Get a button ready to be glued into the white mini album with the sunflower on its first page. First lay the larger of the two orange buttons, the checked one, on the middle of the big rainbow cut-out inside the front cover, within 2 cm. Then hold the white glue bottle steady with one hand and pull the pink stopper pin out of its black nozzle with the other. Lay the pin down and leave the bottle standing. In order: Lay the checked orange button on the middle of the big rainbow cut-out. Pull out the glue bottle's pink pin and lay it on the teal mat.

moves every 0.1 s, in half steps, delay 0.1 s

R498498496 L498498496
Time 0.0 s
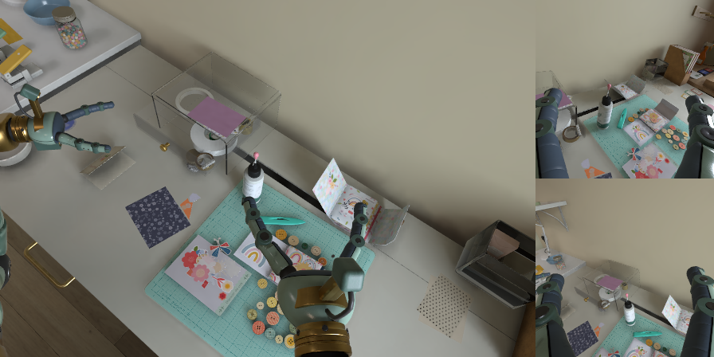C557 R515565286498507600600505502083t500451596i500549597e537617220 L451603337598507520521486403084t500550596i500451597e396652297

R500504496 L499504498
R501518497e497524508 L501516497e496514500
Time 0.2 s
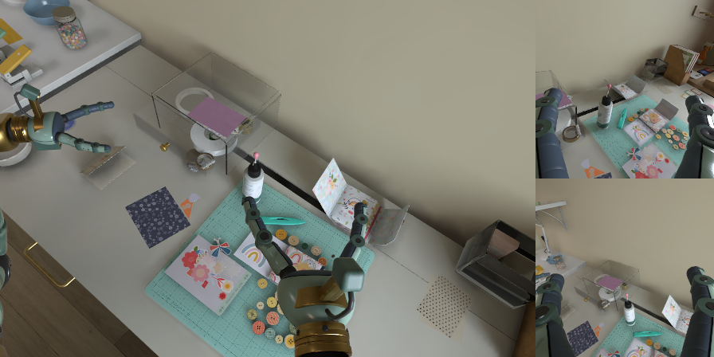C557 R515566286498507600600505502083t500451596i500549597e537617220 L451603337598507520521485403084t500550596i500451597e396652296

R502534499e496544515 L501534497e491530500
R500548500e499556516 L501546497e492542497
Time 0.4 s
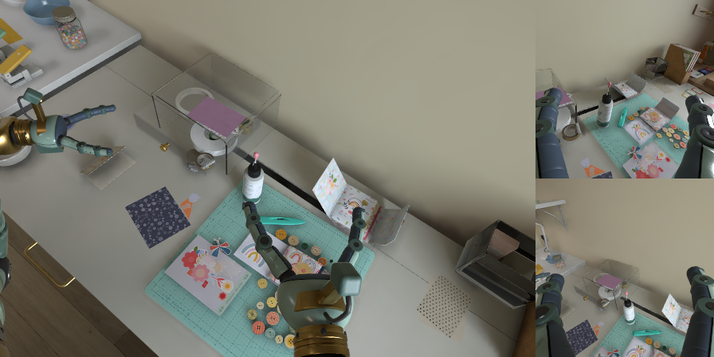C557 R516570286498507600600505502083t500450596i500549597e537622222 L451607337598507520521485403084t500550596i500451597e395656296

R501552497e499560512 L499552498500500500500e497546493
R500548496e501554511 L498548496e497544495
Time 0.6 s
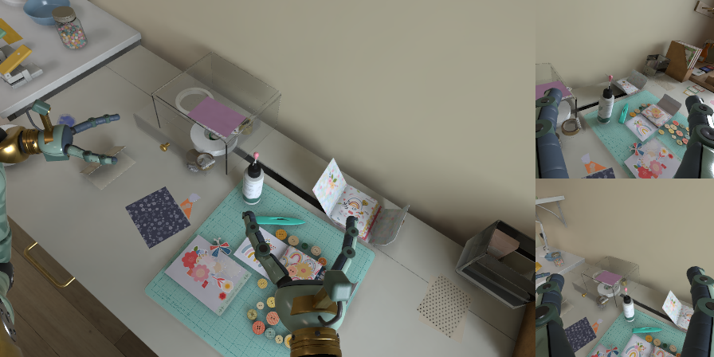C557 R516576286498507600600505502083t500450596i500549597e537628223 L451613337598507520521485403084t500550596i500451597e394661295

R498542496e501548511 L498542496e497540499
R498540496e502544513 L498538496e498538501
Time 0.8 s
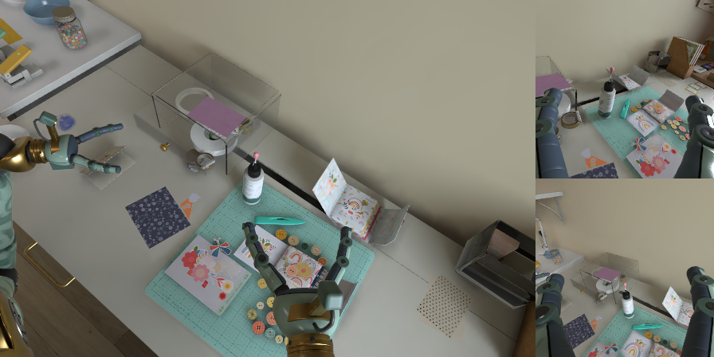C557 R516581286498507600600505502083t500450596i500549597e537634224 L451618337598507520521485403084t500550596i500451597e394665294

R497534495e502540514 L498534496e497536504
R497522495e503528516 L500522496e496530511
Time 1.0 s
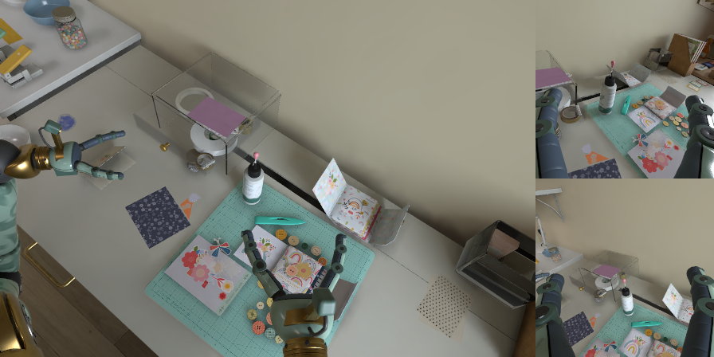C557 R516585286498507600600505502083t500450596i500549597e537638226 L451622337598507520521485403084t500550596i500451597e394669295

R497506495e502512513 Le495512509
L498498496502500499500
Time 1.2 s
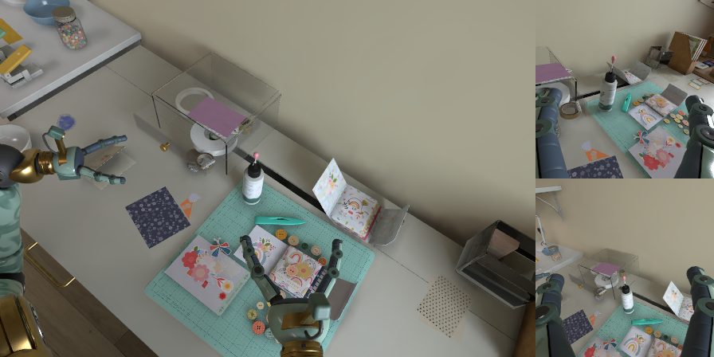C557 R515586286498507600600505502083t500450596i500549597e538639227 L451623337598507520521485403084t500550596i500451597e393671296

hold
hold
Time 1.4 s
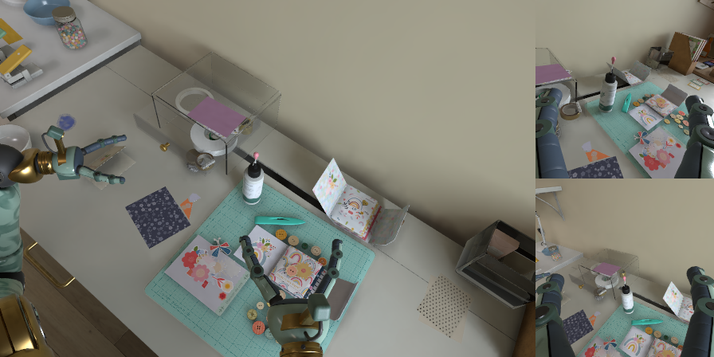C557 R515585285498507600600505502083t500450596i500549597e538639227 L451623337598507520521486403084t500550596i500451597e393671295

hold
R499500498
hold
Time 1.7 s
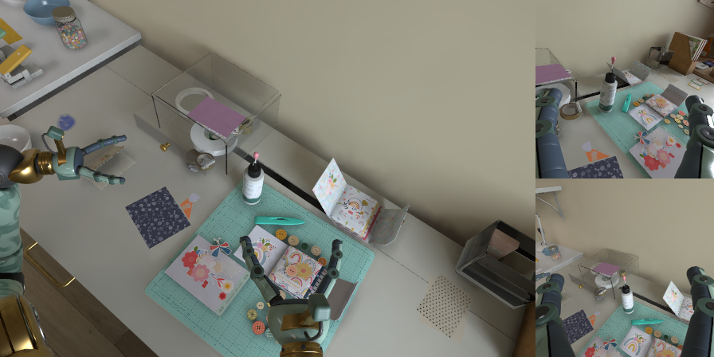C557 R515586286498507600600505502083t500450596i500549597e537639227 L451623337598507520521486403084t500550596i500451597e393671295

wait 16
R500512504497498499500t500505500i500492500
R502530513492494497500t500512496i500488496
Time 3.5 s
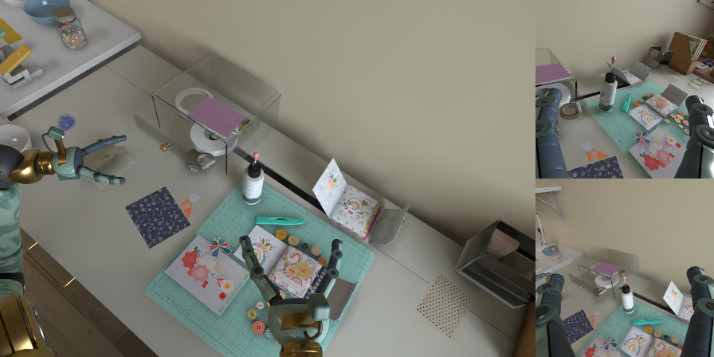C557 R515586286498507600600505502083t500451596i500549597e537640227 L451623337598507520521486403084t500550596i500451597e393671295

R506552526487490495500t500512495i500489495
R510570535481488493500t500511492i500489490
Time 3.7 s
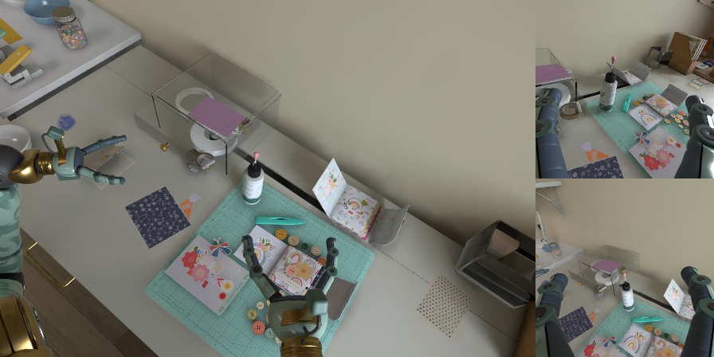C557 R515590288495511599600504505070t500459596i500539596e537643226 L451623337598507520521486403084t500550596i500451597e393671295

R511582541476486491500t500511490i500489490
R511588546474486492500t500512492i500490492
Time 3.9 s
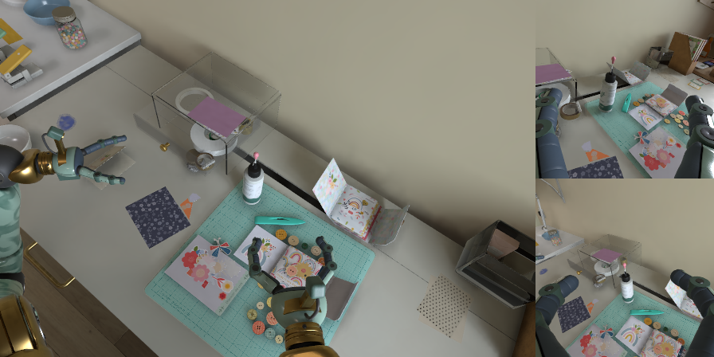C557 R517599293491519598600501509057t500465591i500533591e536647225 L451623337598507520521486403084t500550596i500451597e393671295

R510592549474484492500t500510495i500490496
R510592549476484491500t500508498i500492498
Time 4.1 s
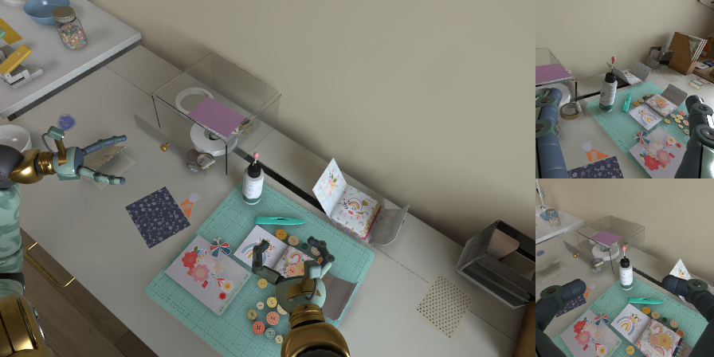C557 R518609298486529595599500514043t500473585i500527586e535650225 L451623337598507520521486403084t500550596i500451597e393671295

R509592547476484491500t500508499i500497499
R510590549473484490500t500504500i500496500
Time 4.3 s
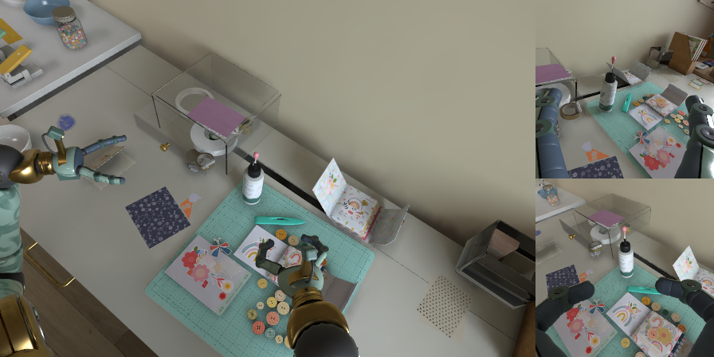C557 R519619303482538591598498521034t500477584i500522585e533652225 L451623337598507520521486403084t500550596i500451597e393671295

R510590549473484490500
R510590549476484491500
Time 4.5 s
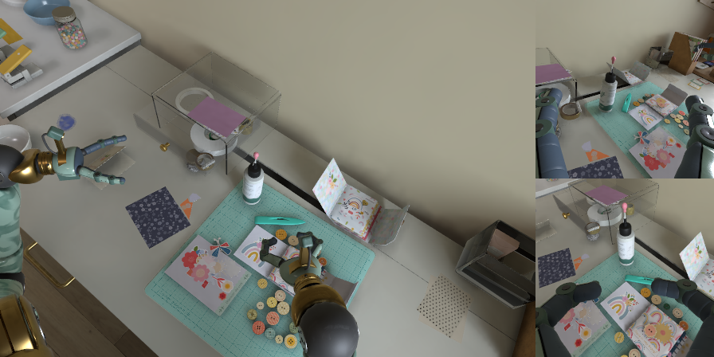C557 R520629309478547585596497527029t500481584i500521585e532652227 L451623337598507520521486403084t500550596i500451597e393671295

R511590548476484491500
R510590549474486492500
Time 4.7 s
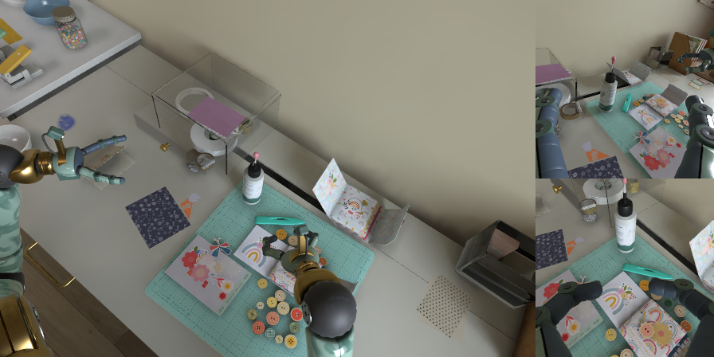C557 R521639314474555579594497533028t500480584i500519585e530652230 L451623337598507520521486403084t500550596i500451597e393671295

R510590549474486492500
R510588549476484491500
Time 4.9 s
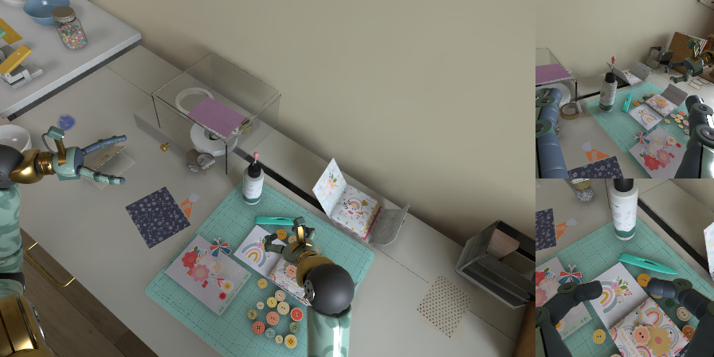C557 R522649320472564572592497538028t500480584i500519585e528651234 L451623337598507520521486403084t500550596i500451597e393671295

R511584548476486491500
R510578544479488492500
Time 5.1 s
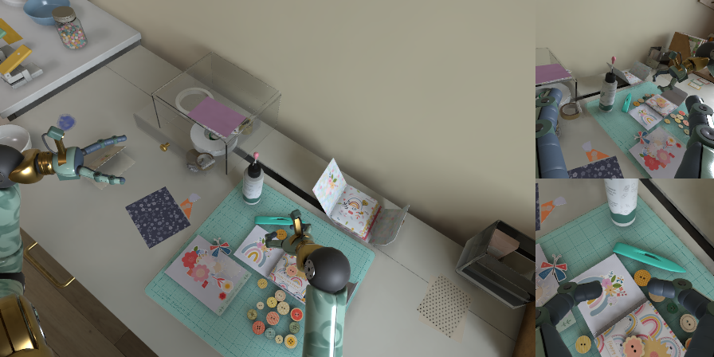C557 R523659325470571564590498544028t500480584i500519585e525648240 L451623337598507520521486403084t500550596i500451597e393671295

R507560534484490494500
R505538520489492496500
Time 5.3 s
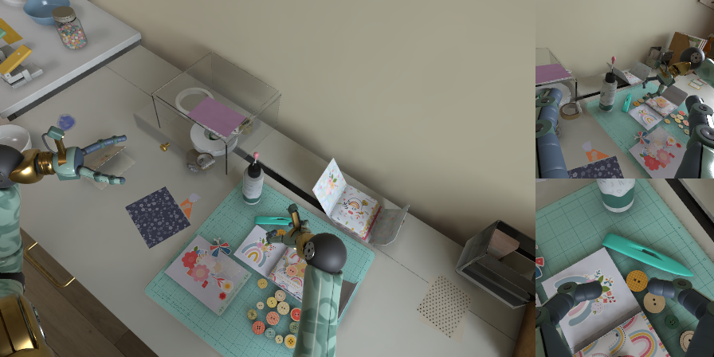C557 R524667330469576557588499548028t500480584i500519585e521645246 L451623337598507520521486403084t500550596i500451597e393671295

R503518507
R500504500497500499500
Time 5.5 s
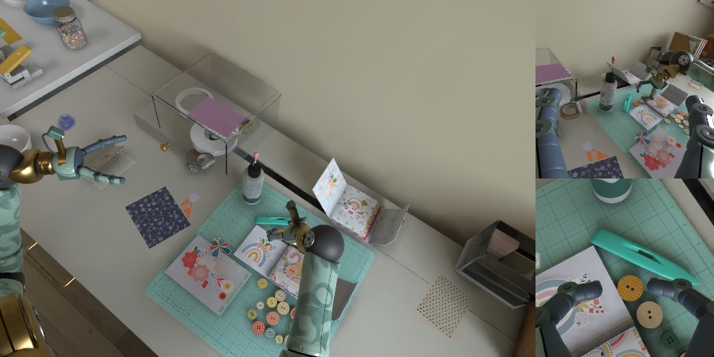C557 R524671332469578554586500550028t500480584i500519585e519643248 L451623337598507520521486403084t500550596i500451597e393671295

hold
hold
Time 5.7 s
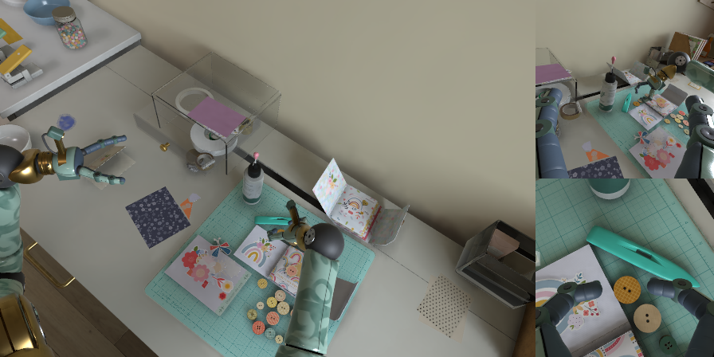C557 R524671332469579553586500550028t500480584i500519585e518642249 L451623337598507520521486403084t500550596i500451597e393671295

hold
hold
R499498494
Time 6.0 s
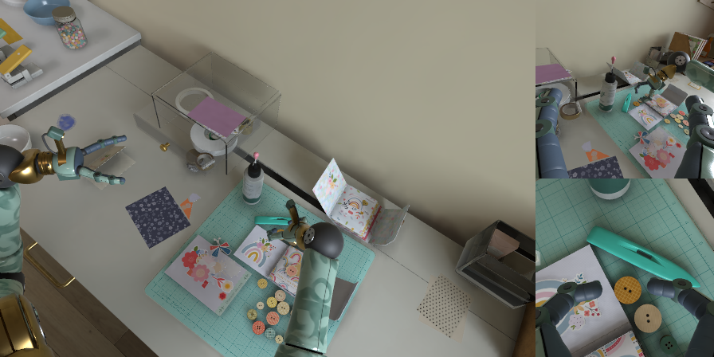C557 R524671332469579553587500550028t500480584i500519585e518642249 L451623337598507520521486403084t500550596i500451597e393671295

R498496492
hold
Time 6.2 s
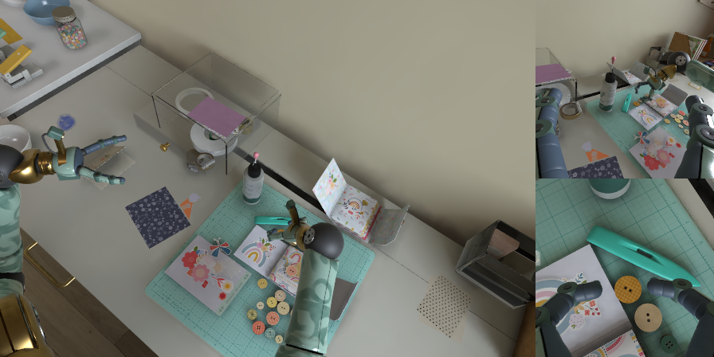C557 R524671332469579553587500550028t500480584i500519585e519643248 L451623337598507520521486403084t500550596i500451597e393671295

hold
hold
R501512497
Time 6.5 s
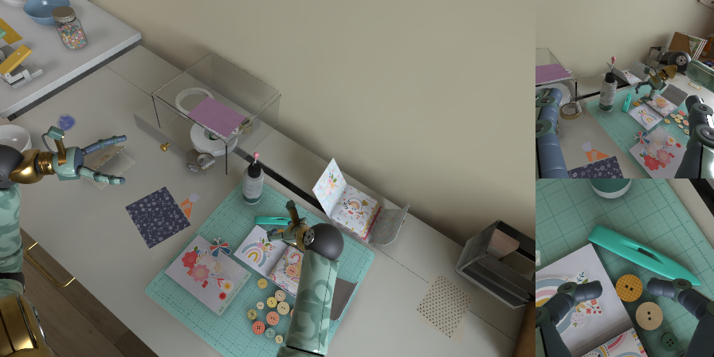C557 R524671332469579553587500550028t500480584i500519585e519643248 L451623337598507520521486403084t500550596i500451597e393671295

R501528497
R501532497
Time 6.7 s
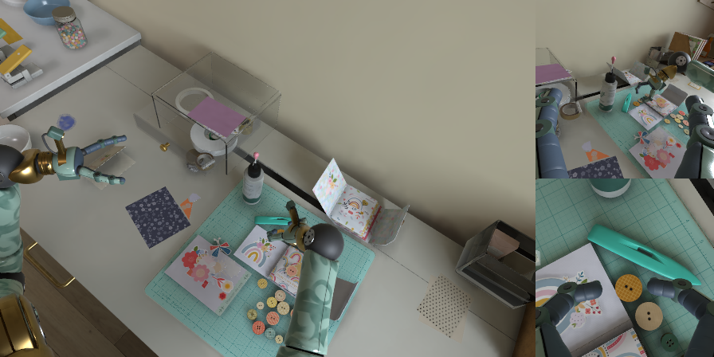C557 R525673332469579553587500550028t500480584i500519585e518644248 L451623337598507520521486403084t500550596i500451597e393671295

R501530497
R501526497
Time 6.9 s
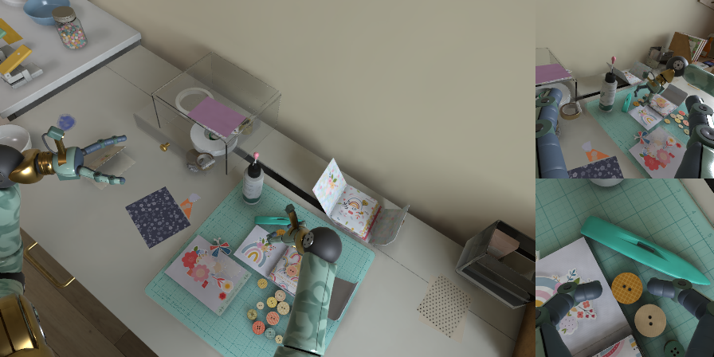C557 R525676332469579553587500550028t500480584i500519585e517644249 L451623337598507520521486403084t500550596i500451597e393671295

R500520496
R498510496
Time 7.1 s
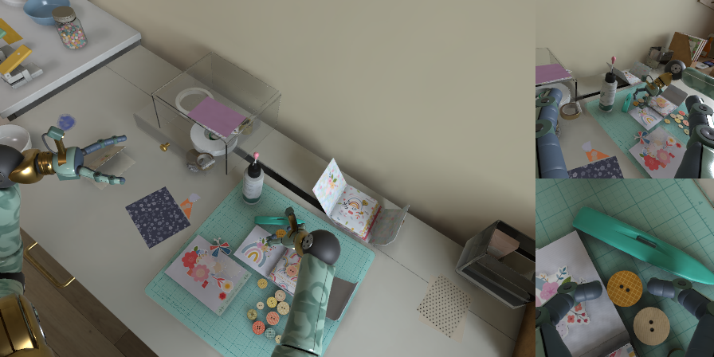C557 R525679332469579553587500550028t500480584i500519585e517645249 L451623337598507520521486403084t500550596i500451597e393671295

hold
hold
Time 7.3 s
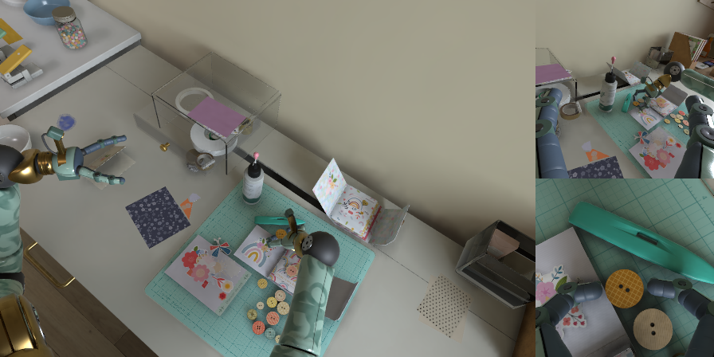C557 R525680332469579553587500550028t500481583i500519584e516645249 L451623337598507520521486403084t500550596i500451597e393671295

R500498496t500502501i500495500
R500496496
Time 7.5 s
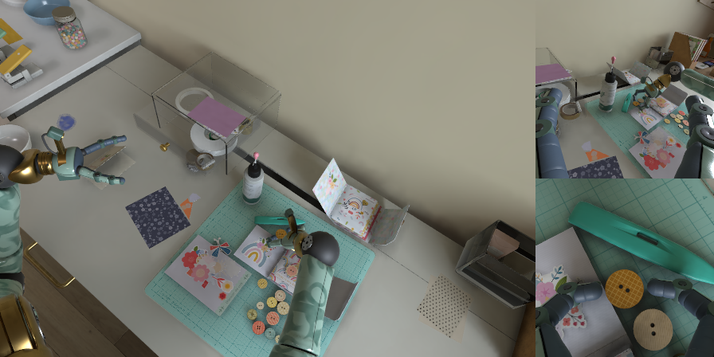C557 R525680332469579553587500550027t500481584i500519584e516645249 L451623337598507520521486403084t500550596i500451597e393671295

R498496496t500503501
R498496496t500503500i500495500
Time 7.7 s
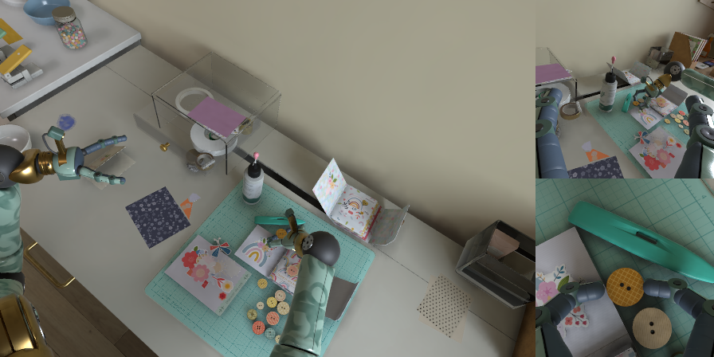C557 R525679332469579553587500550022t500483584i500516585e517645249 L451623337598507520521486403084t500550596i500451597e393671295

Rt500503500i500495500
Rt500501500i500500501
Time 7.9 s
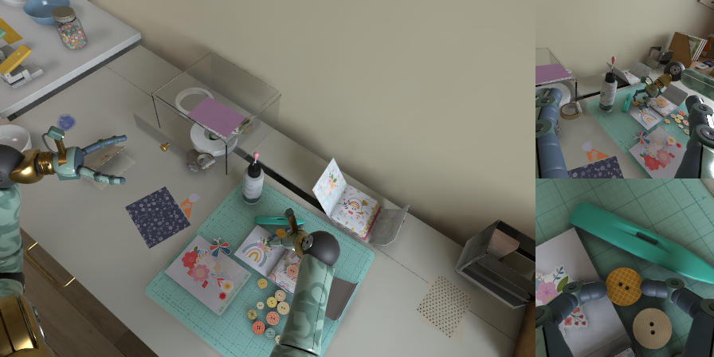C557 R525679332469579553587500550020t500483585i500514585e517645249 L451623337598507520521486403084t500550596i500451597e393671295

Rt500501499i500496498
Rt500503498i500494496
hold
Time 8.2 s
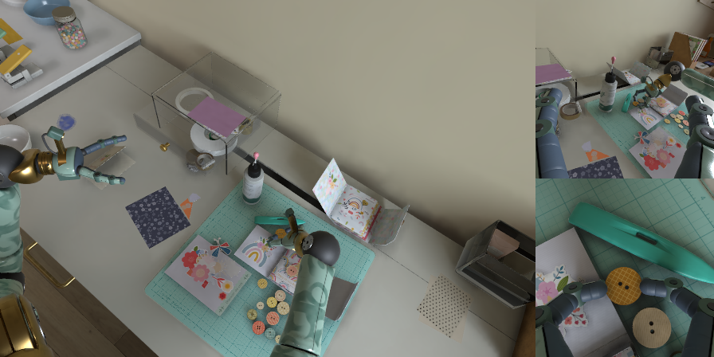C557 R525679332469579553587500550020t500483585i500514585e517645249 L451623337598507520521486403084t500550596i500451597e393671295

Rt500505498i500493497
R498496496t500503499i500496499
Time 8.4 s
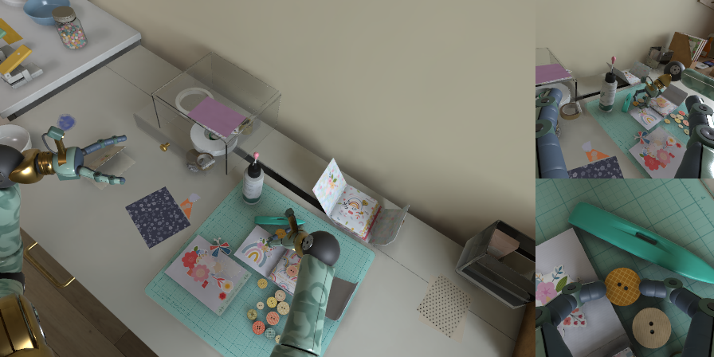C557 R525679332469579553587500550020t500483584i500514584e517645249 L451623337598507520521486403084t500550596i500451597e393671295

R498488496
R497478495500504500500
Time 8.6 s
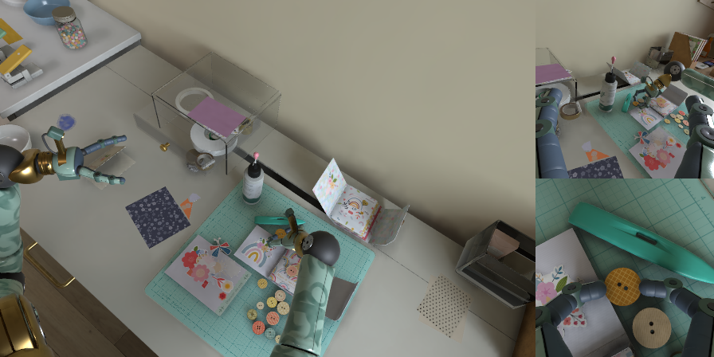C557 R525679332469579553587500550020t500483585i500514585e517644249 L451623337598507520521486403084t500550596i500451597e393671295

R494474492500512500500i500495498
R487476486500518500500
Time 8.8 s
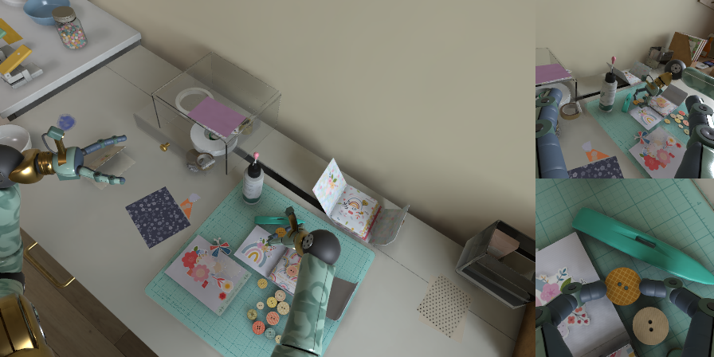C557 R525677332470579554588500548020t500483585i500514585e518646248 L451623337598507520521486403084t500550596i500451597e393671295

R474484477500526500500
R460494466500534500500e521546455
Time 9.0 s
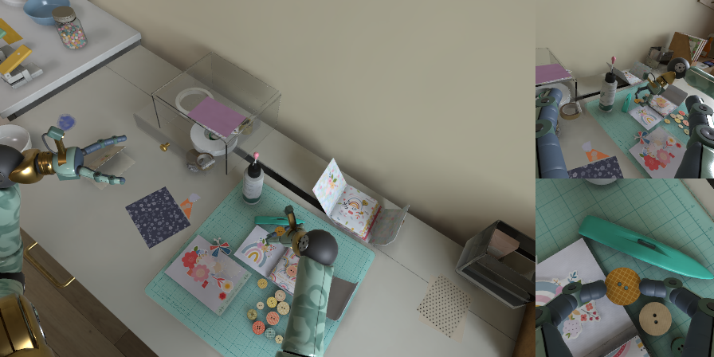C557 R523674330475579556591500541020t500483585i500514585e520650244 L451623337598507520521486403084t500550596i500451597e393671295

R453498460500536500500
R454500464500534500500
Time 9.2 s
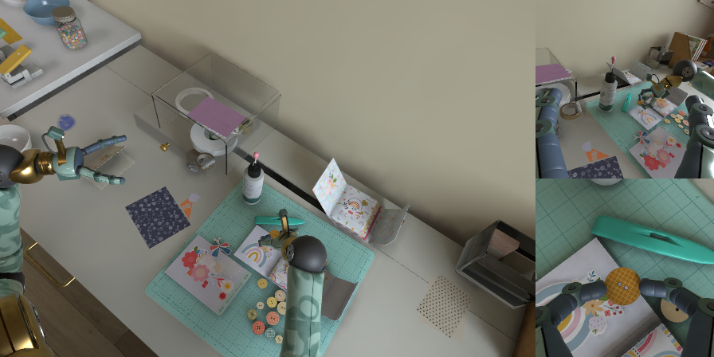C557 R519674327482579559596500529020t500483585i500514585e522655239 L451623337598507520521486403084t500550596i500451597e393671295

R467508476503528501500
R482516486503522501500
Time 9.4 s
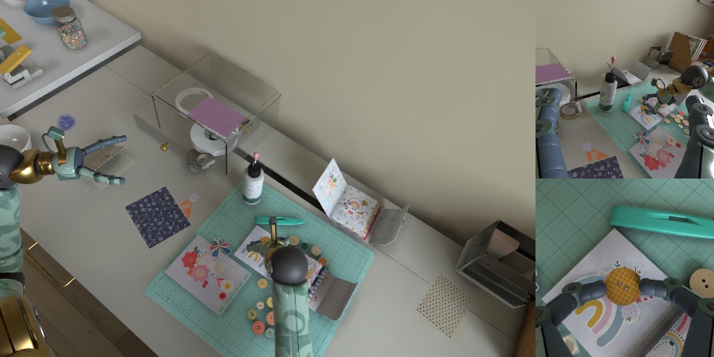C557 R514675324490579560598500517020t500483585i500514585e522658236 L451623337598507520521486403084t500550596i500451597e393671295

R492518493500512500500
R498516496
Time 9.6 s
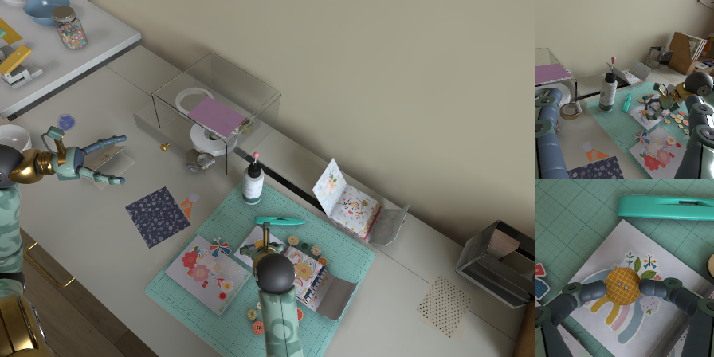C557 R513677323494579562599500510020t500483585i500514585e521660235 L451623337598507520521486403084t500550596i500451597e393671295

R499510498
R499502498500500500500
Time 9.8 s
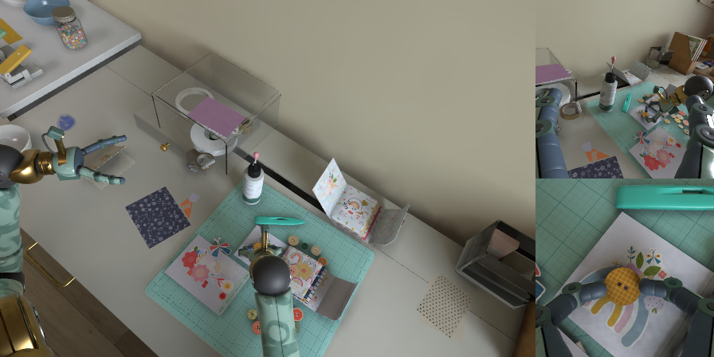C557 R513679323494579561600500510020t500483585i500514585e521661235 L451623337598507520521486403084t500550596i500451597e393671295

hold
hold
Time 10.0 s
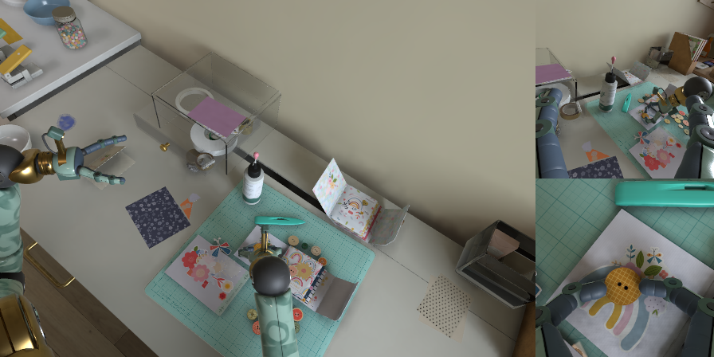C557 R513679323494579561600500510020t500483585i500514585e520661235 L451623337598507520521486403084t500550596i500451597e393671295

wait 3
R500498500
hold
hold
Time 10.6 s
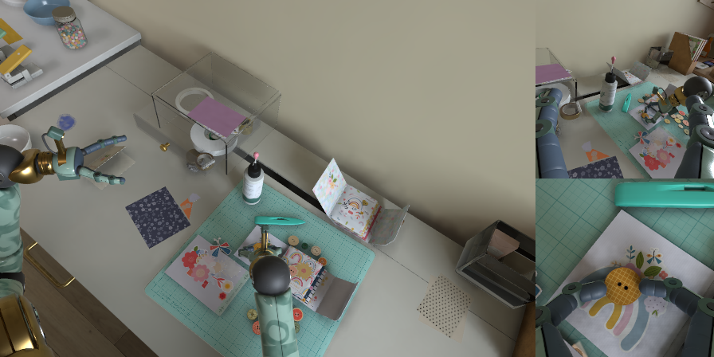C557 R513679323494579561600500510020t500483585i500514585e520660235 L451623337598507520521486403084t500550596i500451597e393671295

hold
Rt500502499i500498499 L513498500500498504500t500492499i500511497
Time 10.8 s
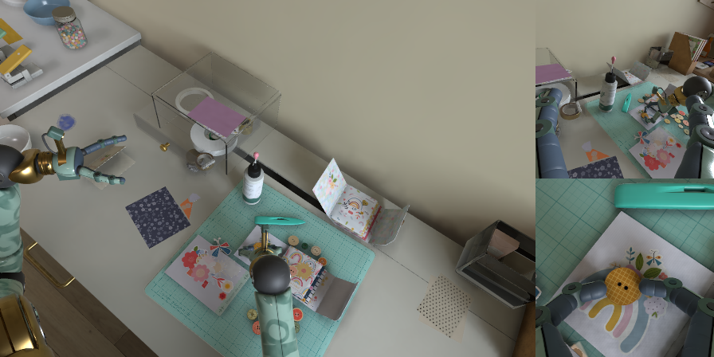C557 R513679323494579561600500510020t500483585i500514585e520660235 L451623337598507520521486403084t500550596i500451597e393671295

R500496496t500499500i500499500 L531498505499496512500t500488496i500512496
R500488496505500502500t500498500i500502500 L553496510497494521500t500488495i500512494
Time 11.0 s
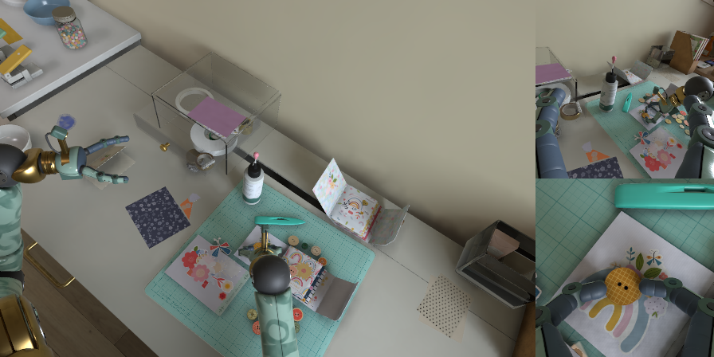C557 R513679323494579561600500510020t500483585i500514585e520660235 L454623338597511522523486404073t500543596i500460596e392669298

R501476497512498503500t500495500i500505500 L573496514496492529500t500490492i500512489
R500462500521496503500t500490500i500512500 L586496514494492534500t500487491i500511491
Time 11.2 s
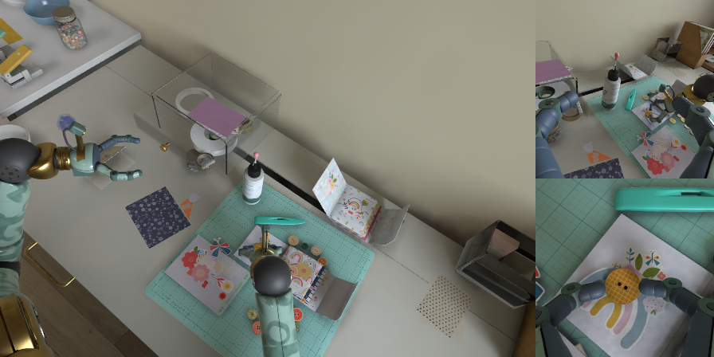C557 R513676323493576564599501510023t500481585i500515585e521661234 L462623340595521524527487405059t500536592i500466591e391663304

R499452503529494504500t500485504i500522507 L594496516494490534500t500489493i500510494
R498452514531492505500t500484508i500519509 L594496517495490536500t500491495i500510497
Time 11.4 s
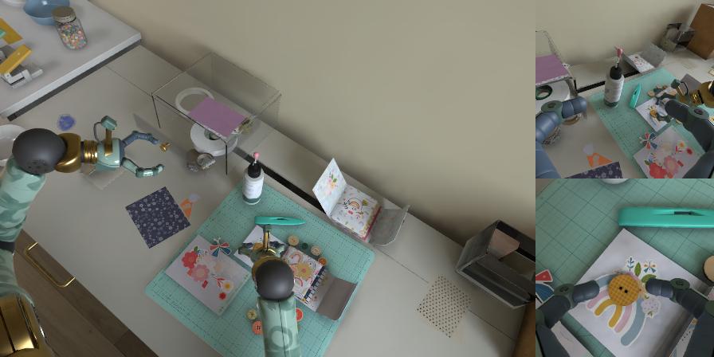C557 R513671324490569571599501512039t500474586i500524587e522662233 L472623342590534526532488406044t500528586i500473586e390651313

R498454528534492506500t500486509i500516508 L594498517495490536500t500492498i500510499
R497460541536492505500t500492506 L589504520495490536500t500488499i500504499
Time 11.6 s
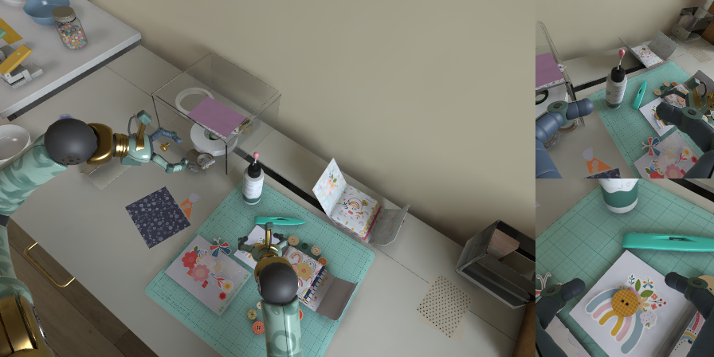C557 R513667327487560579599502516062t500464592i500536593e521662233 L482623344584546528536491407035t500524584i500478585e392634321

R496464548537492504500 L585510520495490536500t500483495i500511495
R495470551536492505500 L576520521495490536500t500498499i500504498e582326514
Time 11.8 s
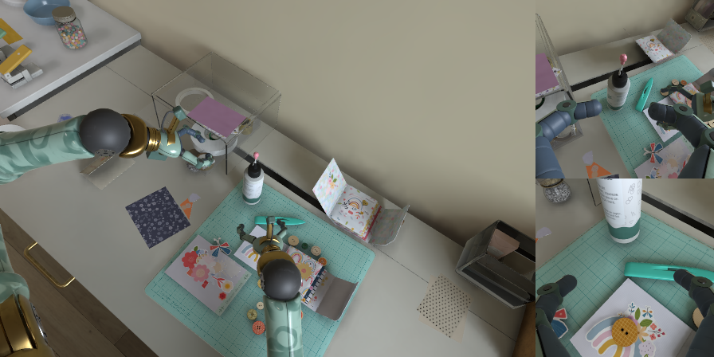C557 R512663332483548586598501519068t500460594i500540595e519662235 L491625347576558530541494409023t500515584i500482584e397613324

R495472546531494505500 L568526519495490531500t500496497i500514493
R497478535524496504500 L552526511498494523500t500505503i500500503
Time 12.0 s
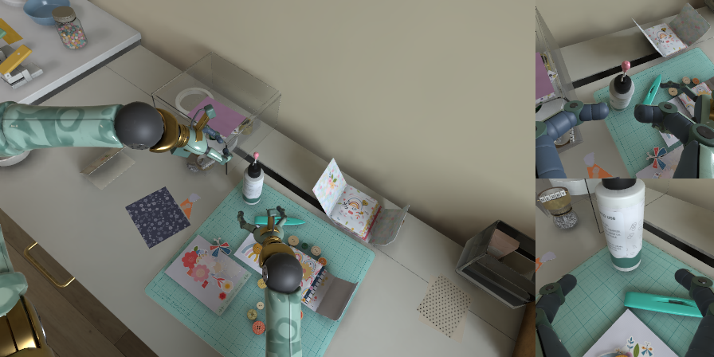C557 R512660338480538590598501521068t500460595i500540595e517661238 L498628349567567532545497411017t500514582i500487582e407599325

R497484521516496501500 L532520507499496516500t500501500i500505499
R497490508507498501500 L514510502t500503502i500495504
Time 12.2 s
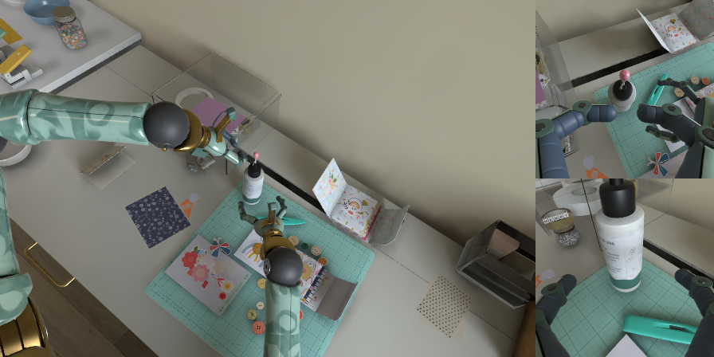C557 R512658341478532592597500523068t500460595i500540595e516660240 L502631351562571532547500412015t500515583i500489583e413595325

Lt500501501i500496502
hold
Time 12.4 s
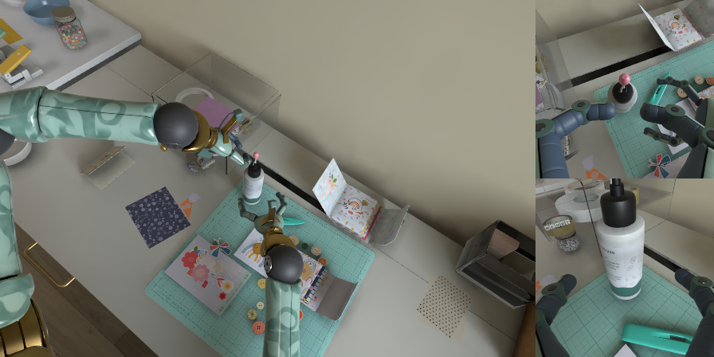C557 R512658341478531593597500523068t500460595i500540595e516660240 L503631351561572532547500412018t500515584i500487584e414594325

hold
hold
hold
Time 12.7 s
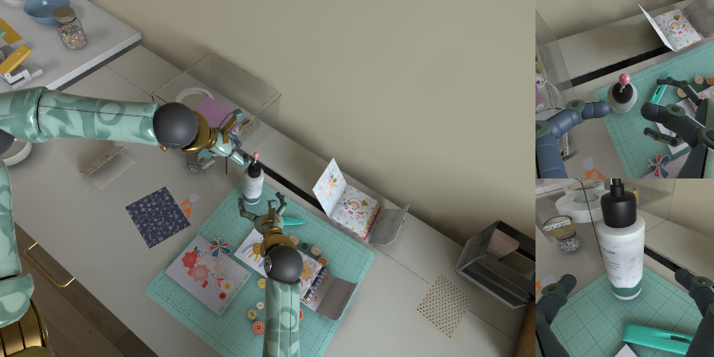C557 R512658341478531593597500523068t500460595i500540595e516660240 L503631351562572532547500412020t500516584i500485584e414594325

L497496495
R498498496
L497496495
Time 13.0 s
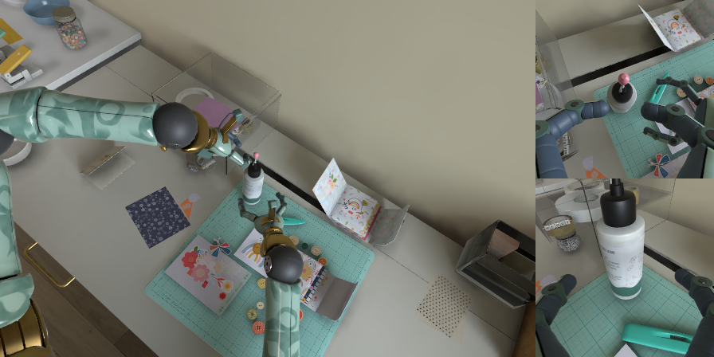C557 R512658341478531593597500523068t500460595i500540595e516660240 L502631351562572532547500412020t500516584i500485584e414594325

hold
R498498496
R497500499 L499498498
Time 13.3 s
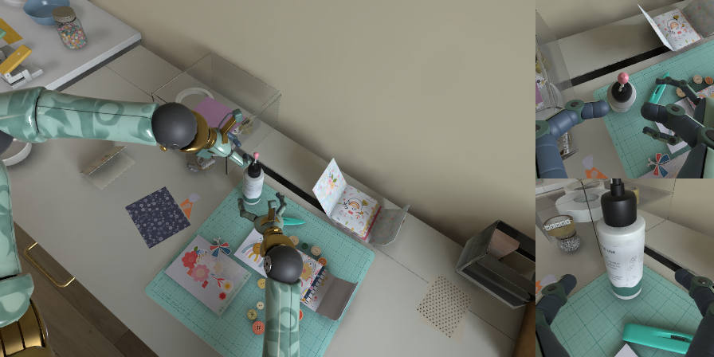C557 R512658341478531592597500523068t500460595i500540595e516660240 L502631350562572532547500412020t500516584i500485584e413594325

R494504512
R491506528
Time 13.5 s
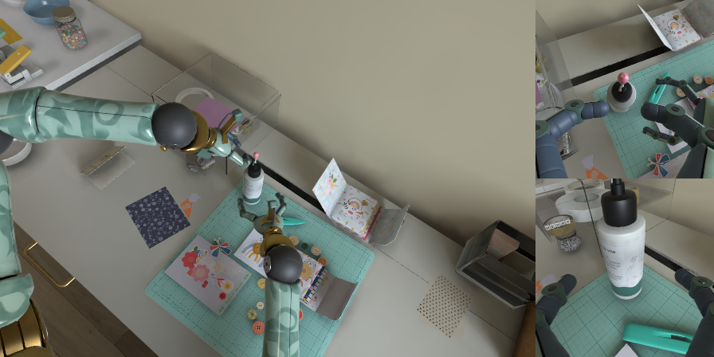C557 R511658342478531592597500523068t500460595i500540595e515660241 L502631350562572532547500412020t500516584i500485584e413594325

R486512544
R484514554
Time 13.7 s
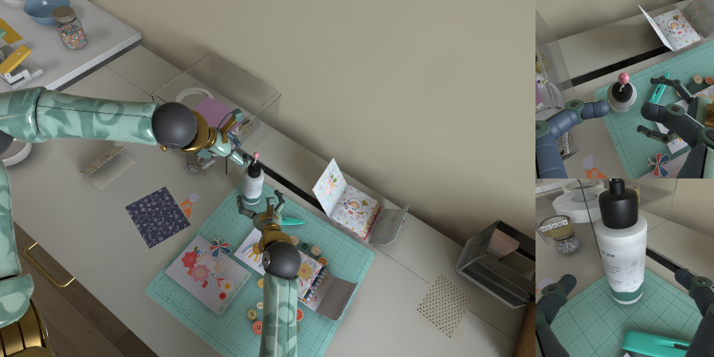C557 R511659346478531592597500523068t500460595i500540595e512657245 L502631351562572532547500412020t500516584i500485584e413594325

R485514549
R488510536
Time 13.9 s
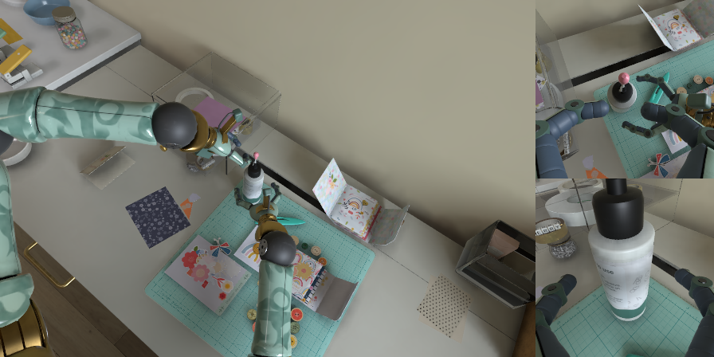C557 R509661352478531592597500523068t500460595i500540595e508653251 L502631351562572532547500412020t500516584i500485584e413594325

R492504517
hold
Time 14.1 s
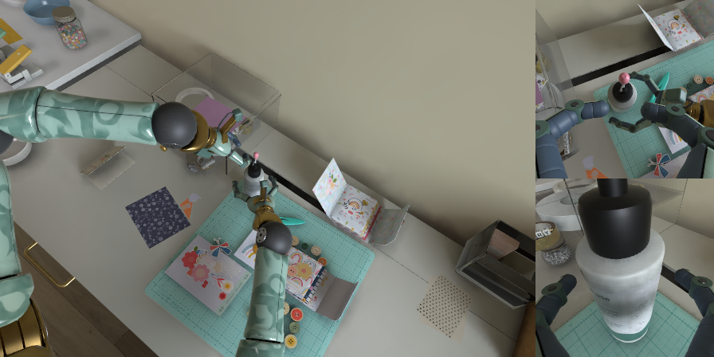C557 R508663356478531592597500523068t500460595i500540595e506650253 L502631351562572532547500412020t500516584i500485584e414594325

hold
hold
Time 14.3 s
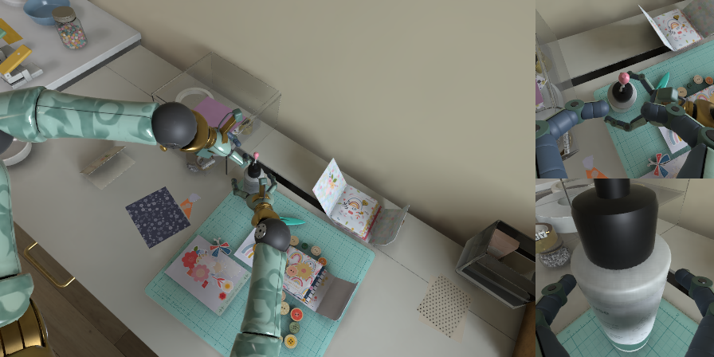C557 R508663356478531592597500523068t500460595i500540595e506650254 L502631351562572532547500412020t500516584i500485584e414594325

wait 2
R498496492
hold
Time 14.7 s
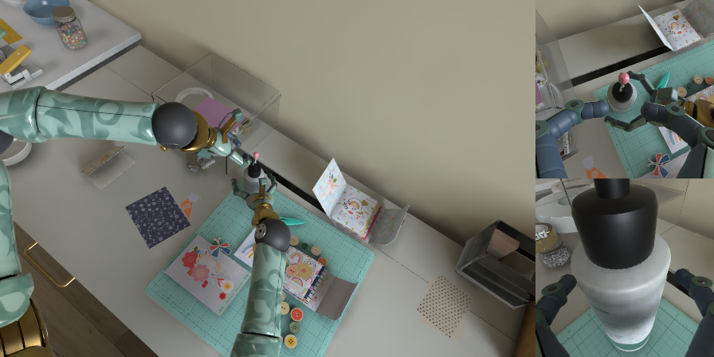C557 R508663356478531592597500523068t500460595i500540595e506650253 L502631351562572532547500412020t500516584i500485584e414594325

hold
hold
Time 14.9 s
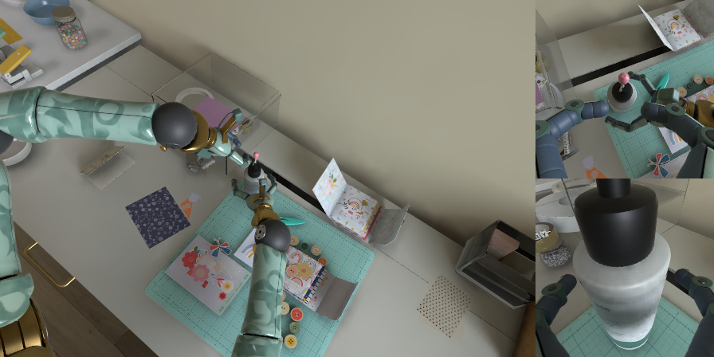C557 R508663356478531592597500523068t500460595i500540595e506650253 L502631351562572532547500412020t500516584i500485584e414594325

Rt500505495i500495495 L501502497
L504506500
Ri500495495 L510508502
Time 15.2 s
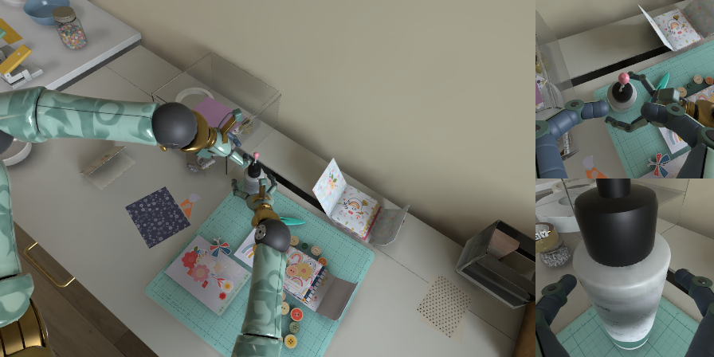C557 R508663356478531592597500523063t500463593i500537593e506650253 L503631351562572532547500412020t500516584i500485584e414594325

Rt500503496i500495495 L511512504
Rt500503497i500495496 L511514504
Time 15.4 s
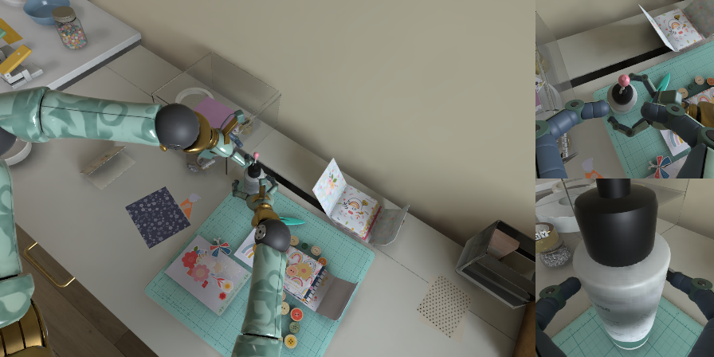C557 R508663356478531592597500523058t500465590i500534590e506650253 L504632351562572532547500412020t500516584i500485584e416594325

Rt500503497i500495496 L511514504
Rt500503497i500496497 L512512503
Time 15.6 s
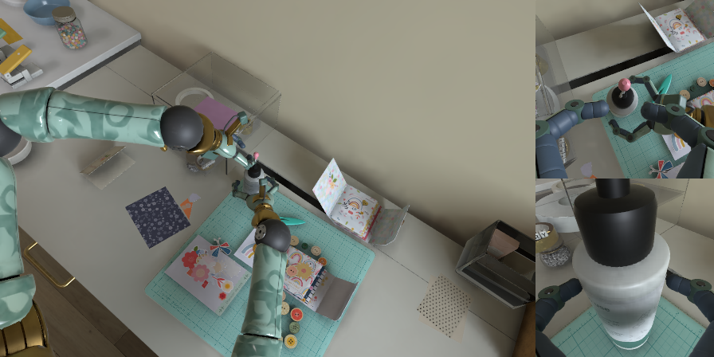C557 R508663356478531592597500523052t500467588i500530587e506650253 L505634352562572532547500412020t500516584i500485584e417594326

Ri500496498 L513512505
Rt500502498i500496499 L513514505
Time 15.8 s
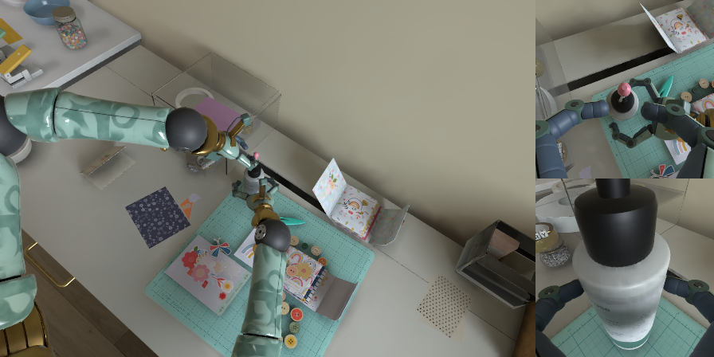C557 R508663356478531592597500523048t500469586i500528585e506650253 L506636353562572532547500412020t500516584i500485584e419594326

Rt500503499i500495500 L511514504
Rt500504499i500495500 L508510503
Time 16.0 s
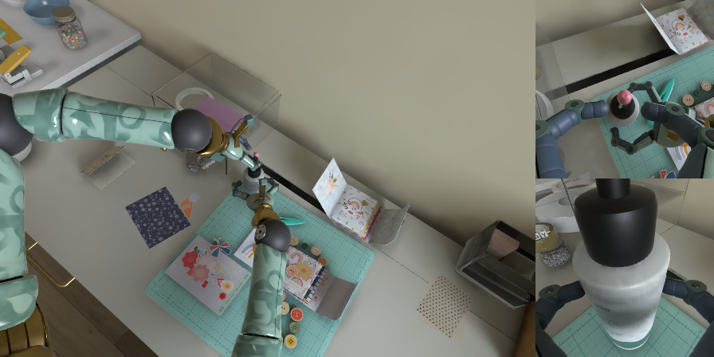C557 R508663356478531592597500523045t500470585i500526585e506650253 L508638354562572532547500412020t500516584i500485584e421594326

Rt500508500i500495500 L504506500
Rt500504500i500499500 L504502498
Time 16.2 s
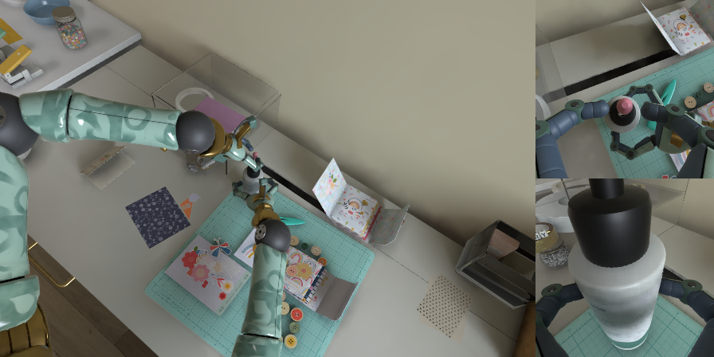C557 R508663356478531592597500523040t500472584i500524585e506650253 L509639354562572532547500412020t500516584i500485584e422594327

Rt500504499i500493498
Rt500507497i500486494
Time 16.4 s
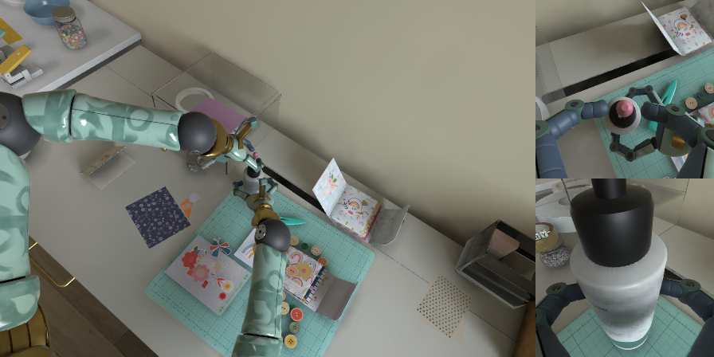C557 R508663356478531592597500523039t500474585i500525585e506650253 L509639354562572532547500412020t500516584i500485584e422594327

Rt500509497i500482492
Lt500494500i500505500
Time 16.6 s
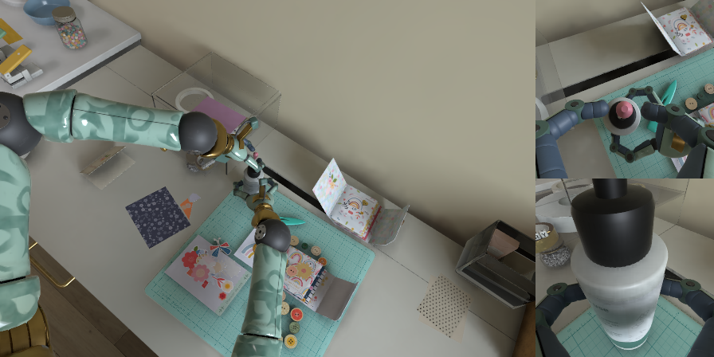C557 R508663356478531592597500523037t500474584i500523585e506650253 L509639354562572532547500412020t500516584i500485584e422594327

Rt500511497
hold
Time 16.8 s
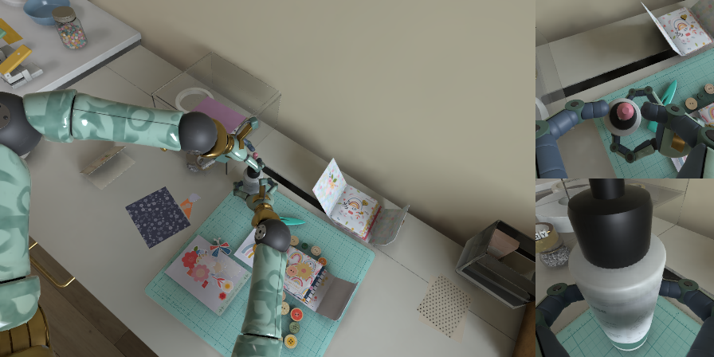C557 R508663356478531592597500523037t500474584i500522584e506650253 L509639354562572532547500412016t500513585i500487585e422594327

Lt500497500i500505500
Lt500498500i500505500
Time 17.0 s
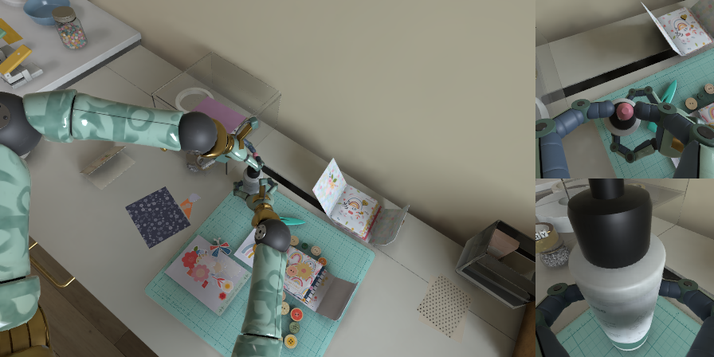C557 R508663356478531592597500523036t500475585i500522584e506650253 L509639354562572532547500412010t500510584i500489585e422594327

Lt500498500i500505500
Lt500500498i500502498
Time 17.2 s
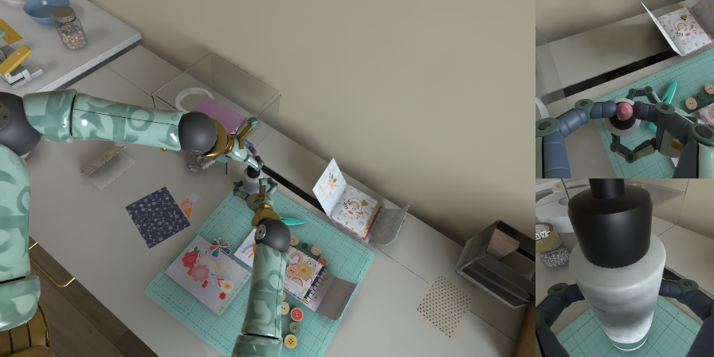C557 R508663356478531592597500523036t500475585i500522584e506650253 L509639354562572532547500412008t500510585i500491585e422594327

Lt500497496i500506495
Lt500494495i500510493
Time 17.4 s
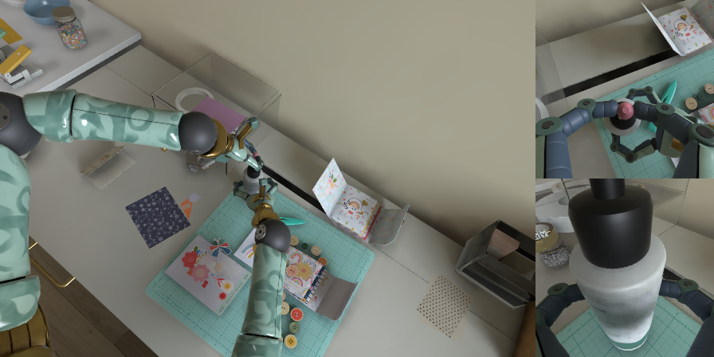C557 R508663356478531592597500523036t500475585i500522584e506650253 L509639354562572532547500412007t500510584i500492584e422594327

hold
Lt500493497i500510495
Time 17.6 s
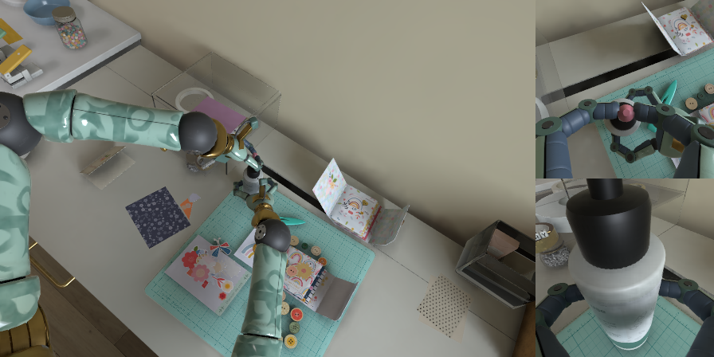C557 R508663356478531592597500523036t500475585i500522584e506650253 L509639355562572532547500412005t500509583i500493583e422594327

Lt500494497i500508496
Lt500497499i500505498
Lt500498499i500504498
hold
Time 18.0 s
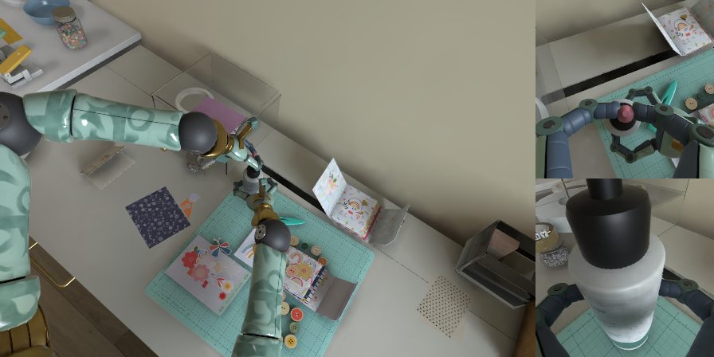C557 R508663356478531592597500523036t500475585i500522584e506650253 L509639354562572532547500412006t500509584i500493584e422594327

hold
L498492496
L498484496
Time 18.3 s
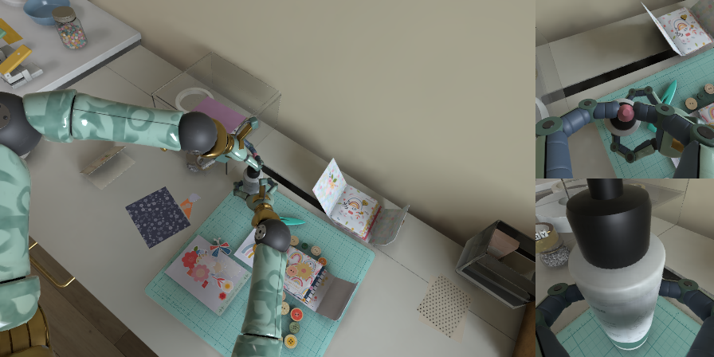C557 R508663356478531592597500523036t500475585i500522584e506650253 L509639354561572532547500412006t500509584i500493584e422594327

L498476496
L498474496
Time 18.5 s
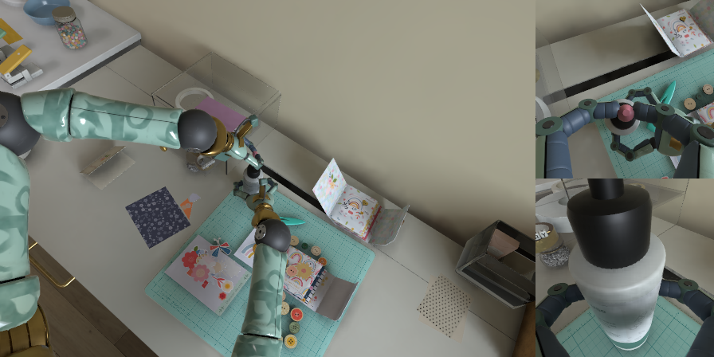C557 R508663356478531592597500523036t500475585i500522584e506650253 L509637354562572532547500412005t500509584i500493584e422594326

L499472498
L500472496t500497499i500504498
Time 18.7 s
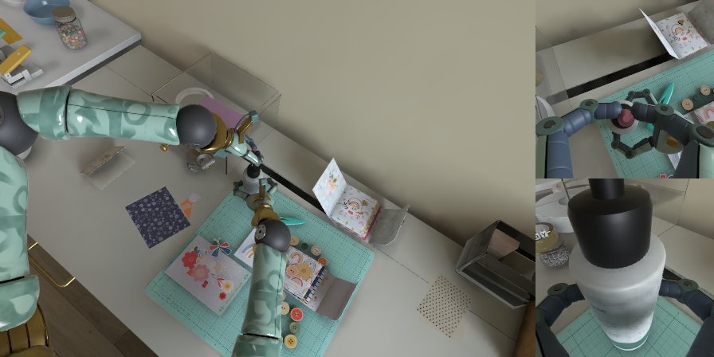C557 R508663356478531592597500523036t500475585i500522584e506650253 L509634355562572532547500412005t500509584i500493584e421593326

L500480496
hold
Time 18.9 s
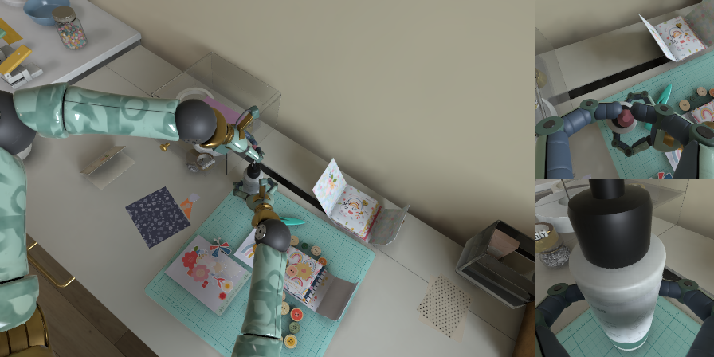C557 R508663356478531592597500523036t500475585i500522584e506650253 L509632354562572532547500412004t500508584i500493584e421592326

hold
Rt500511496i500484495
Rt500508497i500488496 L496498495
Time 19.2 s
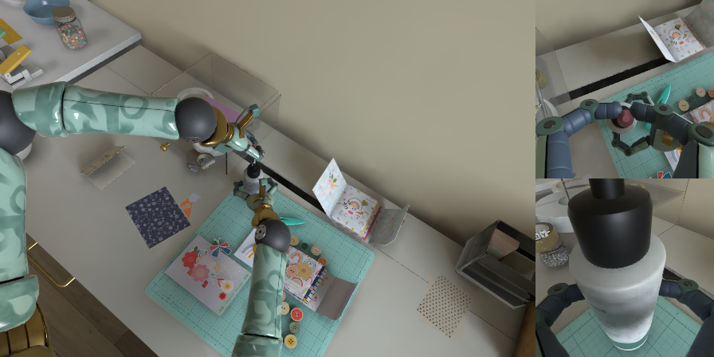C557 R508663356478531592597500523036t500475585i500522584e506650253 L509632354562572532547500412004t500508584i500493584e421592326

Rt500503499i500495499 L488498488498502505500
Rt500499500i500501500 L478498477497504512500i500504499
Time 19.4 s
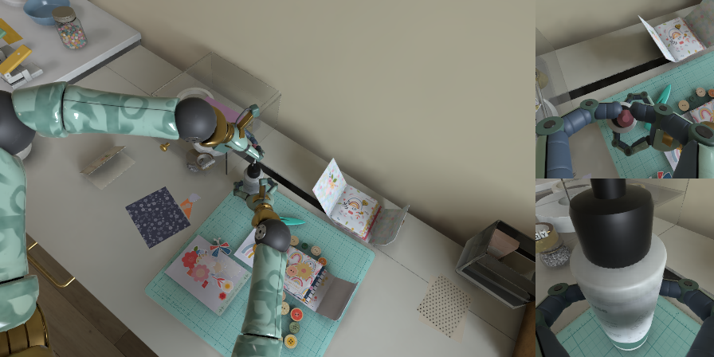C557 R508663356478531592597500523037t500475584i500523585e506650253 L509632354561572532547500412004t500508584i500493584e421592325

Rt500497501i500503500 L463502464494508520500
Rt500495501i500504500 L453508456490510527500
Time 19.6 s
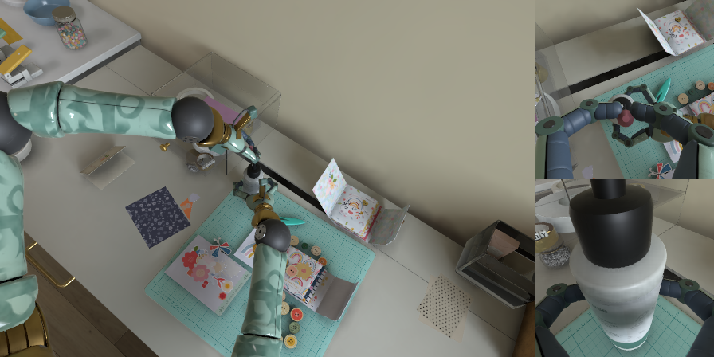C557 R508663356478531592597500523039t500474584i500524585e506650253 L506632352558576530545501411004t500508584i500493584e418592325

Rt500490507i500516510 L450524455488512530500
R499496494t500487510 L454540458487512533500
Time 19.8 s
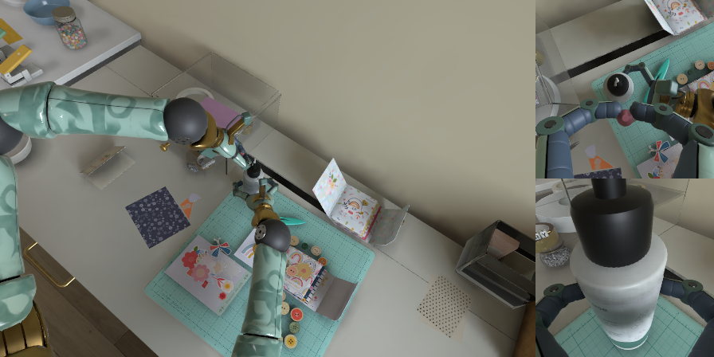C557 R508663356478531592597500523044t500471585i500526585e506650253 L500633347551583524541502409004t500508584i500493584e416592325

R502492481t500491508i500511508 L460560462488512535500
R507486463t500497503 L467572467488512535500
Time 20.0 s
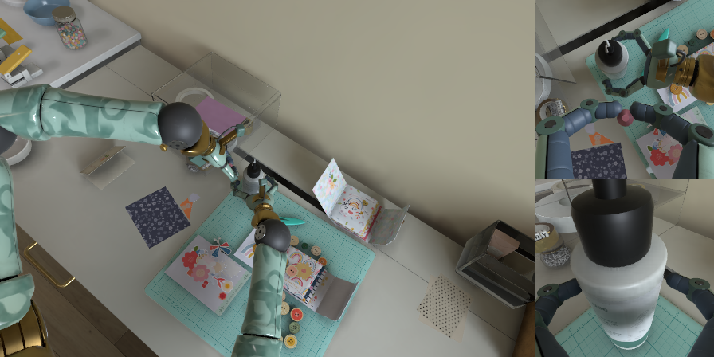C557 R508662355478531592597500523066t500462593i500539594e507651252 L495639343541589518537502407004t500508584i500493585e416593325

R518476440e549532450 L470578470488512535500
R529464426 L471580472489512534500
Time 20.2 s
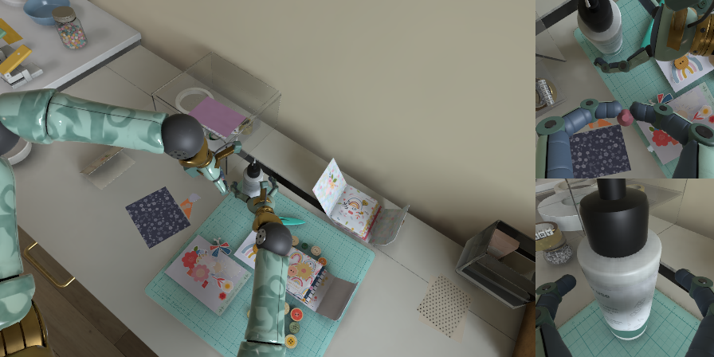C557 R509661351478531592597500523068t500461595i500540595e512655247 L492647340530595512532502405004t500508584i500493585e419593326

R548452429t500499500 L473580471489512534500
R562442440 L475582474488512530500
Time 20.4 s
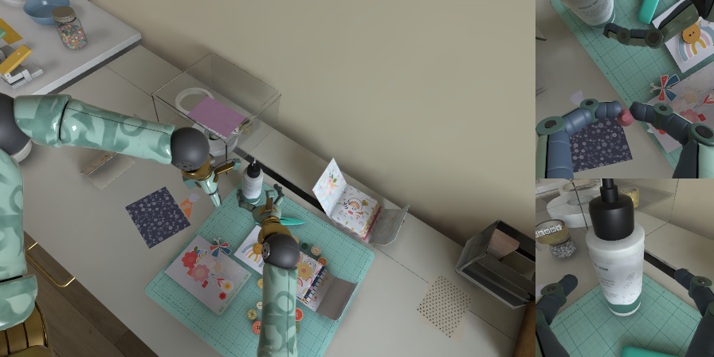C557 R513657343478531592597500523067t500461594i500540595e518657240 L489656337518598507528502404004t500508584i500493585e422594327

R569440454 L485576483491508522500
R567442464 L495568489495504513500
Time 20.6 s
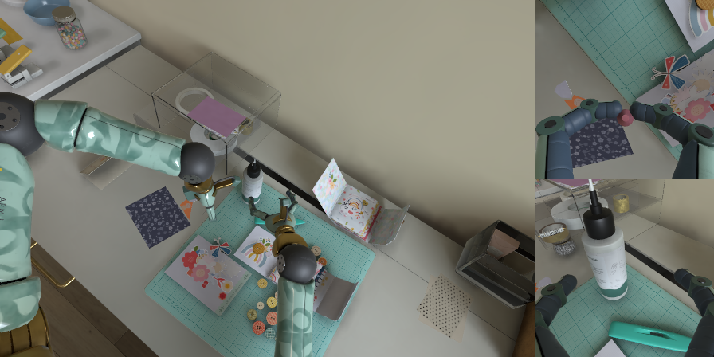C557 R521651338478531593597500523068t500460594i500539595e523655237 L486665334508600502523500403004t500508584i500493585e427596328

R553454473 L505552496499502507500
R535470481 L511536499
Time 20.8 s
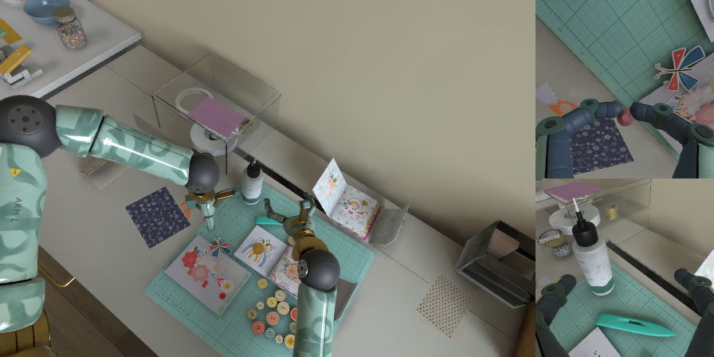C557 R528645334478531593597500523068t500460594i500539595e526652235 L486672333503600501522500403004t500508584i500493585e431598329

R517484490 L516524501
R504492494 L516518501
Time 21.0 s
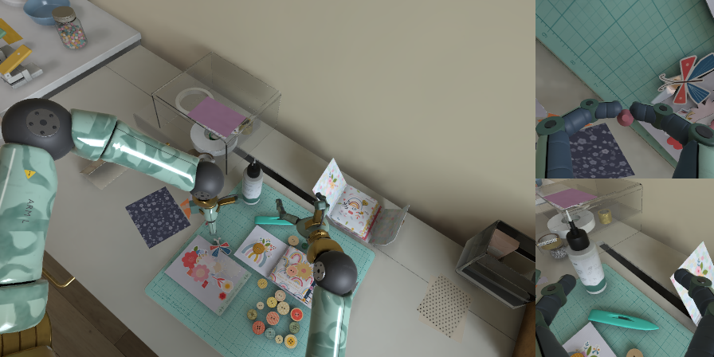C557 R531643333478531592597500523068t500460594i500539595e527651235 L488676334503600501522500402004t500508584i500493585e434599329

L518514500
L515510499
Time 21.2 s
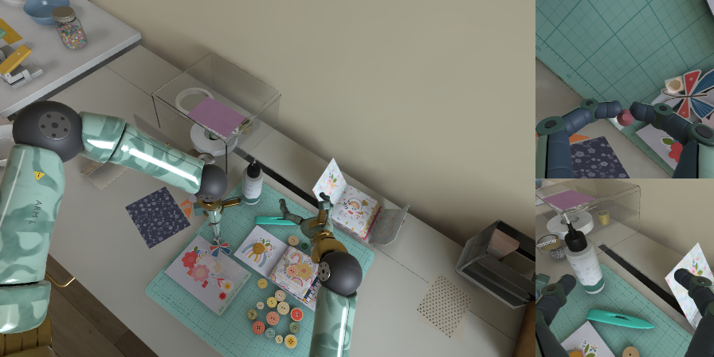C557 R531642333478531592597500523068t500460594i500539595e527651235 L490678334503600501522500402004t500508584i500493585e436600329

L508506498
hold
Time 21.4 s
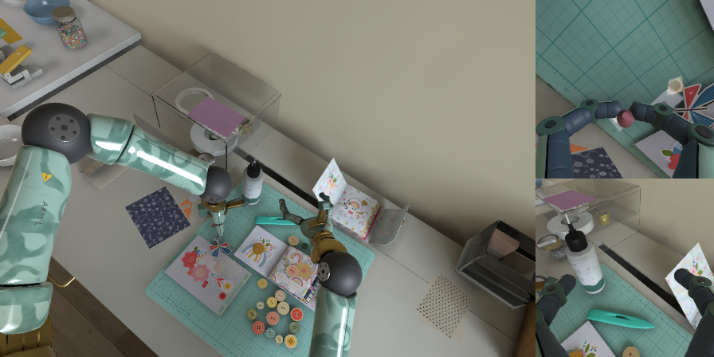C557 R531642333478531592597500523068t500460594i500539595e527651235 L491679334503600501522500402004t500508584i500494584e438600329

L499498498
hold
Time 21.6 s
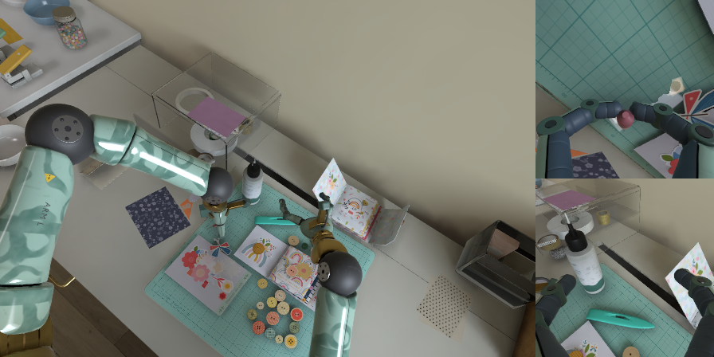C557 R531642333478531592597500523068t500460594i500539595e527651235 L491679334503600501522500402004t500508584i500494584e438600329

Li500505497
hold
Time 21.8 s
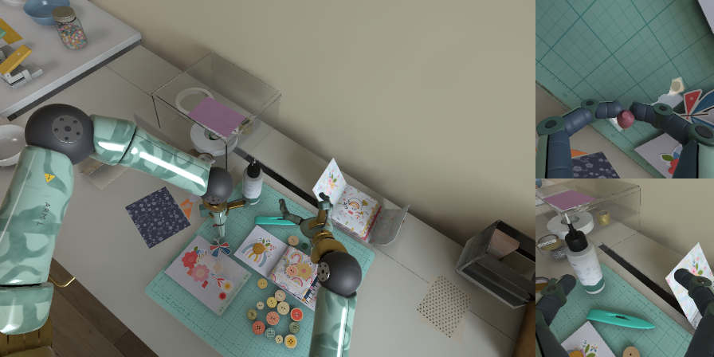C557 R531642333478531592597500523068t500460594i500539595e527651235 L491679335503600501522500402004t500508584i500494584e438600329

R499498498
hold
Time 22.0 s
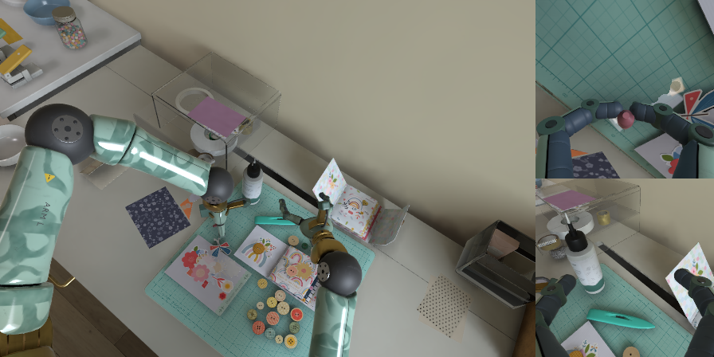C557 R531642333478531592597500523068t500460594i500539595e527651235 L491679335503600501522500402004t500508584i500494584e438600329

R499498498
hold
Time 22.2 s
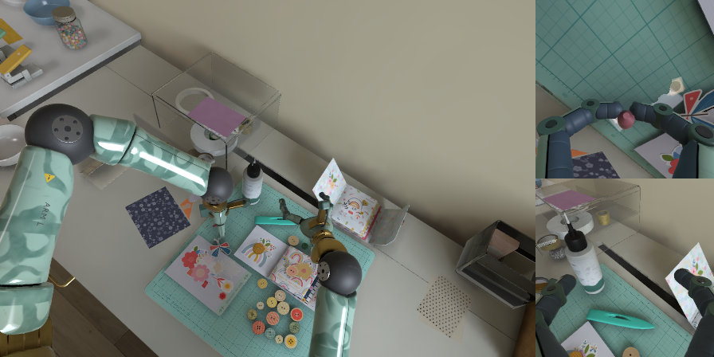C557 R531642333478531593597500523068t500460594i500539595e527651235 L491679335503600501522500402003t500508584i500494584e438600329

hold
Lt500498500i500503499
Lt500499500i500501500
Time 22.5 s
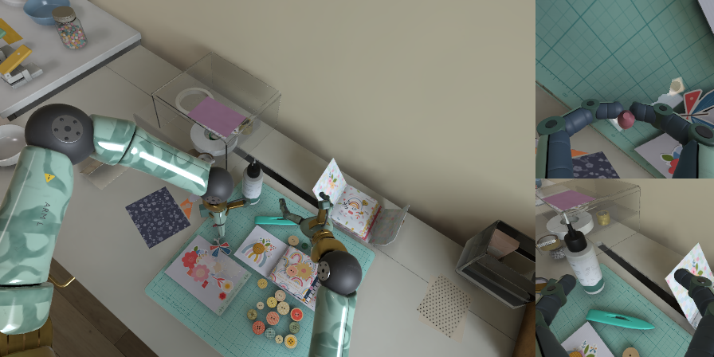C557 R531642333478531593597500523068t500460594i500539595e527651235 L491679335503600501522500402004t500508584i500494584e438600329

L499496498t500501500i500499500
Lt500503500i500497500
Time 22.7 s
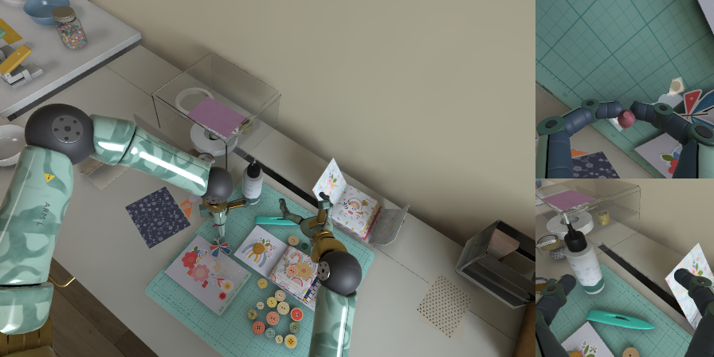C557 R531642333478531593597500523068t500460594i500539595e527651235 L491679335503600501522500402005t500509585i500493585e437600329

Lt500505499i500495499
Lt500515500i500484500
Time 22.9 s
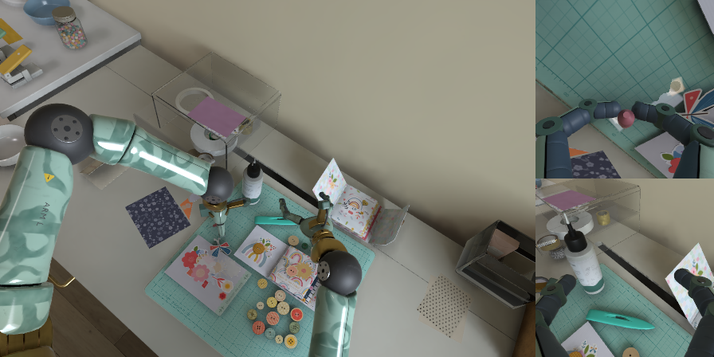C557 R531642333478531592597500523068t500460594i500539595e527651235 L491679335503600501522500402009t500511584i500492584e437600329

Lt500512500
hold
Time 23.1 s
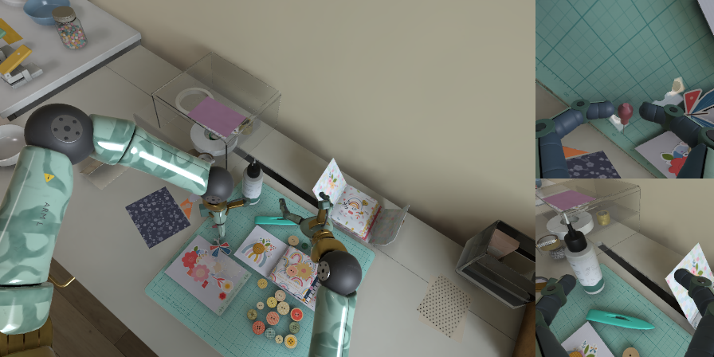C557 R531642333478531592597500523068t500460594i500539595e527651235 L491679335503600501522500402028t500520585i500482585e437600329

Li500495500
hold
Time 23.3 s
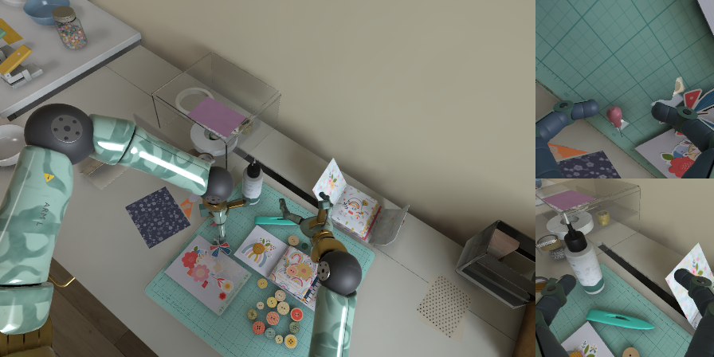C557 R531642333478531592597500523068t500460594i500539595e527651235 L491679335503600501522500402035t500523584i500478585e437600329

hold
hold
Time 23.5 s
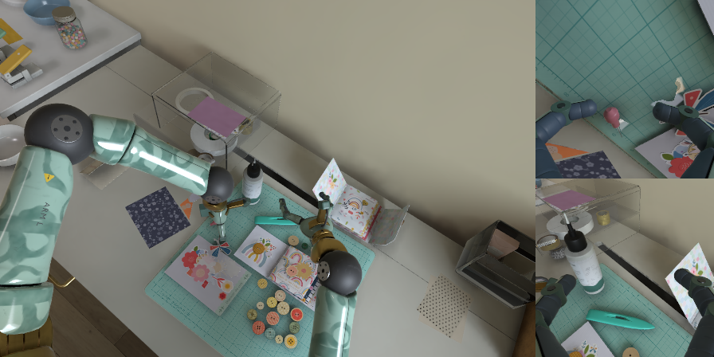C557 R531642333478531592597500523068t500460594i500539595e527651235 L491679335503600501522500402035t500523584i500477585e437600329

hold
hold
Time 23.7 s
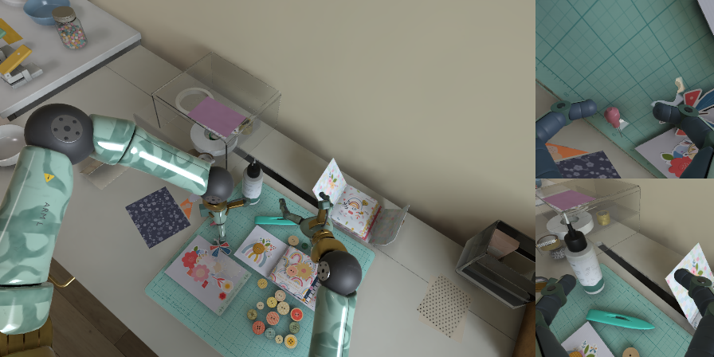C557 R531642333478531592597500523068t500460594i500539595e527651235 L491679335503600501522500402035t500523584i500477585e437600329

L498494496
L498482496
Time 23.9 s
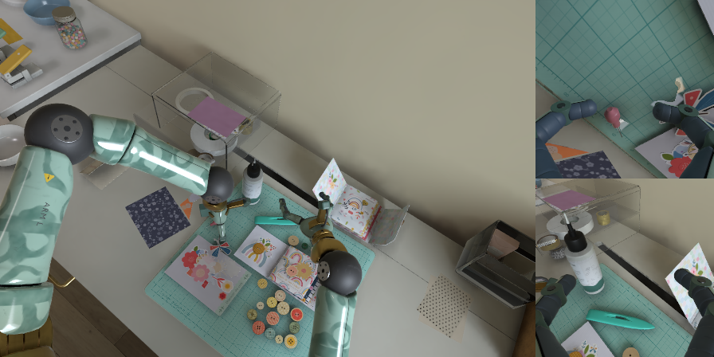C557 R531642333478531592597500523068t500460594i500539595e527651235 L491679335503600501522500402035t500523584i500477585e437600329

L499468498501500497500
L496446497501500493500
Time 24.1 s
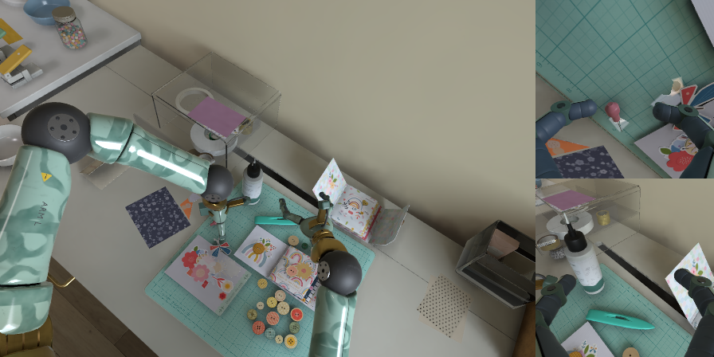C557 R531642333478531592597500523068t500460594i500539595e527651235 L491676335504600501522500402035t500523584i500477585e436599329

L491426495502500486500e449482495
L484422494505500478500e429490496
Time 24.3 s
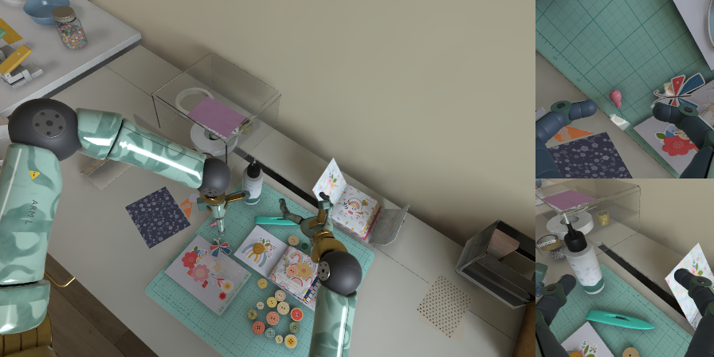C557 R531643333478531592597500523068t500460594i500539595e527651235 L491668334509600501522500402035t500523584i500477585e430597328

L481430493508500470500
L481440493507500468500
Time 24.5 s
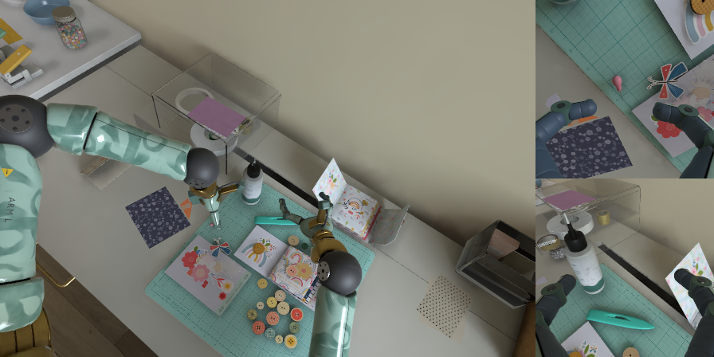C557 R531642333478531592597500523068t500460594i500539595e527651235 L489660334519598504522500402035t500523584i500477585e421596327

L483448492506500471500
L487460495505500478500
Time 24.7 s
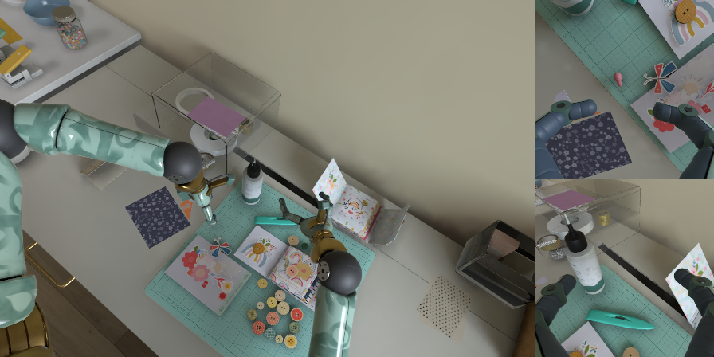C557 R531642333478531592597500523068t500460594i500539595e527651235 L487655334530595506522500402035t500523584i500477585e413599327

L491472495505500487500
L496486495502500495500
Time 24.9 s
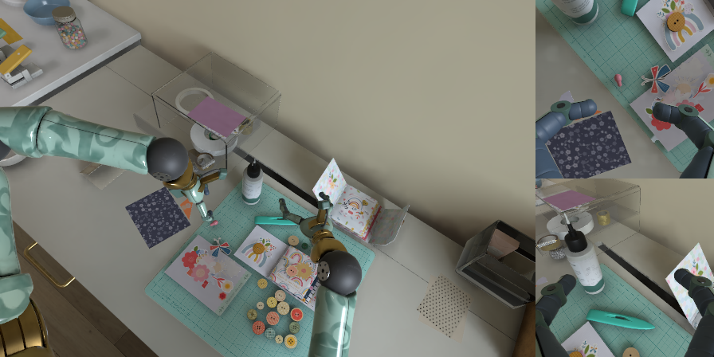C557 R531642333478531592597500523068t500460594i500539595e527651235 L486652334536593508522500402035t500523584i500477585e409600326

L498494496501500497500
hold
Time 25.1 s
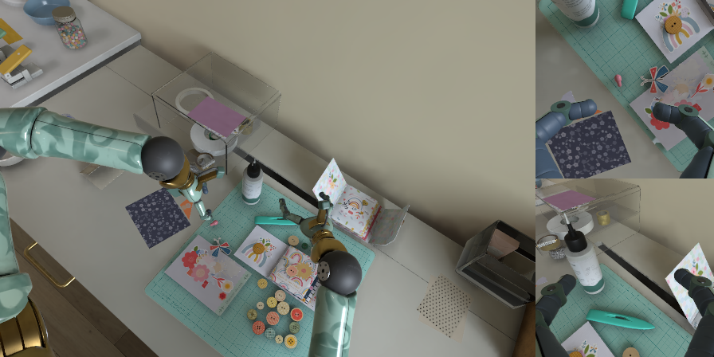C557 R531642333478531593597500523068t500460594i500539595e527651235 L486651333536593508522500402035t500523584i500477585e408601326

hold
hold
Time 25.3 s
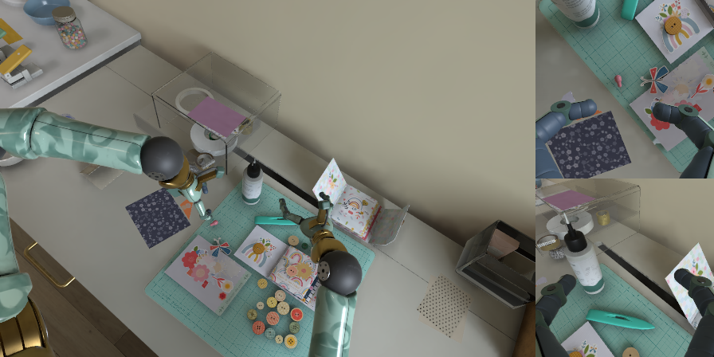C557 R531642333478531592597500523068t500460594i500539595e527651235 L486651333537593508522500402035t500523584i500477585e408601326

hold
hold
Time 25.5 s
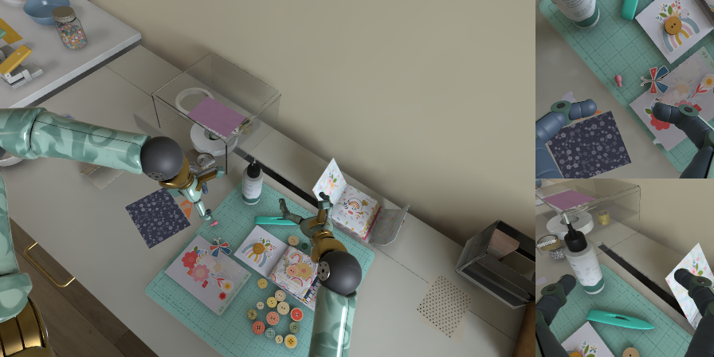C557 R531642333478531592597500523068t500460594i500539595e527651235 L486651333537593508522500402035t500523584i500477585e408601326

hold
hold
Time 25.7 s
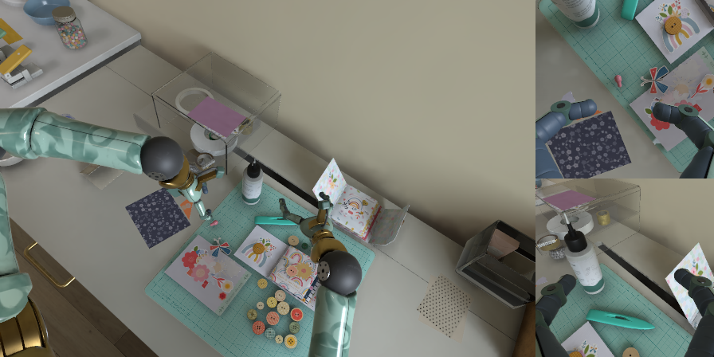C557 R531642333478531592597500523068t500460594i500539595e527651235 L486651333537593508522500402035t500523584i500477585e408601326

hold
hold
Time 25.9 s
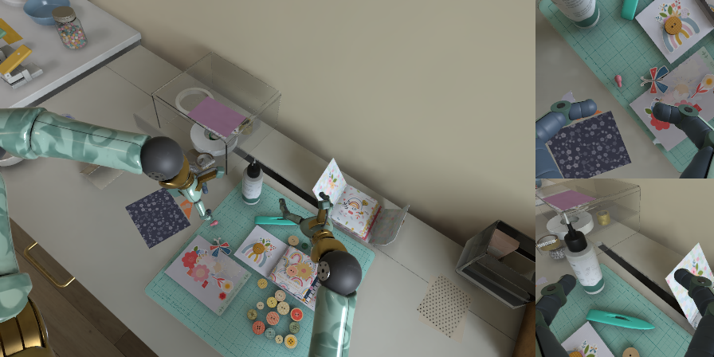C557 R531642333478531592597500523068t500460594i500539595e527651235 L486651333537593508522500402035t500523584i500477585e408601326

done
